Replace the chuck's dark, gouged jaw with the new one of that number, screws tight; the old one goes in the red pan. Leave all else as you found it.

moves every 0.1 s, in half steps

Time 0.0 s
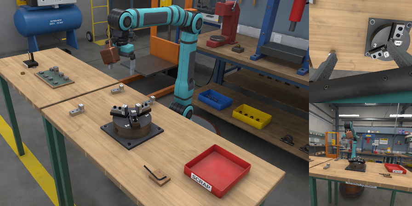C529 R470623544500600500587500451110

R502498502500500500460
R506498487500508498460
R510498465501520494460
R517502426501538488460
R524506386502558482460
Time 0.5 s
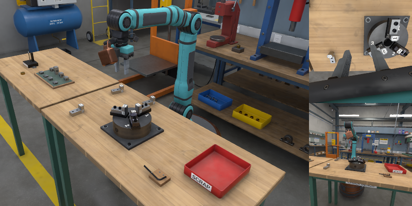C529 R471623538503600500581497442032

R532510357505574478472
R536514339509584477500
R539518332511588475500
R539522330515588474500
R540526328517588474500
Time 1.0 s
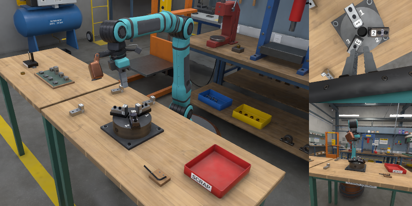C529 R477626508519598501539493408015

R539530330520588472500
R539538332524588473500
R537544335526588473500
R536554339530586473500
R535564345533586474500
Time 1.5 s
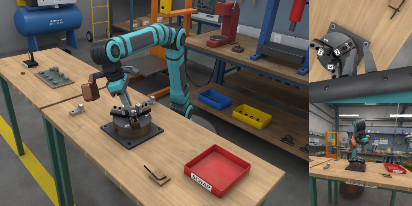C529 R484634476536593501483507402015

R534576353536584472500
R532588359538582472500
R531598367542580473500
R530608373544580473500
R536614390541570477500
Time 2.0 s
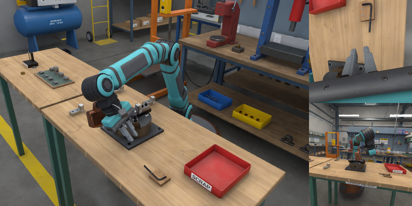C529 R490652450552586501440537429015

R541614412535556480500
R547602443524536487500
R548584470
R538558489
R522532499
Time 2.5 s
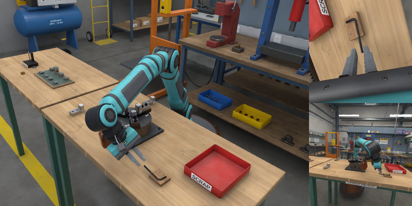C529 R498669440558581501431550448015

R510514501500502500500
hold
hold
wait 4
R500494504
hold
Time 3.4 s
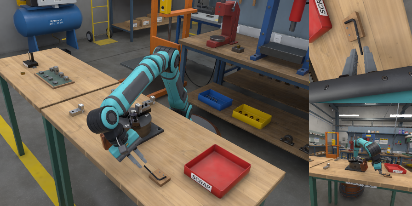C529 R499670440558582501430550448015

hold
hold
hold
R516516504
R530534504
R538546505
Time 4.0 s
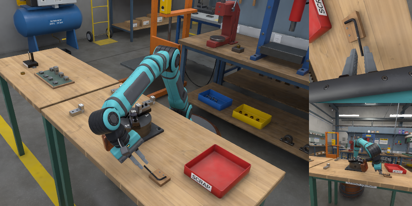C529 R501673441558581501430550448015

R536544502
R526532503
hold
hold
hold
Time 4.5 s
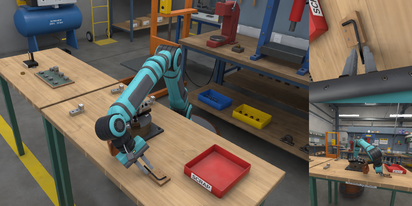C529 R505678441558582500430550448015

R500498502
R500498502500498500485
hold
hold
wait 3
R500482502
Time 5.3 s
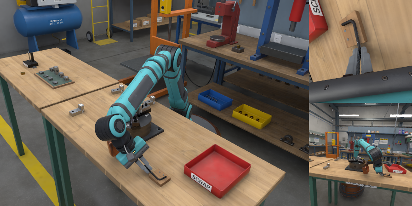C529 R505678441558581501431550448005

R500466502
R500444502
R500424504496500501500
R495398505485498504500
R493372509475494509500
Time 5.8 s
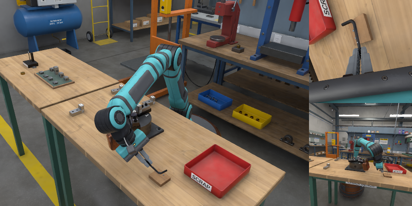C529 R505669441557582500431549447005

R490346513462490515500
R488330515455488521500
R486320516451486522500
R483318520448486526500
R478320533446486528500
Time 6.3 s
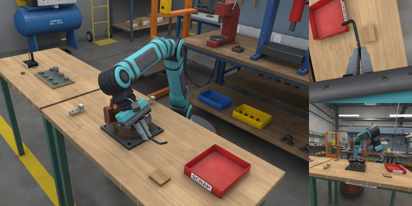C529 R502639443548586481431524431005

R470326549444486529500
R459338573443484533500
R448356596443484535500
R437384619445484537500
R431408636447486538500
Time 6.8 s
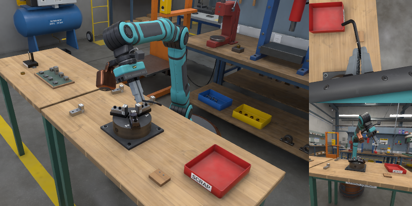C529 R494610456534582455438483423005

R425438648447486540500
R422468654446488542500
R427514646446488548500
R433558631443488551500
R447606602447490554500
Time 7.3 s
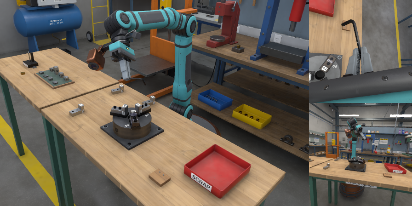C529 R480605483519569430456442432005

R458638575451492550500
R469656553458496545500
R479656536465498540500
R485638524474498529500
R492612517483500520500
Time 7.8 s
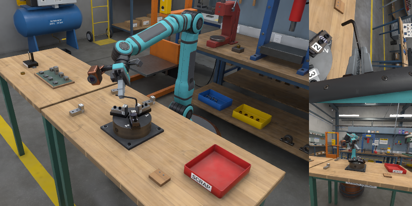C529 R474632493505550413479416451005

R497584510
R499562506
R501538504
hold
hold
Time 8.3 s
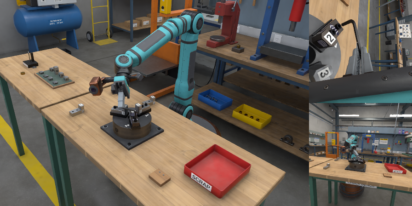C529 R473644494503547412483413454005

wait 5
R502498500
hold
hold
R502500500
R502502502
R502506502500500502500
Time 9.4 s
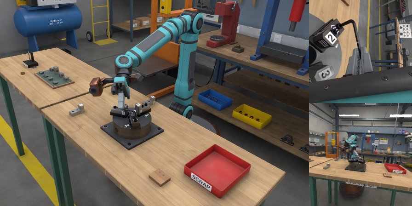C529 R474645494503547412483413454005

R502506502
R502506502
R502504500
R502504502498498500500
R502502502498496500500
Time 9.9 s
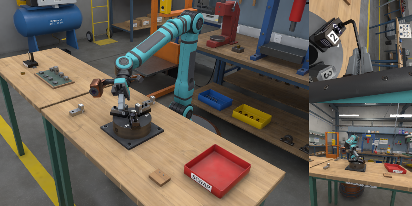C529 R474646494503547412483413454005

R498502500500494500500
R496500498500492500500
R497500494502490500500
R499498492500490502500
R503498492500492502500
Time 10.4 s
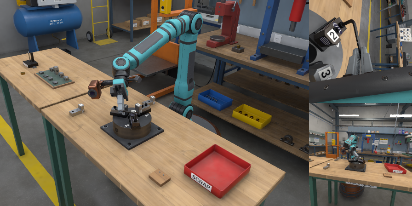C529 R473647493508546412485413453005

R505498495500492502500
R504498499500492500500
R502498500500490500500
R500498500
R498500500500494500500
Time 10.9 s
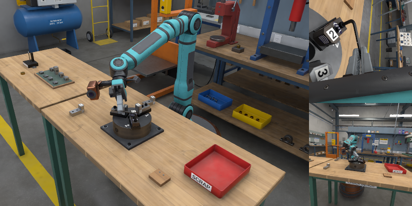C529 R473647492512546412488413453005

R500500502500500500500
R501502504500504500500
hold
hold
hold
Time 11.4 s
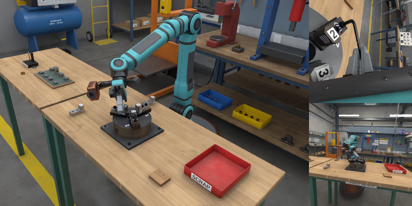C529 R473647492511546412487413453005

hold
R502498502500502500515
hold
hold
hold
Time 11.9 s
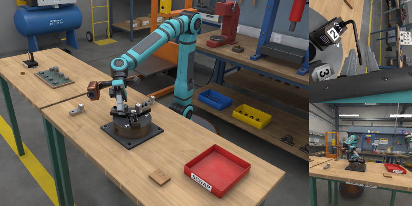C529 R473647493510546412487413453020

R501496508
R500488520
R500482530504500500500
R500480534510500501500
R505486527524500499500
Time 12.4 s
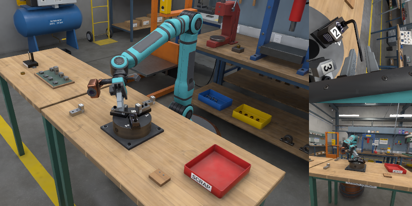C529 R473646496510547413487414452020

R510492515542504499500
R515498506563506498500
R520500500579510500500
R520500499589512501480
R518500500594516504500
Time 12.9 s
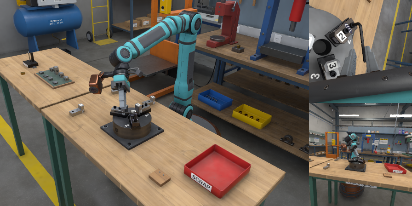C529 R476645497509576436484437424020

R518496502594518506500
R518494504594518508500
R518494504586516509500
R516498504572514507500
R512510503552510504500
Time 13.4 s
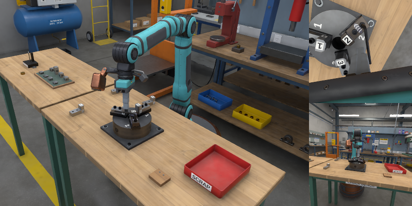C529 R479645497501599487476487404000

R507524505
R503528504
hold
R502510502502500500500
hold
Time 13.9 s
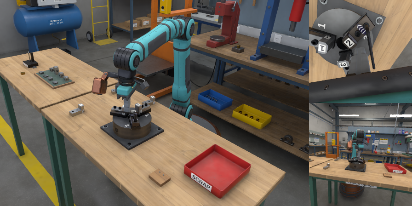C529 R480649498500600500474500404000

R502500500
hold
hold
hold
hold
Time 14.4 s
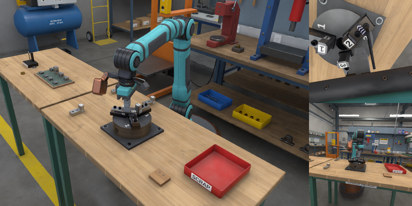C529 R480649497500600500474500404000

hold
hold
hold
hold
hold
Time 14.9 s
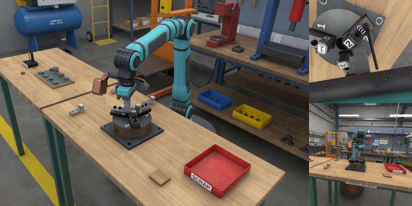C529 R480649497500600500474500404000

hold
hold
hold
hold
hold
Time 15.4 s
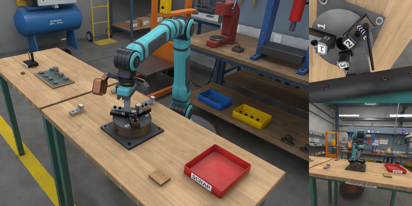C529 R480649497500600500474500404000

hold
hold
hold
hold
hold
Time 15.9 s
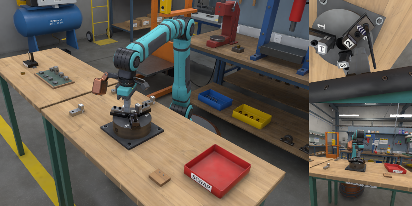C529 R480649497500600500474500404000

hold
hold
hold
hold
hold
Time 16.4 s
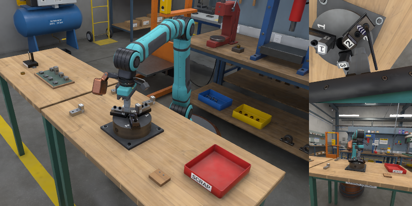C529 R480649497500600500474500404000

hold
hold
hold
R495498493500502500500
R488498482500504500500
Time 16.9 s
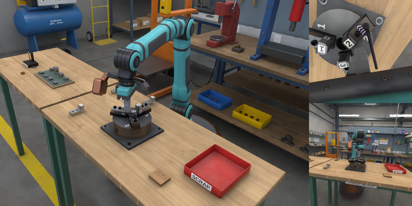C529 R480649497500600500474500404000

R482498466
R482498447500506500500
R499498427
R525498414500506500500
R565498417500506500500
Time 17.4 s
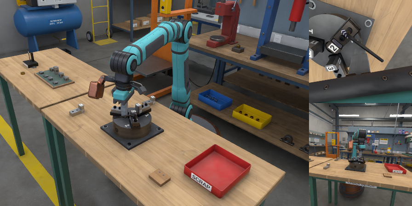C529 R478649487500600500470500404000

R598498440500506500500
R615496486498506500500
R608496536498506500500
R572496582498506500500
R529496606500506500500
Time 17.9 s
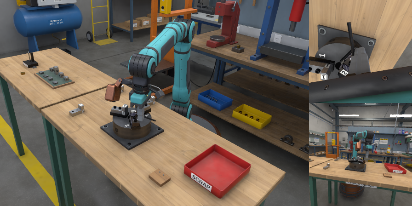C529 R496649484499600500467500406000

R473498601
R430498578500506498500
R403500530
R400500481500506500500
R428500435500506500500
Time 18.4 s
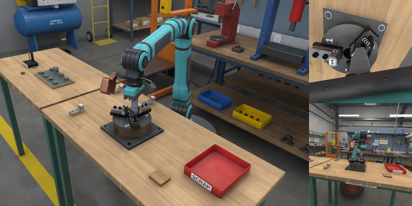C529 R486649496500600500463500407000

R468498405500506502500
R522498404500506500500
R568496424500506502500
R598496470500506500500
R602496519500506500500
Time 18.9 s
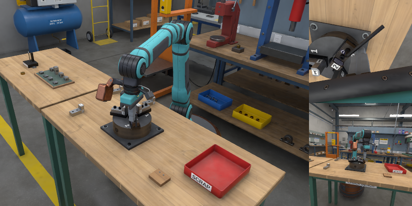C529 R488650481500600500460500408000

R576496568500506500500
R538498597500506500500
R483498601
R437498583500506500500
R406498539
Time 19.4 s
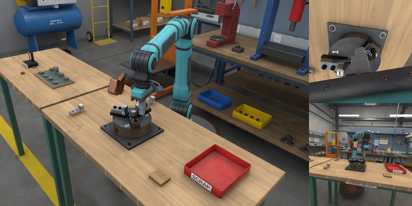C529 R494649495500600500456500410000

R399498489500506500500
R421498440500506500500
R457498408500506500500
R512498403500506500500
R561498419500506500500
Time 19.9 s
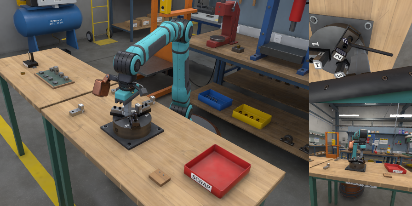C529 R481650486500600500453500412000

R596498462
R606496509498506502500
R583496561498506500500
R547496595498506500500
R491498604500506500500
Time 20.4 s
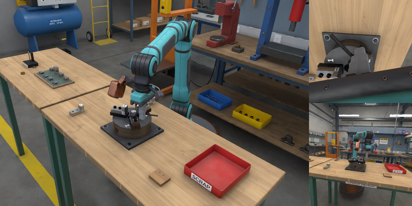C529 R497649487499600500450499414000

R444498590500506500500
R410498545500506500500
R398498497500506500500
R416500445500506500500
R451500411502506500500
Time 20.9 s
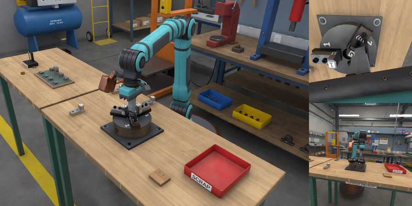C529 R484649495500600499446499416000

R504498402500506500500
R553498414500506500500
R590496455
R604496503500506500500
R588496553500506500500
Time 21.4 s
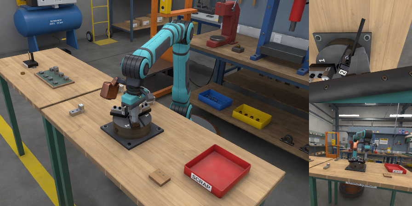C529 R491650481500600500444500417000

R557496590500506500500
R510498600500506500500
R472498591500506500500
R447498566500506500500
R436498540500506500500
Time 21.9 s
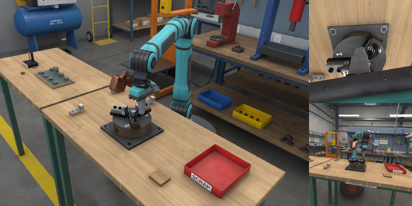C529 R494649497500600500440500420000

R441498519500506500500
R451498504
R464498498500506500500
R476498495
R488494499500504500500
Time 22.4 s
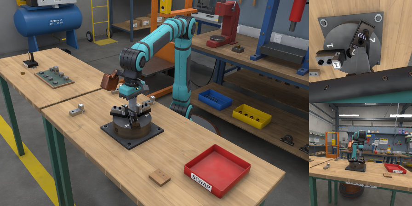C529 R485650498500600500437500422000

R498488504
R501470506
R503456506
R502452500
R503460490500500500520
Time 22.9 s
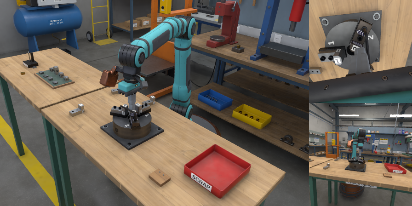C529 R485645499500600500437500423000

R505474478
R508488467
R508496467
R508500471
hold
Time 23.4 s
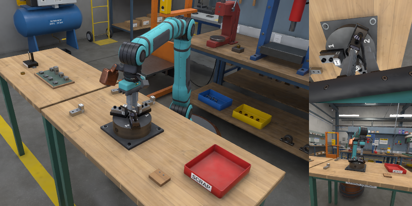C529 R486642493500600500437500423020

R503498490
hold
hold
hold
R500498502
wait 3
R500498504
hold
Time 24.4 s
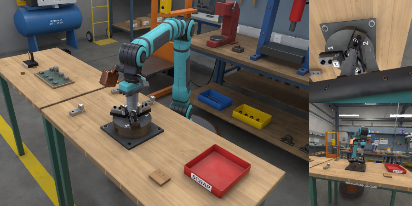C529 R486642492500600500437500423020

hold
R500504504500510500500
R500512504500518502500
R500524504500518502500
R500530502
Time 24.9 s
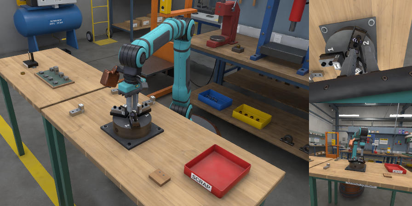C529 R486644492500600500432500427020

R502526502500506500500
hold
hold
hold
R500498502500500500480
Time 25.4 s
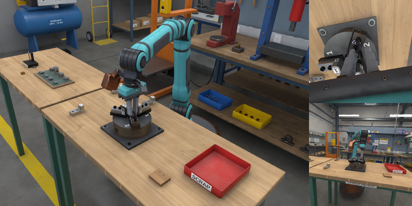C529 R486648492500600500430500429020

hold
hold
hold
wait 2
R500498500498488500500
R498498498498474500500
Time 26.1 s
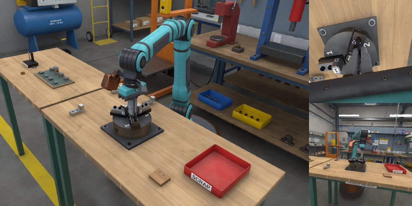C529 R486648492500600500431500428005

R497498496498452500500
R495498493500434500500
R495498491500424502500
R497498490500418502500
R497498490498416502500
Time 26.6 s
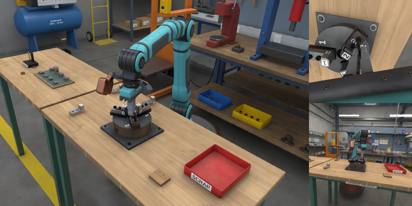C529 R485648491500600500464500407005

R500498488498414500500
R501498488500414500500
R501498488500414500500
R503498488500414500500
R505498491500418500500
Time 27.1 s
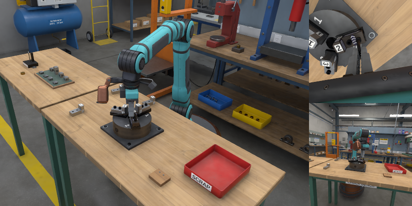C529 R485648488499600500519500402005

R505498493500428500500
R505498495500442500500
R504498497500462498500
hold
hold
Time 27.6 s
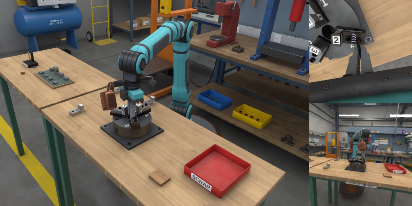C529 R485648487500600500553500415005

hold
hold
hold
R502482502
R501468504498498500500
R498458514498492504500
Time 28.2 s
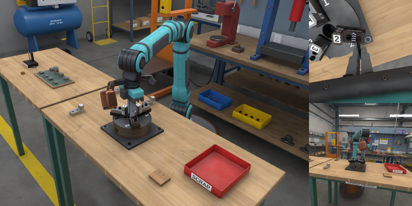C529 R485645487500600500554500416005

R497458526495486505500
R494470533493482509500
R493484537493482509500
hold
R496498518
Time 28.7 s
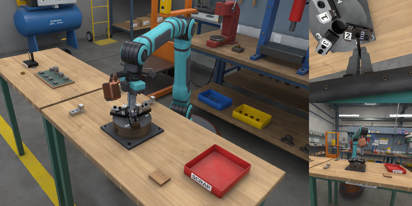C529 R484641492495600496562500421005

hold
hold
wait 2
R502504502498498498500
R502512502499496496500
R502522502
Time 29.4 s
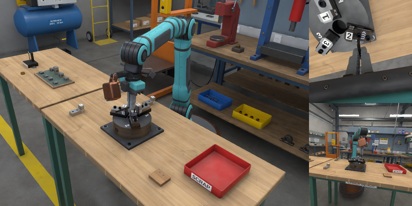C529 R484642493496600496563499422005

R502526502
R502524502
R502520500
R502514502
R500510502
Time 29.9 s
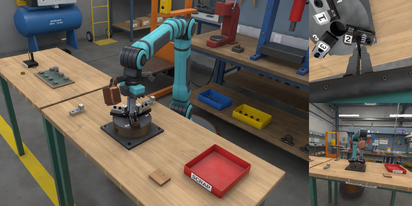C529 R484647493497600495564498423005

R498506500500498500500
hold
R500502498500494500500
R504502499500492500500
R506502501500490500500
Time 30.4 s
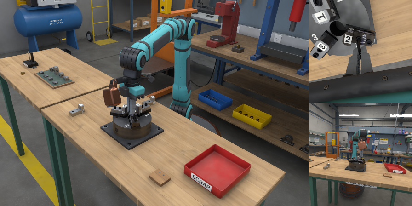C529 R484647492497600496565498424005

R505502505498490500500
R501502504498490500500
R499498506500490500500
R498496502500490500500
R498498498502492500500
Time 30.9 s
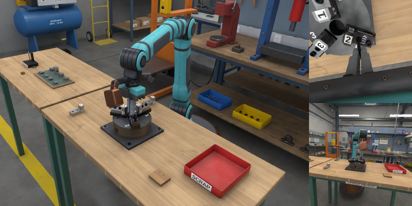C529 R485648492498600495570498429005

R502498498500492500500
R504500499
R502502500500500502500
R502502502500506502500
R500504504500506500500
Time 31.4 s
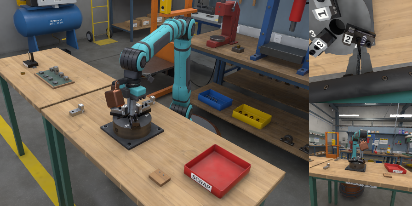C529 R485649492497600495572499430005

hold
hold
hold
R500500502500500500515
hold
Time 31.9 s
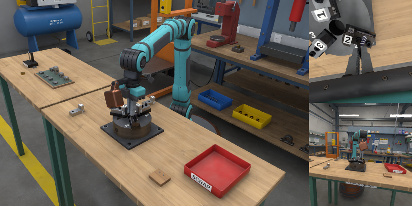C529 R485649492498600495570498429017

hold
R502496502
R502494502
R502484502
R500472502
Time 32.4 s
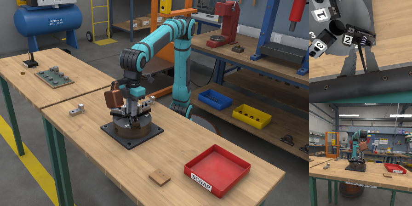C529 R485649492498600495570498429020

R496462501
R488460500502500500480
R470470498504500499500
R452486496508498497500
R450508496509498495500
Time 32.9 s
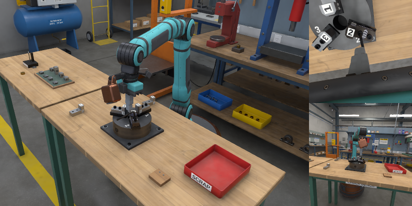C529 R481643492498600497570499429000

R458524497
R476534501
R490536503
R498526504
hold
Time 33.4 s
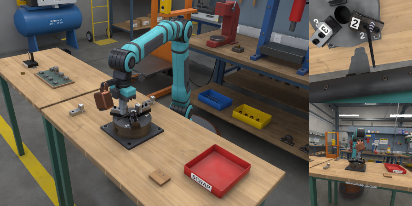C529 R476649491500600500571500429000

hold
hold
hold
hold
hold
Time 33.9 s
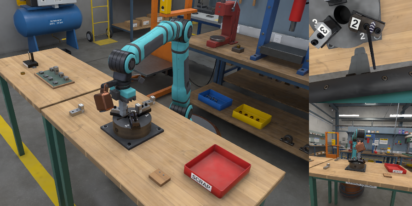C529 R476649491500600500571500429000

hold
hold
hold
hold
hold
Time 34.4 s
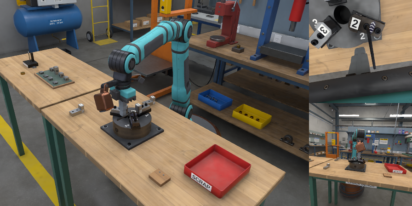C529 R476649491500600500571500429000

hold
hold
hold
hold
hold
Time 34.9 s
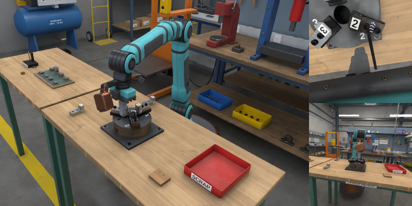C529 R476649491500600500571500429000

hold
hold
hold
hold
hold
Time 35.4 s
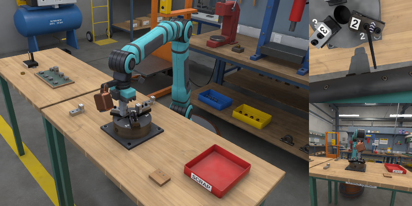C529 R476649491500600500571500429000

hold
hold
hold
R505498491500502500500
R511498479502504500500
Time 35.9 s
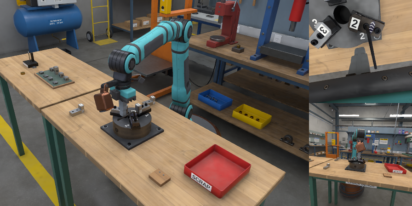C529 R476649491500600500571500429000

R523498465
R539498459500506500500
R565498464500506500500
R589498479
R605498515500506500500
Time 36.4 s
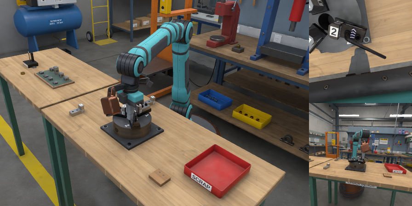C529 R486649485500600500568501427000

R604498553500506500500
R569498591498506500500
R524496612498506500500
R469496605500506500500
R426498579500506500500
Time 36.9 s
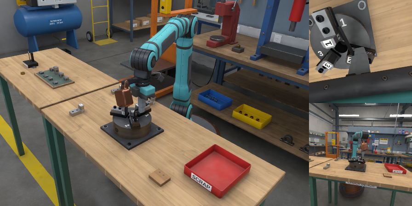C529 R494649500499600500565500424000

R402498528500506500500
R398500479500506500500
R428498433
R468498405500506500500
R524498404500506500500
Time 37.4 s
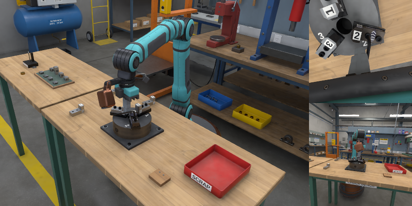C529 R480649494500600500562500422000

R570498424500506500500
R598496472500506500500
R604496521
R576496570500506500500
R536498599500506500500
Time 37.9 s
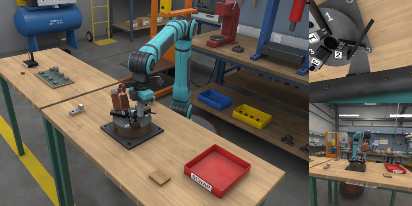C529 R495649492500600500560500420000

R481498600500506500500
R435498581500506500500
R405498534500506500500
R399498487500506500500
R423500438500506500500
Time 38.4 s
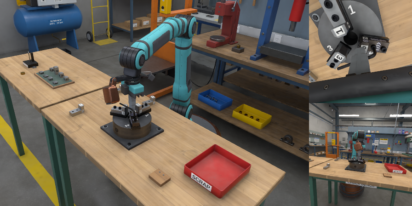C529 R483649501500600500556500417000

R461498408
R516498403500506500500
R563498419
R595496464500506500500
R605496513
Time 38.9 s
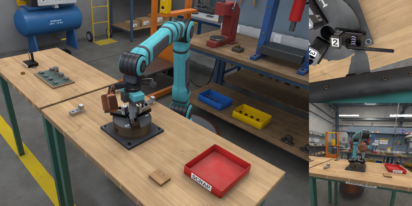C529 R488650487500600501553501415000

R583496563498506500500
R544498596498506500500
R489498601500506500500
R443498588500506500500
R408498543500506500500
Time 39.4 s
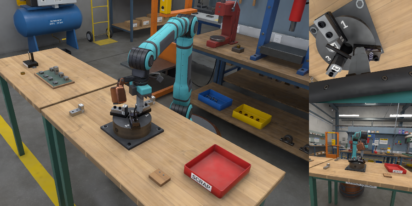C529 R491649502500600500550500414000

R398498497500506500500
R416500445500506500500
R453498411500506500500
R508498402500506500500
R555498414
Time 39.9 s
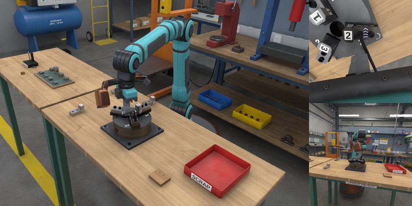C529 R481650491500600500547500412000

R592498457500506502500
R604498503
R588496555500506500500
R553496591500506500500
R497496602500506500500
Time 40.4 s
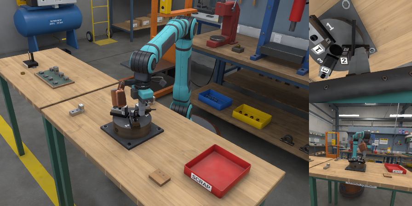C529 R496650495499600500544500410000

R450498593500506500500
R420498559500506500500
R409498521500506500500
R419500488500506500500
R436498466500506500500
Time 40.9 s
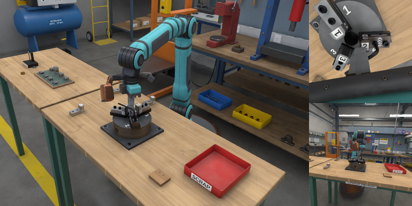C529 R482650502500600500540500408000

R457498460500506500500
R475498461
R488498468500506500500
R495496477
R497494490
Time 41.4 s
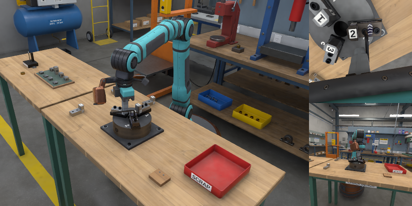C529 R478650496500600500537500407000

R498488500
R497472506
R500456504
R506452503
R512460498500502500520
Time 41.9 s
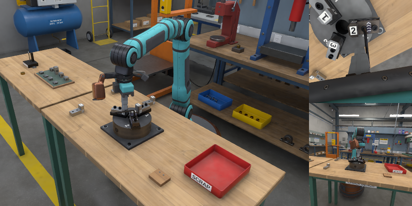C529 R478644496500600500537500407000

R525476495
R533486490
R535496490500500500500
R531498492
hold
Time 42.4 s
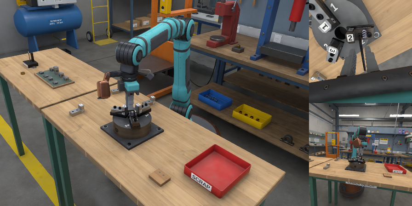C529 R483642494500600500536500407020

R510498497
hold
hold
R502498502
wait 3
R500504502500508500500
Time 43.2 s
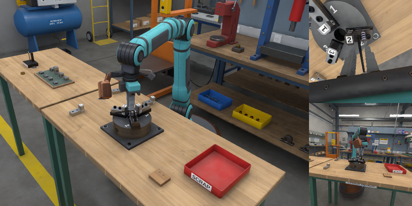C529 R484642494500600500536500407020

R500512504500516500500
R500524504500516500500
R500530504498512500500
R500526504
hold
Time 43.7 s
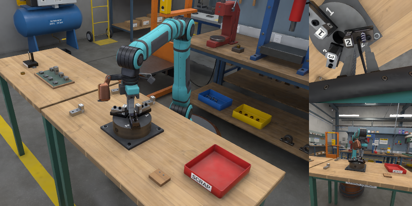C529 R484646494500600500529500404020

hold
hold
hold
R502498500500500500480
hold
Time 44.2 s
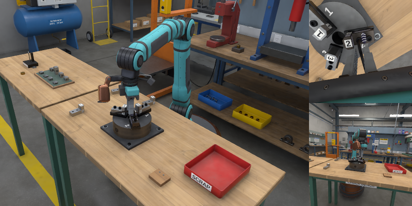C529 R484647494500600500528500404006

hold
hold
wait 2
R502498500500488500500
R502498498500474500500
R505498495500452500500
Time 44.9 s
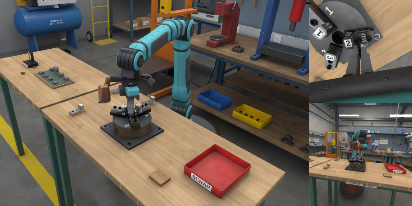C529 R484647494500600500533500405005

R505498493500434500500
R507498493500422500500
R509498493500418500500
R511498493498416500500
R511498493498416500500
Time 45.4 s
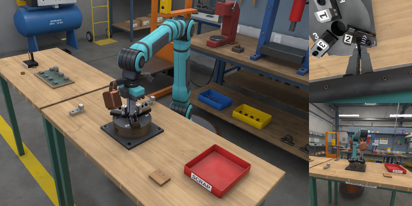C529 R485647492499600500572501431005

R513498496500416498500
R513498496500416500500
R512498498500414500500
R512498500500416500500
R512498501500426498500
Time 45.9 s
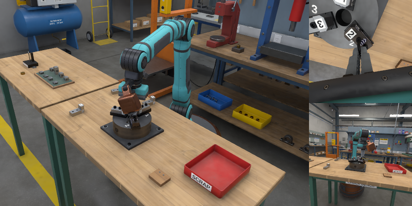C529 R487647491499600500598501479005

R510498501500442498500
R508498503500462498500
hold
hold
R502498502
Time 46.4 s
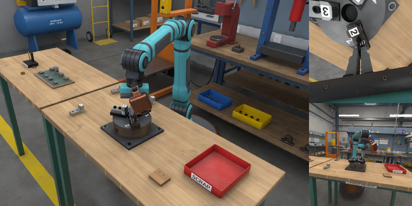C529 R488647491500600500600500506005

hold
hold
R502484502
R502470502
R502452502
R500442504500502500500
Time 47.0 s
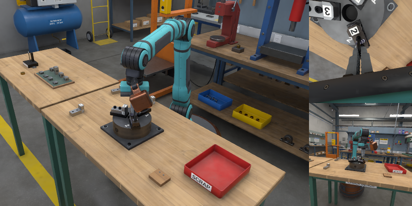C529 R488644491500600500600500506005

R491440509500510502500
R477442519500522502500
R457452537498540502500
R437462555498558502500
R419474568496572501500
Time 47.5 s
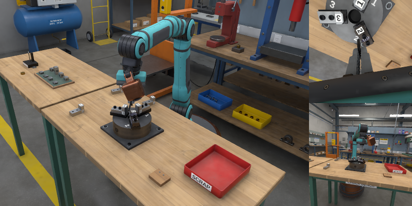C529 R483635495500600499599500489005

R410484577496582501500
R405494579496586501500
R409500579498584502500
R423510567498570502500
R441522553498554504500
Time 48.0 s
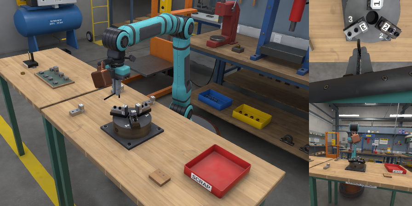C529 R466634509499600498580500441005

R464538534498534502500
R481548520500520502500
R491540509
hold
hold
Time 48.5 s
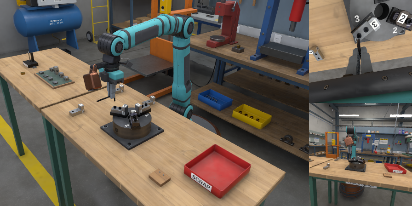C529 R461641513497600497570500429005

hold
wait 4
R504498500
hold
hold
hold
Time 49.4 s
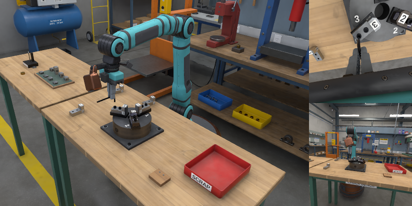C529 R462642513497600497570500429005

hold
R502504500
R502510500498500500500
R502520500
R502526502
R502524502
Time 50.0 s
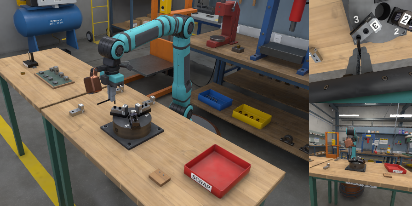C529 R462645512497600497570500429005

R502520502
R502514502
R502508502
R500504500
R500502498500502500500
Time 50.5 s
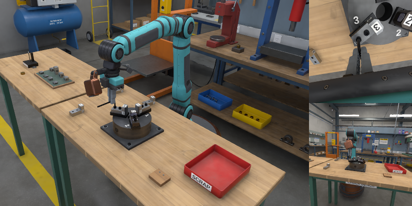C529 R462647513497600497570499429005

R500502498500506500500
R504500500500508502500
R504500502500510502500
R503500504498510502500
R501500506500510500500
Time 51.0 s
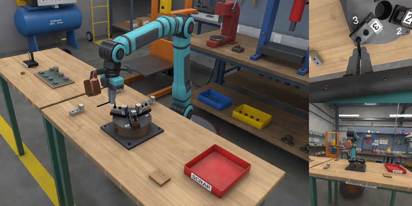C529 R462647513496600497566500425005

R497500506500510500500
R498500504500510498500
R498500500500510500500
R500502500500508500500
R504502499
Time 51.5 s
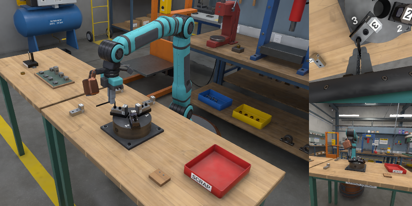C529 R461648513497600497562500421005

R504504500500500500500
R502506500500496500500
R502506502500502500500
R500506504500512500500
R499506506498526500500
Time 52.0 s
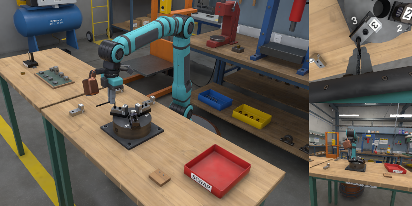C529 R461648513497600497560500420005

R499506506498532500500
R500506504500524500500
R502506502500508500500
hold
hold
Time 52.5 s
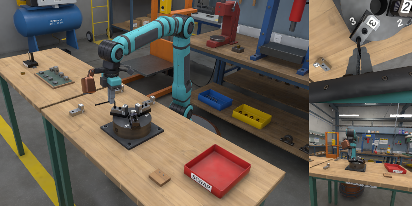C529 R461648513497600497552499414005

hold
hold
R502496500500496500500
R504488500
R504478500500494502500
R504468500500494502500
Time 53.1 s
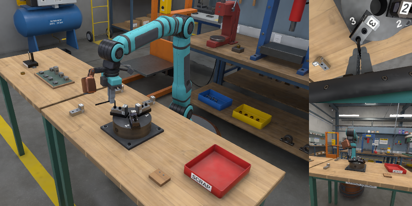C529 R461646513497600497554499416005

R502464502500494502500
R502466502500494500500
R500474502
hold
hold
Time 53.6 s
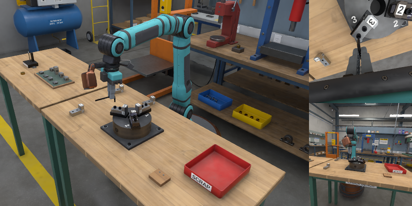C529 R461641513497600497556500417005

hold
hold
R504496500498490500500
R504494499498478500500
R506490497498464502500
R506490497498456502500
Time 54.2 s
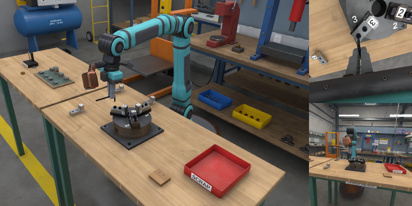C529 R461641513497600496563499422005

R506496497498460502500
R504502499498470500500
R502504500498482500500
hold
R502500502
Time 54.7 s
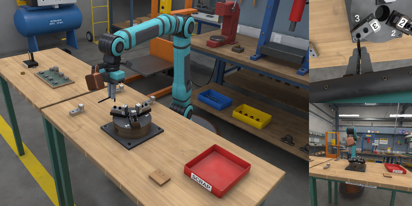C529 R462641512497600495577499436005

hold
hold
hold
R502504500
R502512500
R502522500
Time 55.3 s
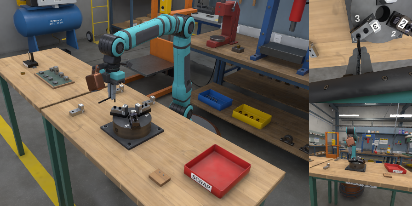C529 R462642512497600494577498436005

R502526502
R502526502
R502520502
R502514502
R500508500
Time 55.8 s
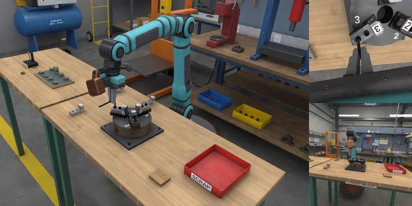C529 R462647512497600494577498436005

R500506500
R498504500500504500500
R500502500500506500500
R502502500500508502500
R504502502500508502500
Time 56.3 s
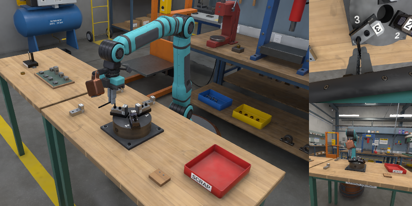C529 R462647512497600495576499435005

R503502504500510502500
R501502506498510500500
R499502506498510498500
R498502502500510498500
R498502500500510500500
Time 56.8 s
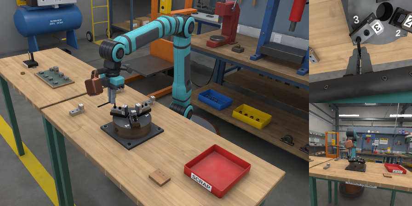C529 R462648513497600494571498430005

R502502498502510500500
R504498499500510502500
R506498501500510502500
R503498504498512500500
R501498506498512500500
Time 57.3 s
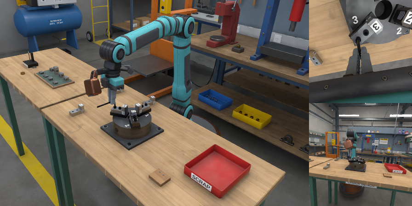C529 R462648513496600495567499426005

R497498506498510498500
R498498504500508500500
R500500500
R502502498500500500500
R504504500500496500500
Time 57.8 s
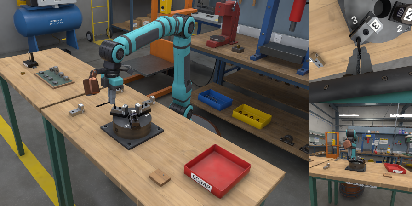C529 R461648513496600495563499422005

R502504500500502500500
R502500502500512500500
R501500504500520500500
R500500504500522500500
R502500502500514500500
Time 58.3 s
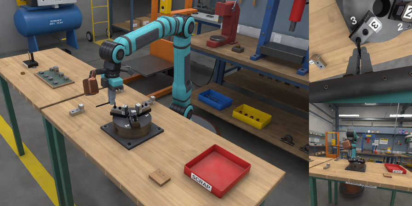C529 R461649513496600495558499419005

R502500502500502500500
R502500500500496500500
hold
hold
hold
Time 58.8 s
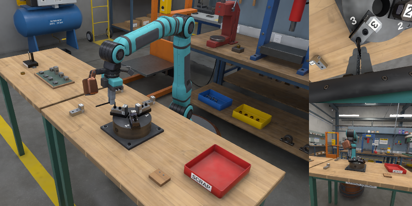C529 R461649513496600496558499418005

hold
R502500502500500500515
hold
R502498502
hold
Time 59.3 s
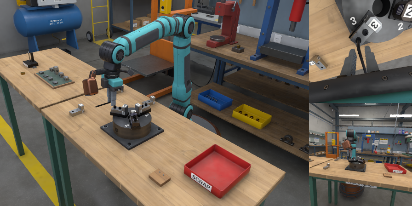C529 R461649513496600496558499418020

R502488502
R502476500
R504456500498498500500
R506438499496494500500
R513430496490480499500
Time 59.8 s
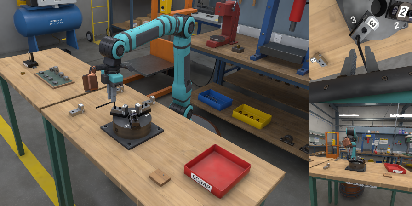C529 R462643513496600495559498419020

R523430491482464498500
R538442483474446499530
R558458475466432500500
R573478467461422503500
R583498462457418509500
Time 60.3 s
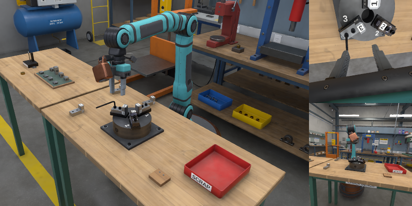C529 R469635509501598479582487444050

R585516462454418512500
R579534464452420516500
R568550468451422520500
R556562473451424524500
R543564479455434525500
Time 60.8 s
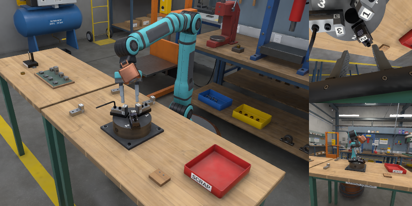C529 R484642502510587451599490502050

R530558486461448521500
R519542492472464517500
hold
R504510500
hold
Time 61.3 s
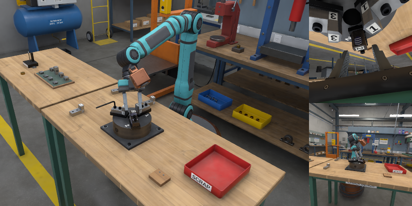C529 R487649500513579441597500522050

hold
hold
hold
R506516487
R507534473
R509548463
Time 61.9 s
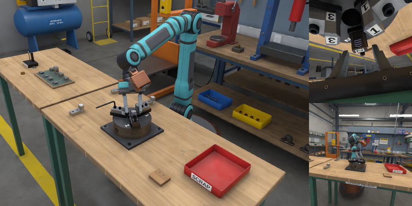C529 R487652498513579441597500522050

R508546465
R507532475
hold
R504506497500500500500
R502500500
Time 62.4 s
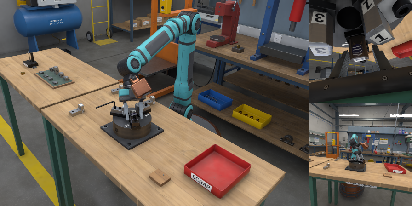C529 R488657494513580441597500522050

hold
R500498502500500500460
R500498502500500500460
R500498502500500500462
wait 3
R502492502
R502488502
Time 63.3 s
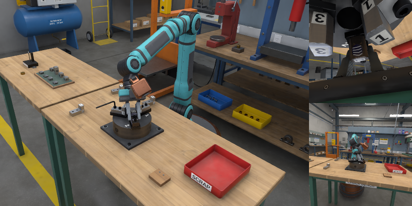C529 R488657494514580441597500523030

R502482502
R502478502
hold
hold
R500490502
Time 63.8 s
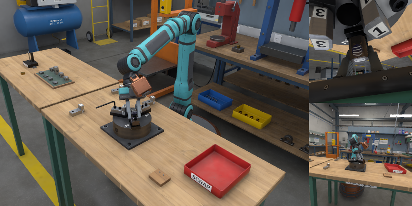C529 R488655494513580441597500522030

hold
hold
hold
R504476500
R508458497
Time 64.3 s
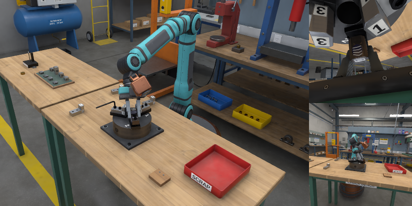C529 R488654494513580441597500523030

R530442484500498500500
R557442467
R594454441500494500500
R625468421500492500500
R647484407498492500500
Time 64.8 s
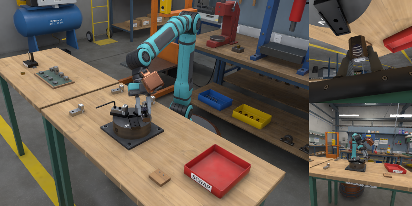C529 R501646485515580442597500525030

R658494401498492500500
R662502399498490500500
R664508400498490498500
R664516400498490498500
R662524399498490498500
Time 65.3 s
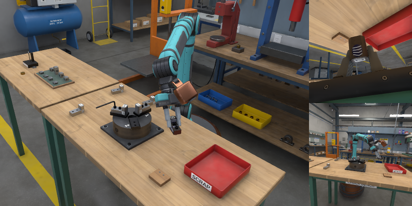C529 R531647466518580443595500530030

R660538401498490500500
R656546401498490500500
R653558404498490500500
R644564411498490500500
R620560426
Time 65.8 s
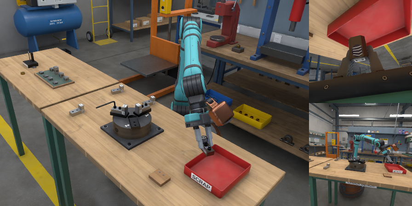C529 R560657448521580444593501536030

R592548445498494498500
R557530467
hold
hold
hold
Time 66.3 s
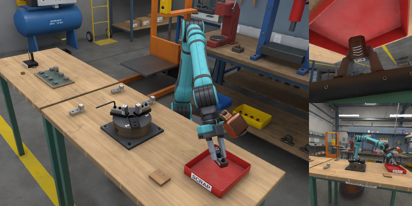C529 R569663442523579444593500538030

R500496502500500500500
R500496502
hold
R500498504
R500514504
R502532502
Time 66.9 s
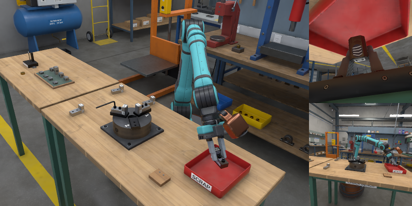C529 R569664442523580444593500538030

R502550502
R502556500
R502552502
R501546504
R500536504
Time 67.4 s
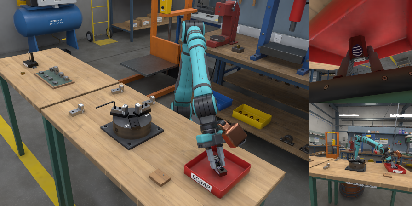C529 R570674441523580444593500538030

R500526504
hold
hold
hold
hold
R500502502500500500520
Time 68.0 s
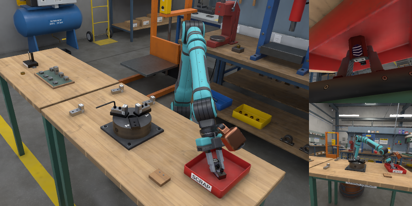C529 R570677442523580444593500538030

hold
hold
hold
R500490504
R497478508
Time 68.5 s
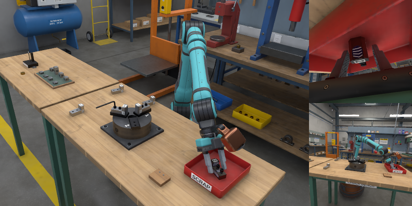C529 R570678442523580444593500538050

R495464511
R494454515
R494448519
R491444521
R484440532502502500500
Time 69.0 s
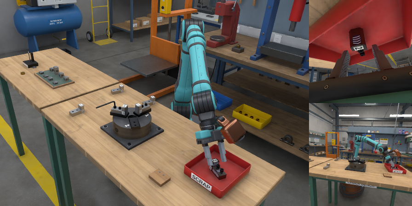C529 R569669444523580444593500538050

R474434549504506500500
R456434577506514499500
R438438609510524499500
R421448635512532500500
R411454650514536500500
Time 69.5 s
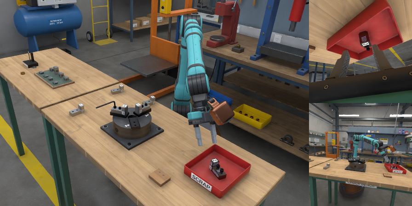C529 R559659461517582446596498527050

R408460656514538500500
R406464658514540500500
R405470659514542500500
R403476661512542501500
R403480661510542501500
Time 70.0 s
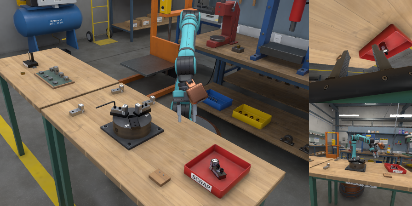C529 R541653490504587450600496501050

R403486663510542503500
R403490663510542503500
R403494663508542503500
R403496661506542503500
R403496661505542505500
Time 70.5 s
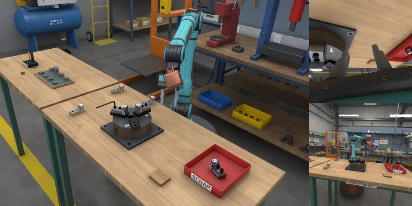C529 R523651519490589455597497474050

R405496661505542505500
R405496663503542506500
R405496663501542506500
R403498663501542506500
R405502663499542506500
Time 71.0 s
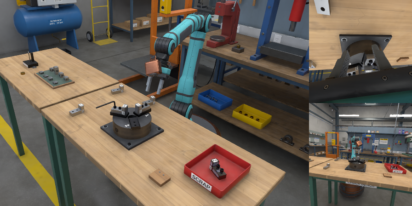C529 R505651549477589460586500450050

R403504661499542508500
R405508659497542508500
R408512656497542508500
R411516650497540508500
R415518645495538507500
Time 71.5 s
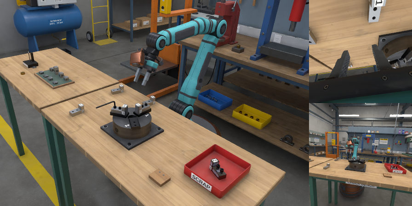C529 R488653578464587465570501429050

R418522639495536509500
R421522633495534509500
R421524629495534509500
R423532617495530507500
R422546595495526507500
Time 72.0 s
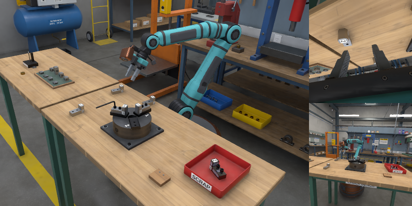C529 R474658602453583470554500416050

R426560563495520505500
R435562532
R452554510
R470536500
hold
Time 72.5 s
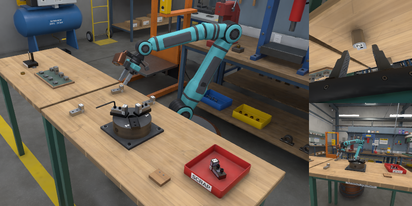C529 R464667607450582472548500412050

hold
hold
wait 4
R498500502
hold
hold
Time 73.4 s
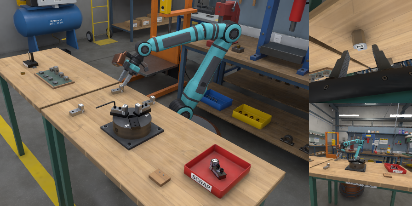C529 R463668607449582472548500412050

hold
R490514497
R481528492
R471544486
R468550484
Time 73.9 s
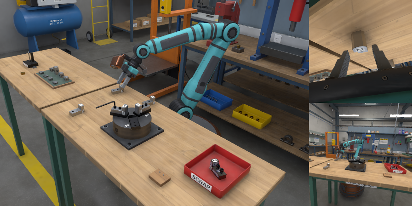C529 R460672605449582472548500412050

R472546484
R477538489
R487524492
R492512497
hold
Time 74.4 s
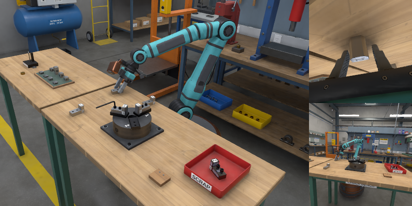C529 R457678603450582472548500412050

hold
hold
R500498502502500500460
R500498502502500500460
R500498502500500500460
R502498500500500500470
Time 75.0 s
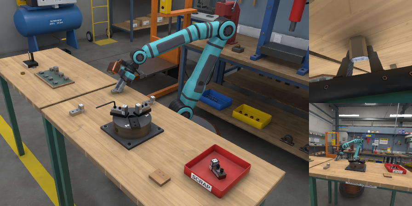C529 R456678603450582473548500412030

hold
hold
hold
R500498502
hold
R500498502
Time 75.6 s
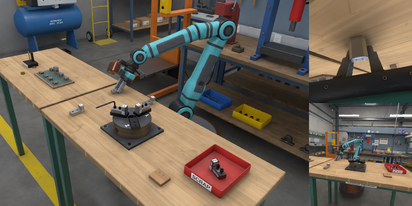C529 R456678603450582473548500412030

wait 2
R500484502
R500470502
R502450500
R504436497500498500500
R508412485502492498500
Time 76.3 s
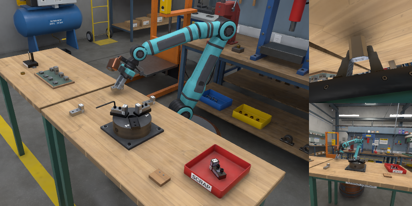C529 R457672603450582473548501412030

R512392469504482497500
R519378442507470493500
R527372415509458491500
R534380387509450491500
R539392368509446491500
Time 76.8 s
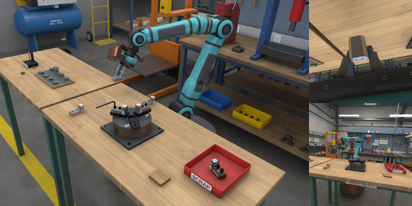C529 R461651590460586468566503425030

R545414350507444493500
R548434339505444493500
R549452331501444492500
R552464327499444494500
R552470327497446494500
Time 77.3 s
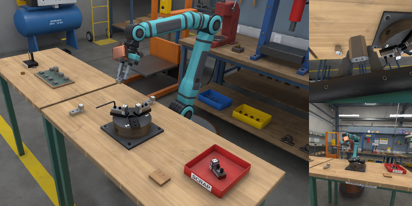C529 R469640560477588460588502453030

R552472325497446496500
R552474325494446497500
R552476323492446497500
R552482323490446499500
R552488325488446499500
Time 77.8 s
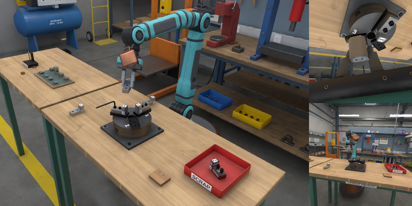C529 R478636527493587452599499485030

R552504327486444500500
R551522333486446500500
R547546353486450500500
R537564380486460500500
R526574419488472500500
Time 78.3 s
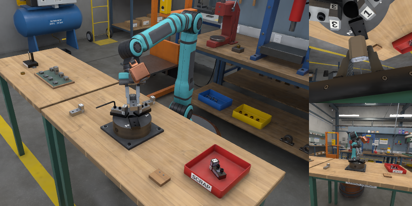C529 R487643499510583446599500517030

R516576454492482501500
R509566479
R503554492
R502536498
hold
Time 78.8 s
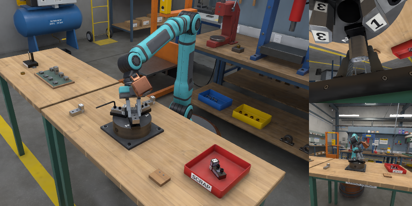C529 R488654494512582444597501523030

hold
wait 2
R500496502
hold
R500502504
R499508506498502498500
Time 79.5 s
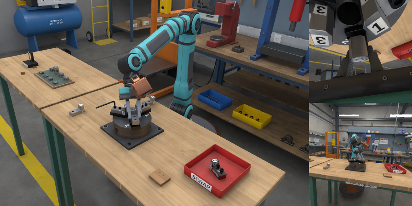C529 R488655494512582444597501523030

R499512506
R500510504
R500506500500500500500
R502504498
hold
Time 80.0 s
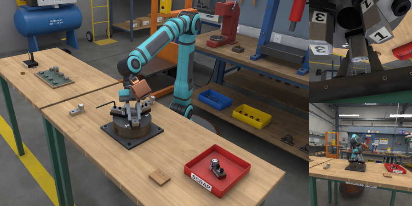C529 R488657494513582444598500522030

hold
R500502500500500500520
hold
hold
hold
R502494502
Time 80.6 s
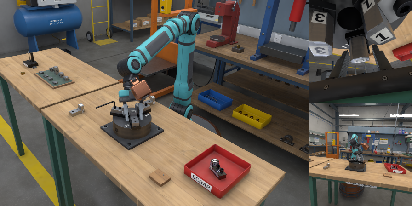C529 R488658494513582444598500522050

R501484506
R501470510
R498458514
R498450516
R502442514
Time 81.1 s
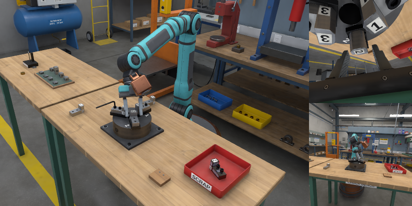C529 R487652496513582444598500522050

R511438511502500500474
R533440492506498503500
R561448467511498505500
R594462439517496508500
R619474418523494509500
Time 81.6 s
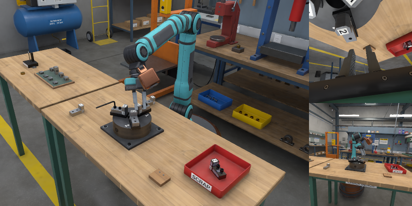C529 R496643491511586449597501523024

R635484406525494509500
R639492401527492509500
R642500399527492509500
R644504399527492509500
R644508399527494507500
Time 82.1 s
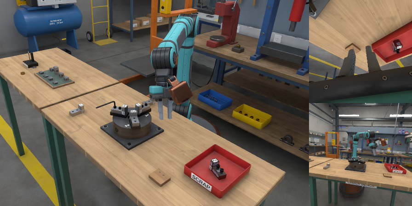C529 R522642473507594466596503528024

R644512399525494507500
R644516399525494507500
R642522399525492507500
R641530401527492507500
R639540403527492507500
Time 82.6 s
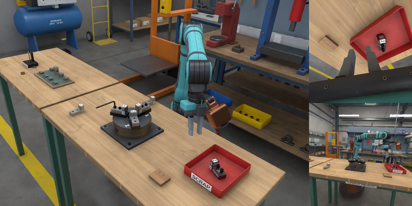C529 R549646453503599483594503533024

R637548404528492505500
R630558409528492505500
R608572425522494505500
R582586444518496504500
R548584468
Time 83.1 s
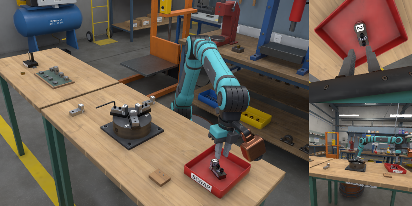C529 R570659438499600499593501537024

R524576485
R508552497
hold
hold
R500500502
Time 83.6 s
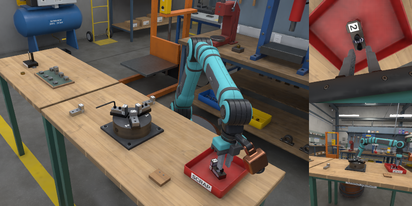C529 R572668437499600500593501537024

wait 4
R498494504
hold
hold
R498508504500498498500
R498522504
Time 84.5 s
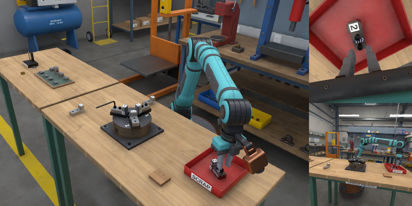C529 R572668437499600500593501537024

R498530504
R498528504
R498518502
hold
hold
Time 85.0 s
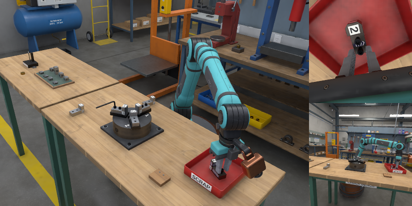C529 R572673437500600500592500538024

hold
R500498504500500500476
hold
hold
hold
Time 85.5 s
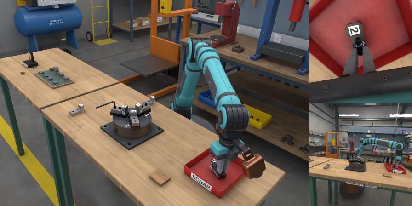C529 R572673437500600500592500538012

R500496502
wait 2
R500482502
R500468502
R500454504
R498444504
R491434507
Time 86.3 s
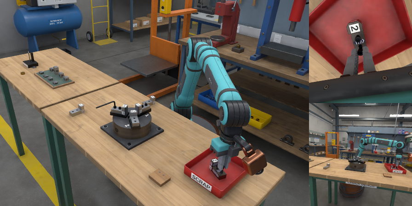C529 R572668437500600500592500538012

R480422514
R454408531
R425400551
R397400568500498500500
R379404580
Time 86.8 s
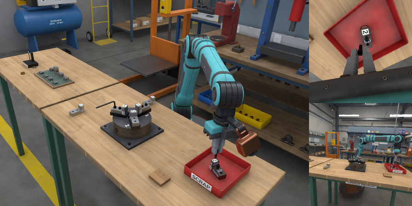C529 R563652442500600500592500538012

R368414586
R362426590500498502500
R357438593
R353450594
R351458596
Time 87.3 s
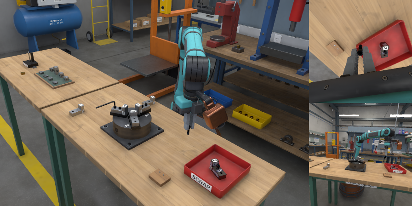C529 R537639458500600500592500539012

R351468598
R351474598498498502500
R349480598
R349484598
R351492596
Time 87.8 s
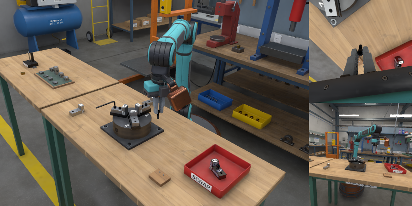C529 R509634476500600499592501540012

R368506586
R392524571
R427540549
R458552529
R480554514
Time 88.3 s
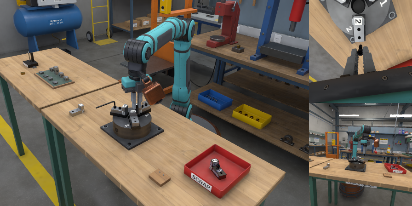C529 R490639488500600499592501540012

R493548507
R500532504
R501518504500498500500
R502506502
hold
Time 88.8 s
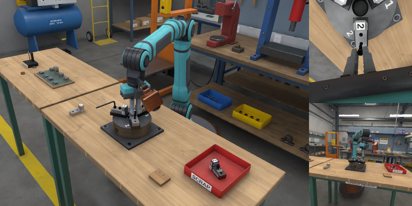C529 R489646489499600499591501541012

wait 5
R502498502
hold
hold
R504504502502502502500
R504510502
R504516502504502502500
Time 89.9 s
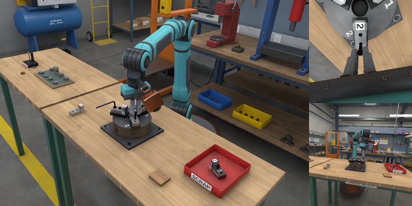C529 R489646489499600500591501541012

R502522502
R500528502
R500532502
R500532502
R502528502500502500500
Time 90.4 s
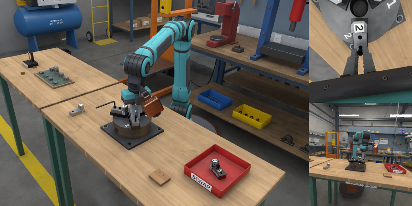C529 R489652489498600501592501540012

R502518502500514500500
R500510502500528500500
R500502502500540500500
R500500502500546500500
R500500502500548500500
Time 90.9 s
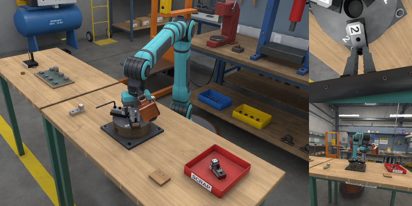C529 R489654489498600501597501524012

R502500502500546500500
R502500502500534500500
R502500502500520500510
hold
hold
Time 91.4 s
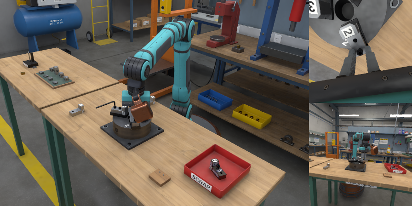C529 R489655489499600502600501504022

hold
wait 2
R500482502
R500468502
R502450502
R508442499
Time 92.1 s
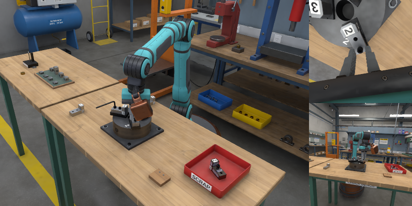C529 R489651489499600502600501503022

R528438487500498500500
R554440470498494500500
R591454449498488500500
R622468431498484500503
R643484419500482500500
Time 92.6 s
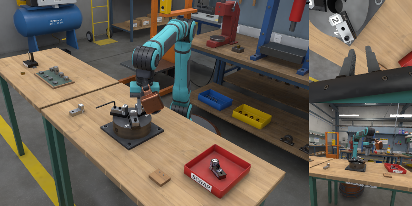C529 R500642483499600501600501508025

R654494412500482498500
R658502411500482498500
R661506409498480498500
R661514409498480498500
R661520409498480498500
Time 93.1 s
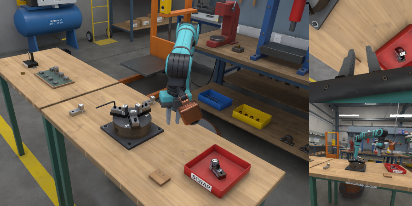C529 R529642466499600501598501520025

R658530411498480498500
R656540413498480498500
R652550414498480498500
R643562419498482498500
R619576432498484498500
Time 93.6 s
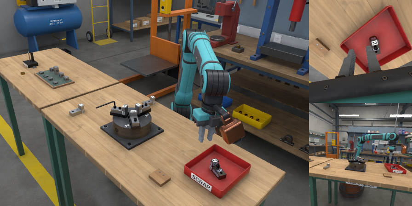C529 R558650449499600500595501533025

R589590451498488498500
R554590470
R528580487
R510554497
hold
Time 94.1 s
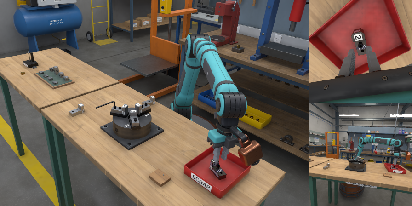C529 R569666442500600500593500538025

R500510502500500500500
hold
hold
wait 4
R498496504
hold
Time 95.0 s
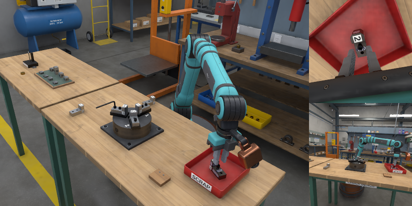C529 R570667442500600500593500538025

hold
R498510502
R498524502
R498534502
R500532502
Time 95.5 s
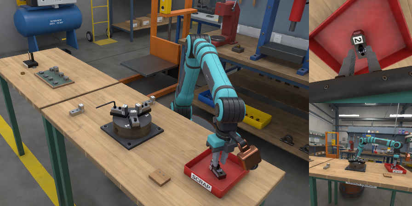C529 R569670442500600500593500538025

R500520504
hold
hold
R500498502
R500498502500500500475
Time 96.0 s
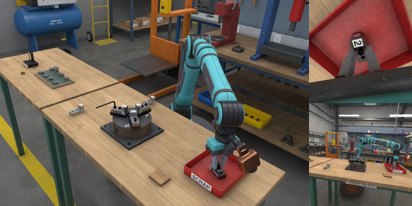C529 R569673442500600500593500538025

hold
hold
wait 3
R500484502
R500470502
R500454502
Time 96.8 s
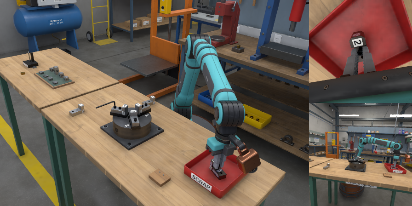C529 R569672442500600500593500538012

R498444504
R491432509
R480422516
R454408532
R427400549498498500500
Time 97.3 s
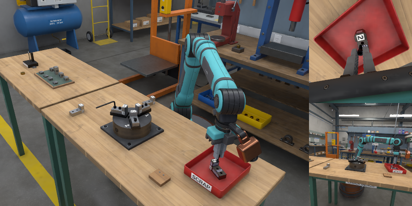C529 R567660444500600500593500538012

R399400568
R381404580
R370416587500498500500
R364426590
R359440593
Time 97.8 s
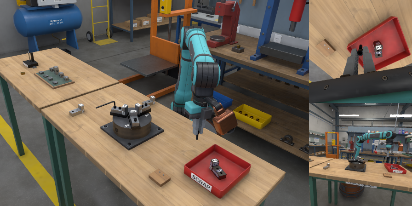C529 R548645455500600499592500539012

R355450597500498502500
R353460598
R350466600
R350474600
R348480600
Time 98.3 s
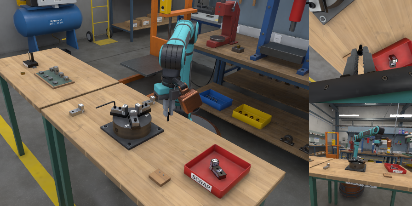C529 R519636475500600499592500540012

R350486600500498502500
R353492596
R370508587
R394524571
R429542550
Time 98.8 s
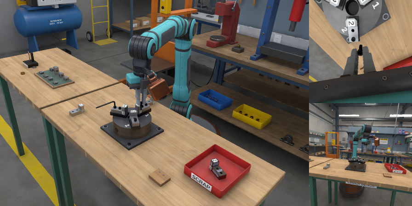C529 R493636492500600499591501540012

R458552529
R480554514
R493548505
R498534504
hold
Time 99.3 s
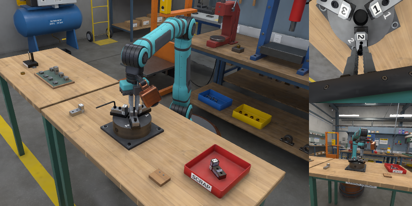C529 R487645495499600499591501540012

hold
hold
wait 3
R502498500
R504498500
hold
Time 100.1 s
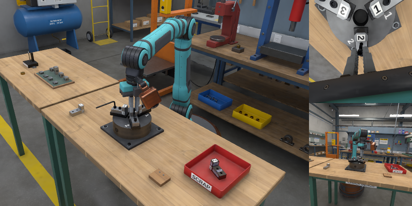C529 R487646495499600499591501540012

hold
hold
R502506502502500502500
R501514504504498502500
R501526504
R502532502
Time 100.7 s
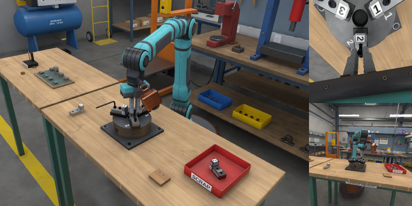C529 R488648495498600500591501541012

R502536502502500502500
R502536502500502502500
R500526502500516502500
R500514502500530500500
R500504502500540500500
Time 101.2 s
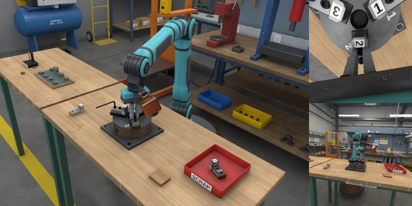C529 R488654495497600501593502536012

R500500502500546500500
R500500502500548500500
R500500502500546500500
R500500502500534500500
R500500502500520500510
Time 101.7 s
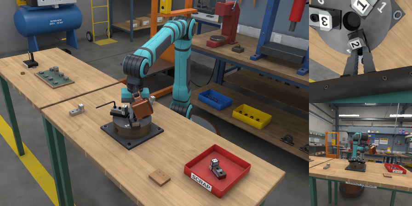C529 R488654495498600502600502508012

hold
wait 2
R502496502
hold
hold
R502482502
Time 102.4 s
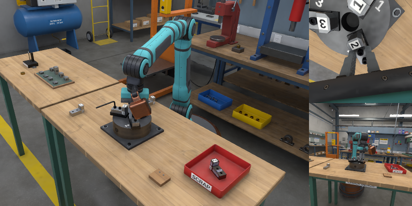C529 R488655495498600502600502504022

R500466502
R500448502
R496436503498504500500
R486436512498516500500
R471442523498532500497
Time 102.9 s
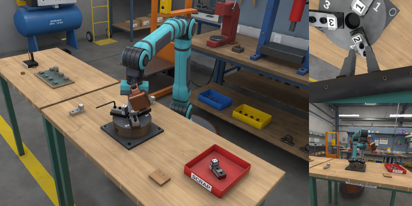C529 R487645496498600501600502500022

R451454536498554500500
R432466548498574500500
R418478556498588500500
R409488563498594500500
R409502563498594500500
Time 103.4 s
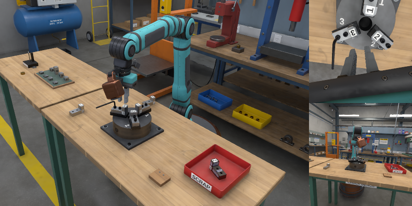C529 R473640504500600500588501453019

R414512562498592500500
R429518552500578500500
R445516539500560500500
R467510526500538502500
hold
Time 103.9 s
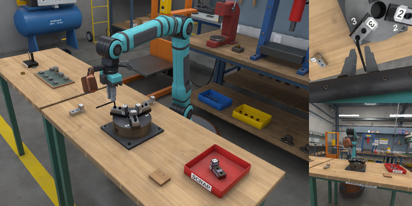C529 R461643513500600500559500420019

hold
hold
R500500500500500500500
hold
R502500500
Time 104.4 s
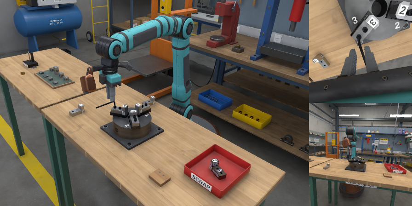C529 R461644513500600500558500418019

R502508500500494500500
R502516500500488500500
R502526500
R502530500
R502522502500496500500
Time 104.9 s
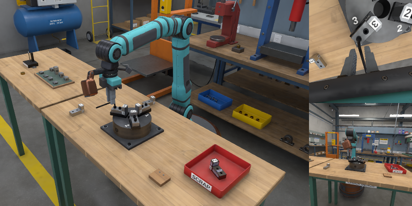C529 R461648513500600500562500421019

R502512502
R502504502
hold
R502498502500500500481
hold
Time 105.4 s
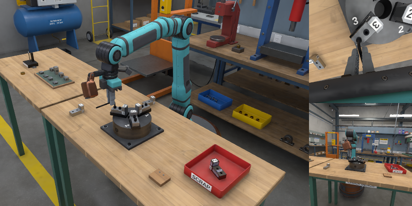C529 R461649513500600500562500422006

R502498502
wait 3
R502482500
R502466500
R507442495500494500500
R513428490500486500500
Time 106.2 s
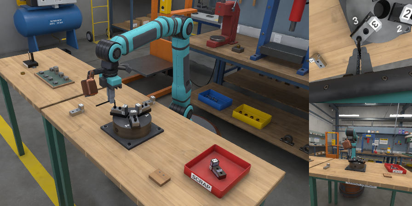C529 R461646513500600500563500422005

R532428474498468500500
R554438458498448500500
R576452441496428501500
R592464427494414501500
R600476422494408501500
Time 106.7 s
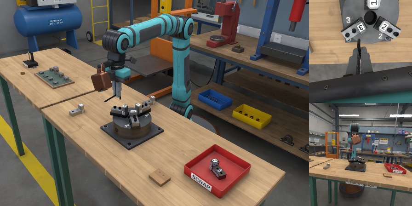C529 R470635505499600499585500447005

R603484420494410501500
R589498431496422501500
R573514445496438501500
R547534464498458502500
R527548481
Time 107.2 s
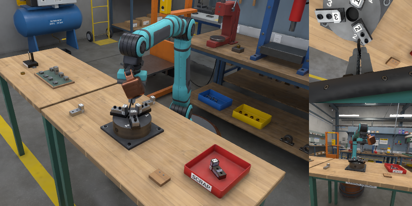C529 R486635492499600496600500493005

R513542492
R504526499498496500500
hold
hold
hold
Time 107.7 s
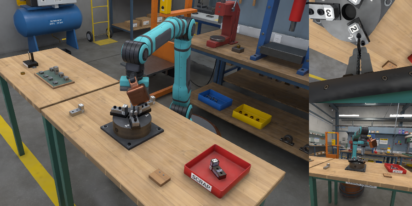C529 R488641491500600495600500498005

hold
R502504502500498502500
R502512502500496502500
R502520502
R500524502
R500524502
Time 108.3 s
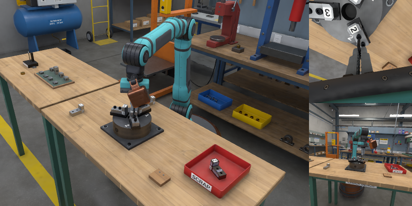C529 R488643491499600495600501499005

R500520502
R500514502
R500508502500500502500
R500506500
R502504498500502500500
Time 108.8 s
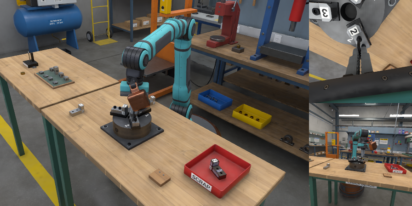C529 R488646491498600495600502499005

R502502500500504500500
R504502502500508500500
R501502504500508500500
R499502506500510500500
R498502504500510500500
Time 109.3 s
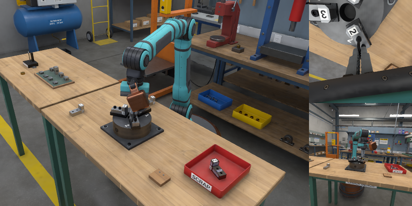C529 R488646491498600495600502496005

R496502503500510500500
R496500500500510500500
R498498498500510500500
R502498500500510500500
R504498502500508500500
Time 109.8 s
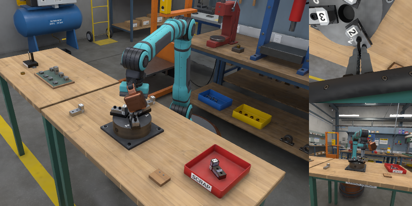C529 R487647491498600496599501489005

R501496504498508502500
R499496506498508500500
R497496506500510500500
R496496503500510500500
R496498501502508500500
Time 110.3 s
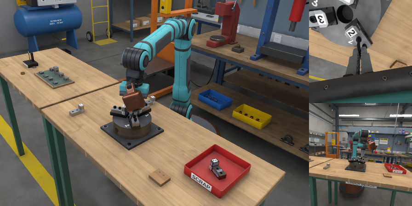C529 R487647491498600495599502483005

R498500500
R500502500500500500500
R502502502500494500500
hold
hold
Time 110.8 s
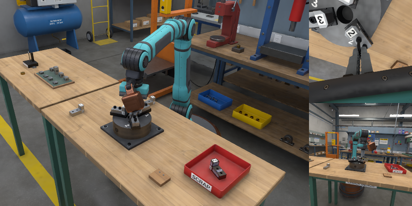C529 R487648491498600496599501483005

hold
hold
R502500502500500500515
hold
hold
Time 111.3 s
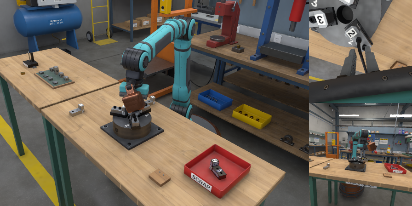C529 R487648491498600496599501484020

hold
R500494502
R500482502
R502468500
R509460491502500500500
R520462482504500499480
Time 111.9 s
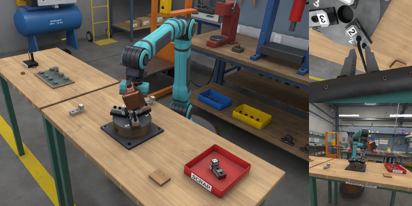C529 R487645491498600496599501484020

R528488473506500497500
R530518471508500497500
R523538479506500497500
R513544490
R506534497
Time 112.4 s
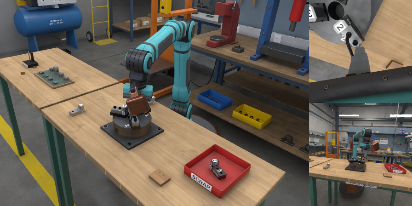C529 R492647486499600500599501484000

hold
hold
hold
hold
hold
R492498499500502500500
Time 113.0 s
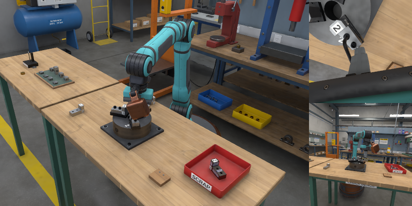C529 R492650486500600500599500484000

R482498498498506500500
R468498498498508500500
R455498502500508500500
R441498519500508500500
R433498538500510500500
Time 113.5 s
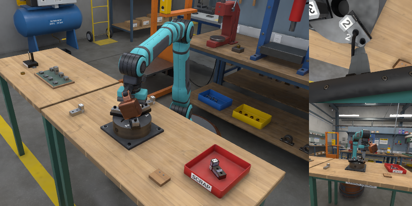C529 R485650486500600500598500479000

R443498569500510500500
R466496595500510500500
R511496602500510502500
R553496591500510502500
R588498551500510502500
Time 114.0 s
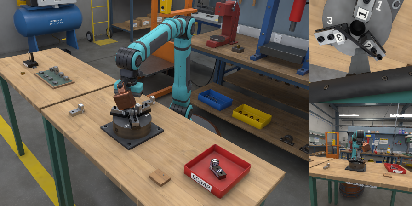C529 R483650502500600500596500473000

R602498507500508500500
R588500455500508500500
R559498417500508500500
R508500402500510500500
R463498407500510498500
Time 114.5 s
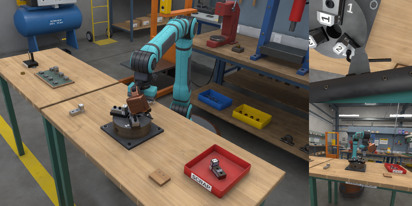C529 R495650492499600500594501467000

R422498444500510498500
R401498486500510498500
R406496539498510500500
R432496580498510500500
R481496600498510502500
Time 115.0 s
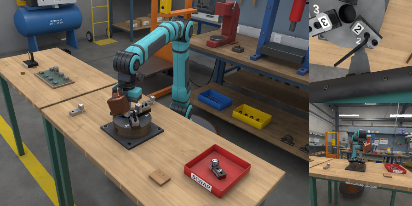C529 R480650493500600500592499461000

R530496602500510502500
R574498570500508502500
R599498531502508500500
R596498476500508500500
R577498433500510500500
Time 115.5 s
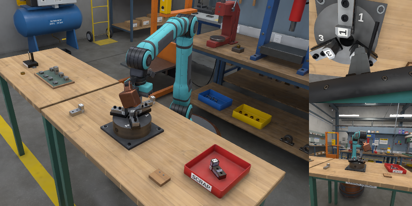C529 R493650501500600500590500456000

R532500407500510500500
R486500402500510500500
R439498426500510500500
R408498462500510500500
R401496516500510500500
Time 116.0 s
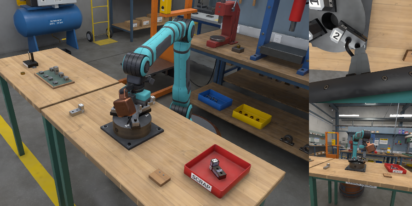C529 R487650487500600500587501450000

R416496560500510500500
R458496594498508500500
R505496605498508500500
R554498585500508500500
R588498553500510500500
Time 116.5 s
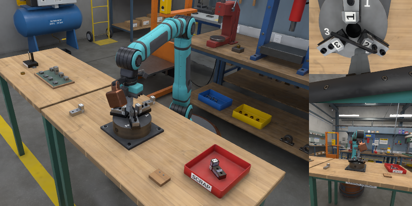C529 R483650502500600500584500445000

R599498498500510500500
R591498453500510500500
R555498418500510500500
R510500401500510500500
R459498412500510500500
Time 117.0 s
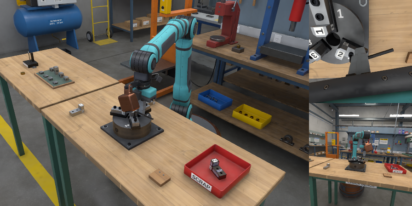C529 R495650492500600500580500440000

R421498440500510500500
R402498492500510500500
R404496538500510500500
R437496581500508500500
R479496604500508500500
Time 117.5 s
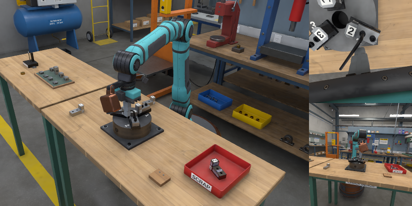C529 R480650493500600500576500435000

R532498597500508500500
R573498574500510500500
R598498524500510500500
R602498476500510500500
R579498435500510500500
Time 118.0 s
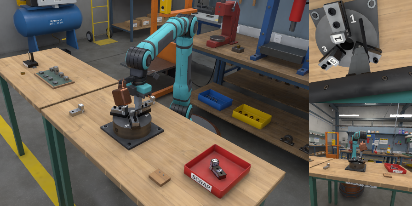C529 R493650501500600500572500430000

R550500409500510500500
R510498403500510500500
R477498408500510500500
R451498425500508500500
R436498446500508500500
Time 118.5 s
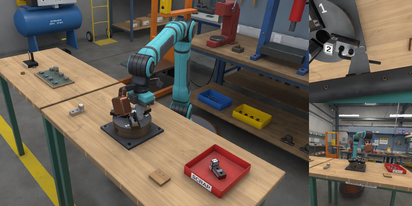C529 R493650484500600501567501426000

R430498467498508500500
R430496483498510500500
R434498496498510500500
R441498507498510502500
R452498514498510502500
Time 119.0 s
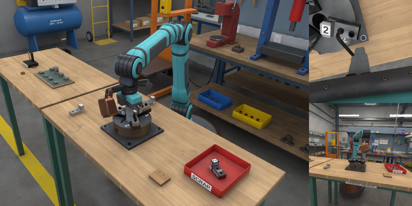C529 R483650482501600500562499422000

R460498517500508504500
R468500514500506504500
hold
R481500508
hold
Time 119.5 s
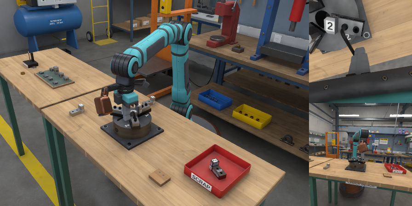C529 R480649483502600500560499420000

hold
hold
R492500499
R497500494
R503498488
R508496487
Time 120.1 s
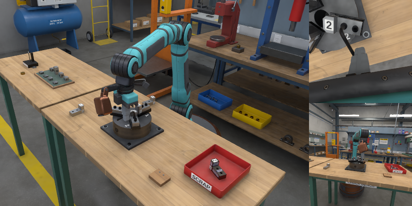C529 R480650482501600500559499420000

R509480491
R508462497
R509456509
R509462521500500500520
R515476542
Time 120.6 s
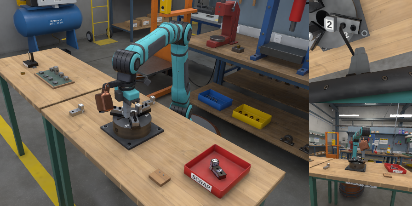C529 R481645482500600500560500420000

R519488559500498500500
R521496561500480500500
R517498555500464500500
R512500536500464500500
hold
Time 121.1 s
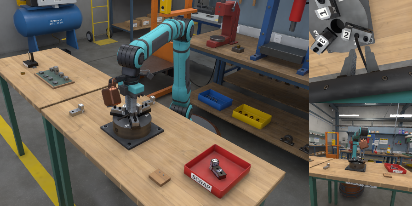C529 R484644491500600500569500428020

hold
hold
hold
hold
hold
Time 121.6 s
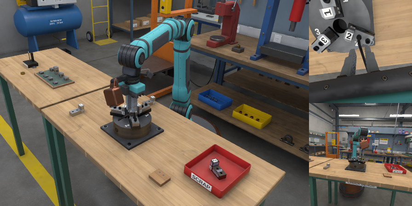C529 R485644492500600500573500431020

hold
hold
hold
hold
hold
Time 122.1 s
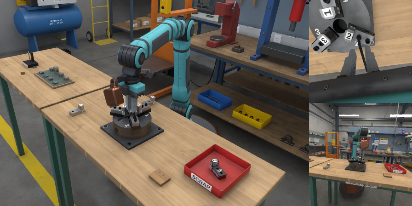C529 R485644492500600500573500431020

hold
R500510502500498500500
R500522500500496500500
R500530500
R502528502
R502518502
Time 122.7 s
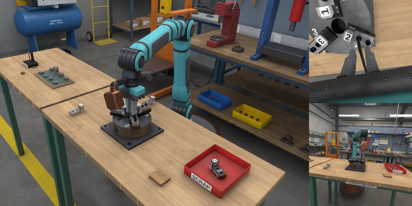C529 R485648492500600500574500432020

hold
hold
hold
R500498502500500500480
hold
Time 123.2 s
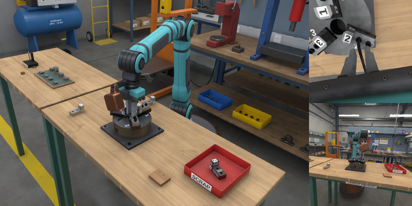C529 R485649492500600500574500433008

hold
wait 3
R500484502
R500472500498502500500
R501460494498514502500
R503452488496526503500
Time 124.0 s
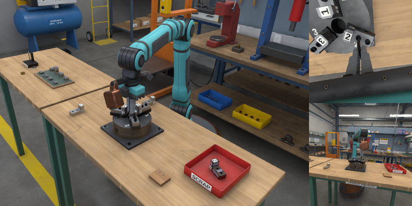C529 R485645491500600500572500430005

R504456482495542505500
R505460478495548507500
R504472480495544507500
R504488486495532505500
R503496492
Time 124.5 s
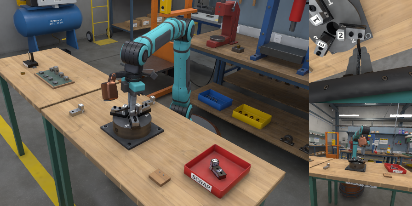C529 R485640488495600497551500414005

hold
R502498500500504500500
hold
hold
hold
R500504502
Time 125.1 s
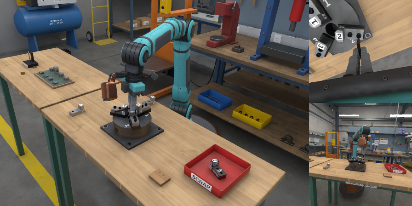C529 R485640487495600497549500413005

R500512500
R500522500
R500528500
R500526502
R500522502
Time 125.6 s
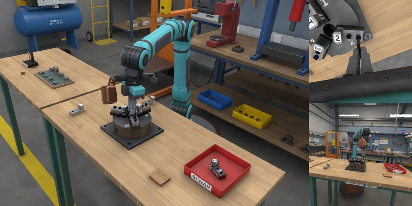C529 R485644487495600497549500413005

R502514502
R500510502500502500500
hold
R498504502500504500500
R498504500500506500500
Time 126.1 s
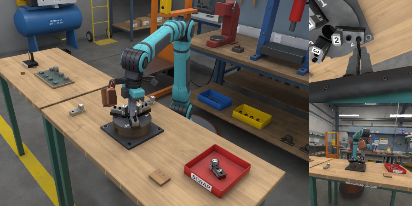C529 R485646487496600498548500413005

R502502498498508500500
R502502500498508500500
R503502504498510500500
R501500508500510500500
R499498508500510500500
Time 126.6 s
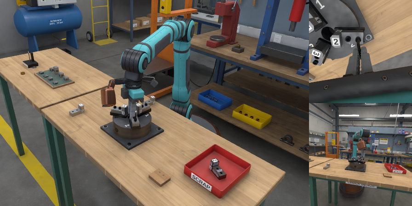C529 R485647487496600497544500410005

R497498506500510500500
R496498501500510500500
R498498500500510500500
R502498498500508500500
R504498500500508502500
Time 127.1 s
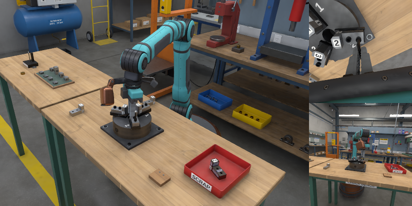C529 R485647487496600498538500407005

R503498504500508502500
R501498506500510500500
R499498508500510500500
R497498506500508498500
R498500502
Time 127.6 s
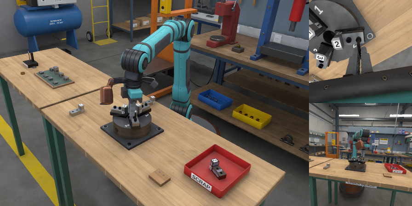C529 R485647488495600498532500405005

R500502500500500500500
R502504500500494500500
hold
hold
hold
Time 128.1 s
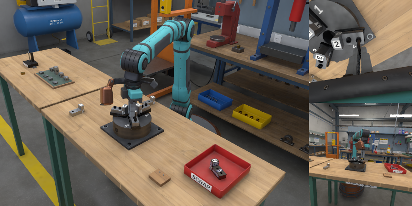C529 R485648488496600498534500406005

hold
R500500502500500500515
hold
hold
R502498502
R502494502
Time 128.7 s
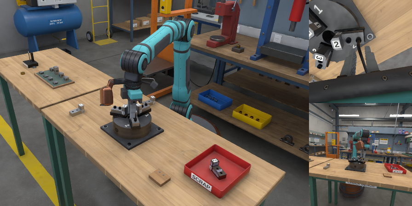C529 R485648488496600498534500406020

R502482502
R500468500
R498460488500500498500
R493462475500500496480
R490488465503500494500
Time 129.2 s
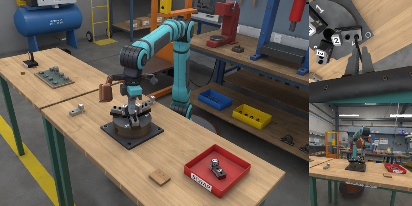C529 R485643486497600498534500406000

R489516462503500492500
R491538473
R494544483
R499534494
hold
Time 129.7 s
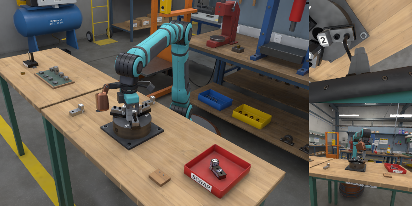C529 R483649481500600500534500406000

hold
hold
hold
hold
R493498509500504500500
R486496516500506500500
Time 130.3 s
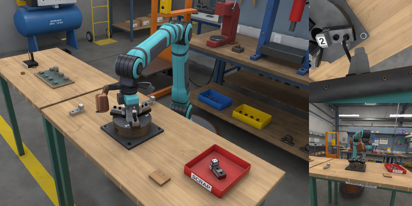C529 R483650481500600500534500406000

R480496530500508500500
R479496542500508500500
R484496561500510500500
R500496577500510500500
R532496585500510500500
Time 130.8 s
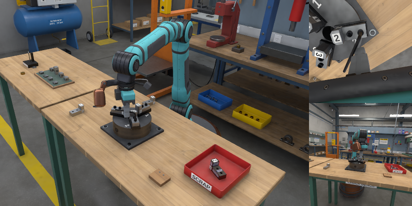C529 R480650490500600500528500404000

R565498577500510500500
R594498542500508500500
R603498499500508500500
R587498448500508500500
R553498414500510500500
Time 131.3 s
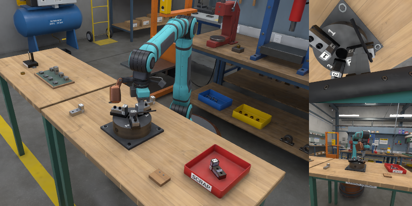C529 R496649494500600500522500403000

R502500402500510500500
R457498410500510500500
R418498447500510500500
R400498492500510500500
R410496545500510500500
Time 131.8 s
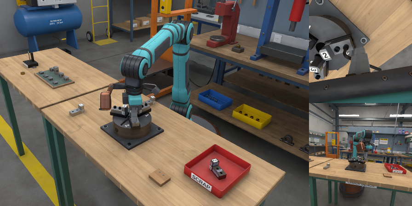C529 R486650481500600500516500401000

R437496583500508500500
R485496603500508500500
R534496599500508500500
R576498566500510500500
R600498525500510500500
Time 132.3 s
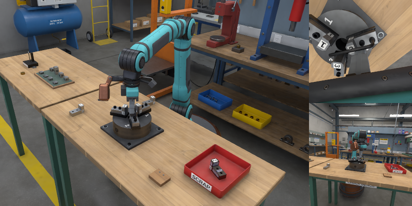C529 R487649497500600500510500400000

R596498472500510500500
R573498431500508500500
R528498405500508500500
R480500403500510500500
R434498429500510500500
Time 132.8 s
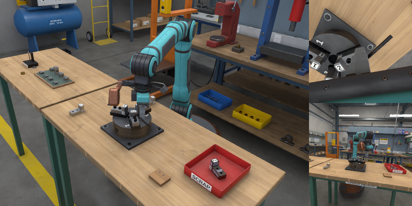C529 R495650484500600500504500400000

R405498468500510500500
R403496520498510500500
R419496564498510500500
R462496596498510500500
R509496604500508500500
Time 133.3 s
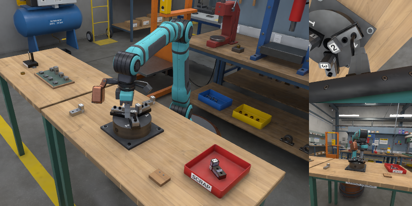C529 R481650490500600500497500400000

R558498584500508500500
R591498548502508502500
R599498496500510502500
R589500449500510500500
R549500415500510500500
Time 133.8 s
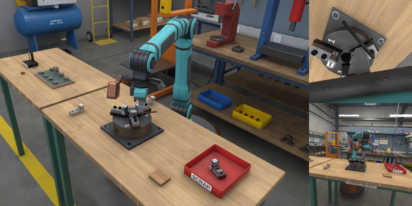C529 R496649493499600500491500400000

R504500400500508498500
R454498416500508500500
R416498445500508500500
R402496496500510500500
R406496543500510500500
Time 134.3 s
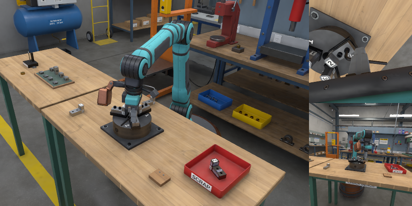C529 R486650481500600501486501401000

R441496583498510500500
R485496603498510500500
R536496595500510500500
R578498570500510500500
R598498520502508500500
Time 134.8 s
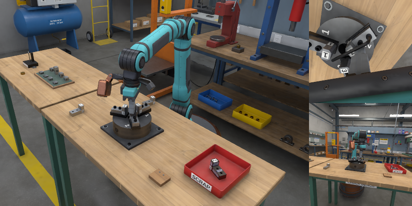C529 R487650497500600500479500402000

R598498472500508500500
R569498428500508500500
R530500403500510500500
R484498401500510500500
R446498415500510500500
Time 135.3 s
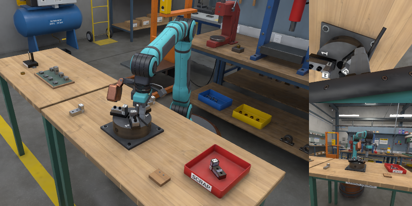C529 R495650484500600500474500404000

R420498446500510500500
R406498476500510500500
R408498509498510500500
R417496532498508500500
R434496546498508500500
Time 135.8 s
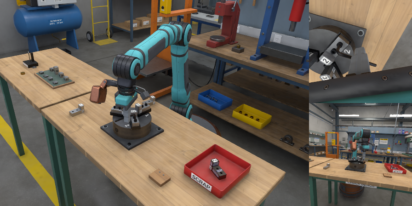C529 R480650481500600500468500405000

R447496554500508500500
R461498556500510502500
R473498555502510502500
R484498550502510502500
R490498545502508502500
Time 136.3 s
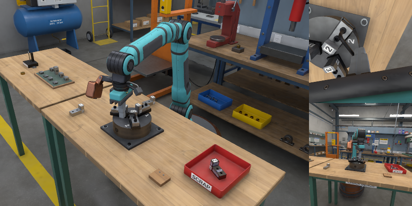C529 R476650488501600499462499408000

hold
hold
hold
hold
hold
R494498515
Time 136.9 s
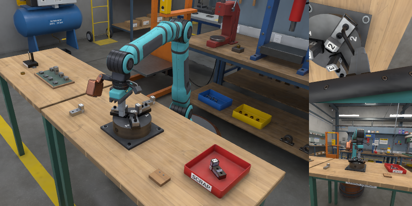C529 R475650490501600498460499408000

R494498513
R491498507
R490498499
R487498490
R490494487
R494484485
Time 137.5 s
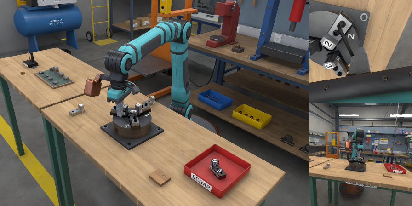C529 R473649489500600499460500408000

R499470490
R500454498498500500500
R500446504494498499500
R497452512480494498500
R494462519466490496515
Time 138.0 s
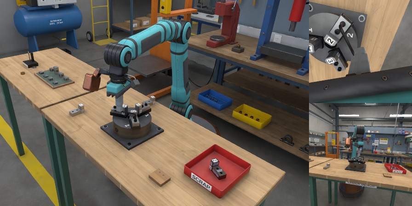C529 R473642488501600495462496408000

R490474531446484493500
R489480537433480492500
R486486545422478492500
R484490546416478496500
R484498548414478497500
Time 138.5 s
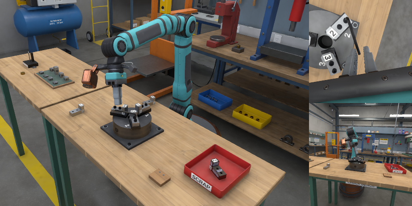C529 R471639495510588454473458413015

R484504546413480501500
R484512544415482503500
R485516538419486504500
R489520525431490503500
R493522509445494503500
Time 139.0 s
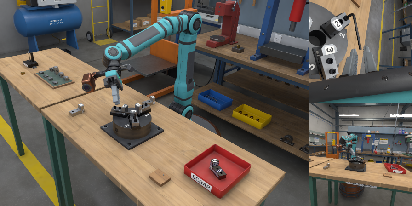C529 R468642502517555418482420443015

R500522488465498504500
R503520476
R505514476492500501500
hold
hold
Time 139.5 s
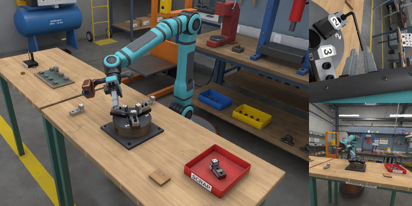C529 R468646499517545412483414453015

hold
hold
hold
hold
hold
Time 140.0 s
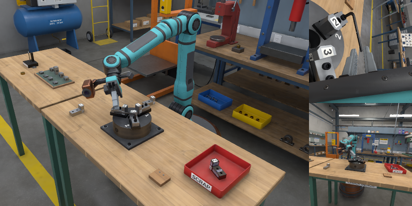C529 R468646499517545412483414453015

hold
hold
hold
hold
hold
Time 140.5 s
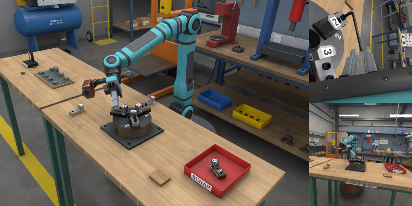C529 R468646499517545412483414453015

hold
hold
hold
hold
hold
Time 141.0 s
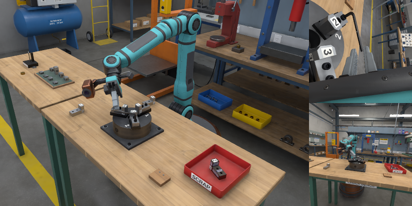C529 R468646499517545412483414453015

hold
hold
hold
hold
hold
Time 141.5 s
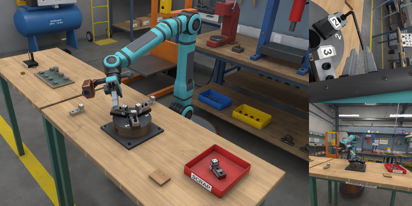C529 R468646499517545412483414453015

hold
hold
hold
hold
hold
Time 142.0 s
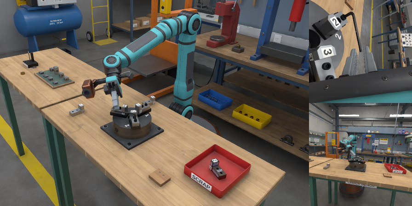C529 R468646499517545412483414453015

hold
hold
R506506487500500498500
R509514473
R510518465
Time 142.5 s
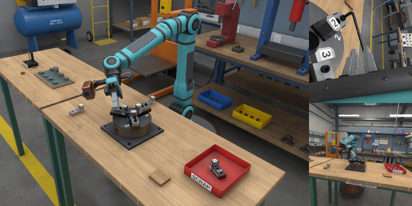C529 R469646497517545412482414453015

R510518467502500498500
R507510477
hold
hold
R502498500
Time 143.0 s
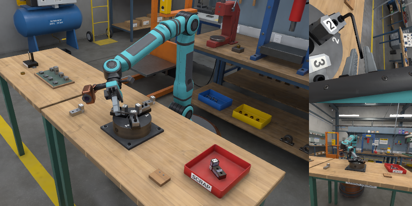C529 R470649493517546413482414452015

R502498500500500500485
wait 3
R502500502
hold
hold
R502484502
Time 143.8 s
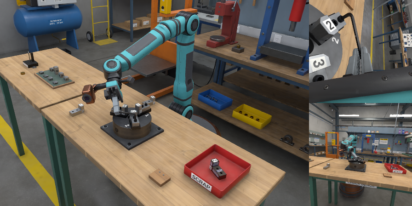C529 R470649492517546413482414452005

R502468500
R505446493505502495500
R512430481510502487500
R530442453527504475500
R550460426545508461500
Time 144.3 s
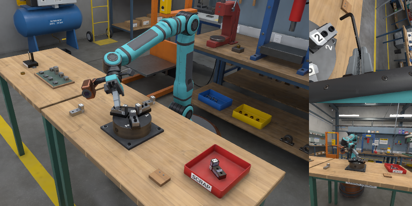C529 R472640489520551416475420446005

R567484400563512447500
R577502385574516441500
R582518379580520439500
R584530377586524442500
R583546383588526444500
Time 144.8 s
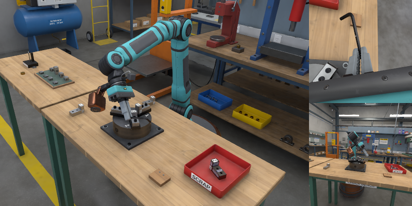C529 R486642467536575444446468422005

R580560389591528449500
R573578398593530453500
R568592406594530457500
R563604417591528463500
R555612430583526468500
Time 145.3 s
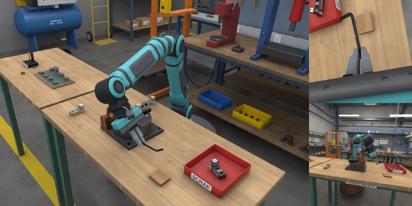C529 R499657448552584484431530434005

R540608453564518476500
R526596471542512485500
R512576487
R504558497
R502538500
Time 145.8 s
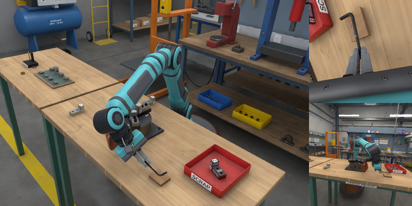C529 R503674443558581500430550449005

hold
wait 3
R500498502
hold
hold
R500504502
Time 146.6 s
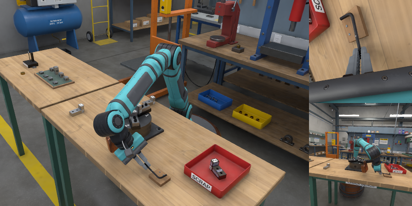C529 R503676443558581500430550449005

R500512504498500498500
R500518504
R500516504
R500510502
hold
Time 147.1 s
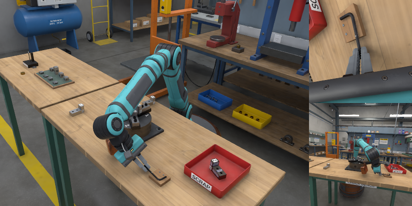C529 R503679443559581499431550448005

hold
hold
R500500502502498500510
R500500502502498500509
R498502500500500502500
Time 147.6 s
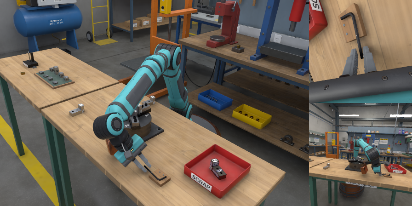C529 R503679443559581500431551448013

hold
R494496501
R486484500
R476470501
R469454502498498502500
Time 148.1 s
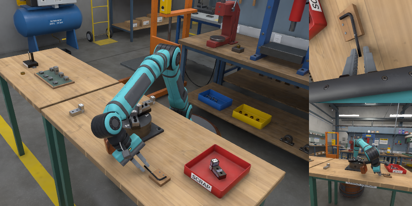C529 R501677443559581500431550448014

R469442506489492507500
R473436509474484517500
R480432512458474531500
R492432515442464545500
R502434516435456554540
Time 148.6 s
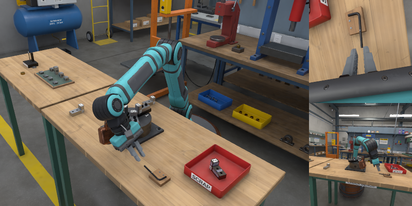C529 R497666445547588489433526430016

R508436517434450562540
R510438515435446568540
R512436516438446573540
R510436517442446577540
R512434518446448580523
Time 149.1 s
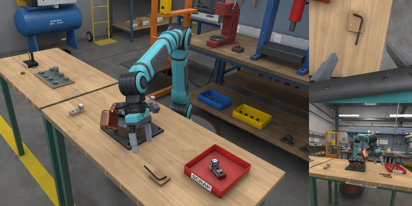C529 R498654447515591462463470412110

R512432520451448583500
R512432520457450585500
R510436517464456578500
R508446515471466567500
R507462511480476548500
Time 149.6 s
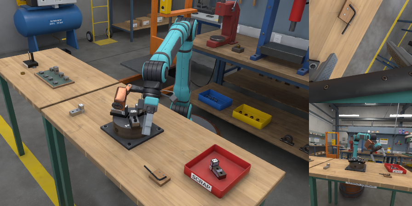C529 R500643450486579441511442420110

R505478507
R503488504
hold
hold
hold
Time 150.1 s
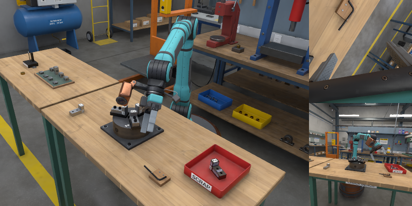C529 R501641450482576437520440422110

hold
hold
hold
hold
hold
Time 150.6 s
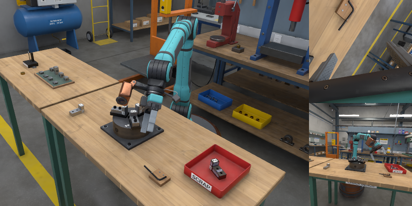C529 R501641451482576437520440422110

hold
hold
hold
hold
hold
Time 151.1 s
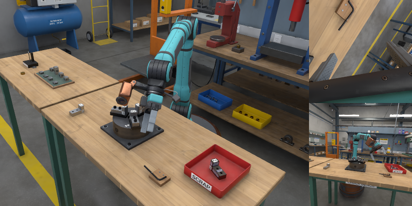C529 R501641451482576437520440422110

done
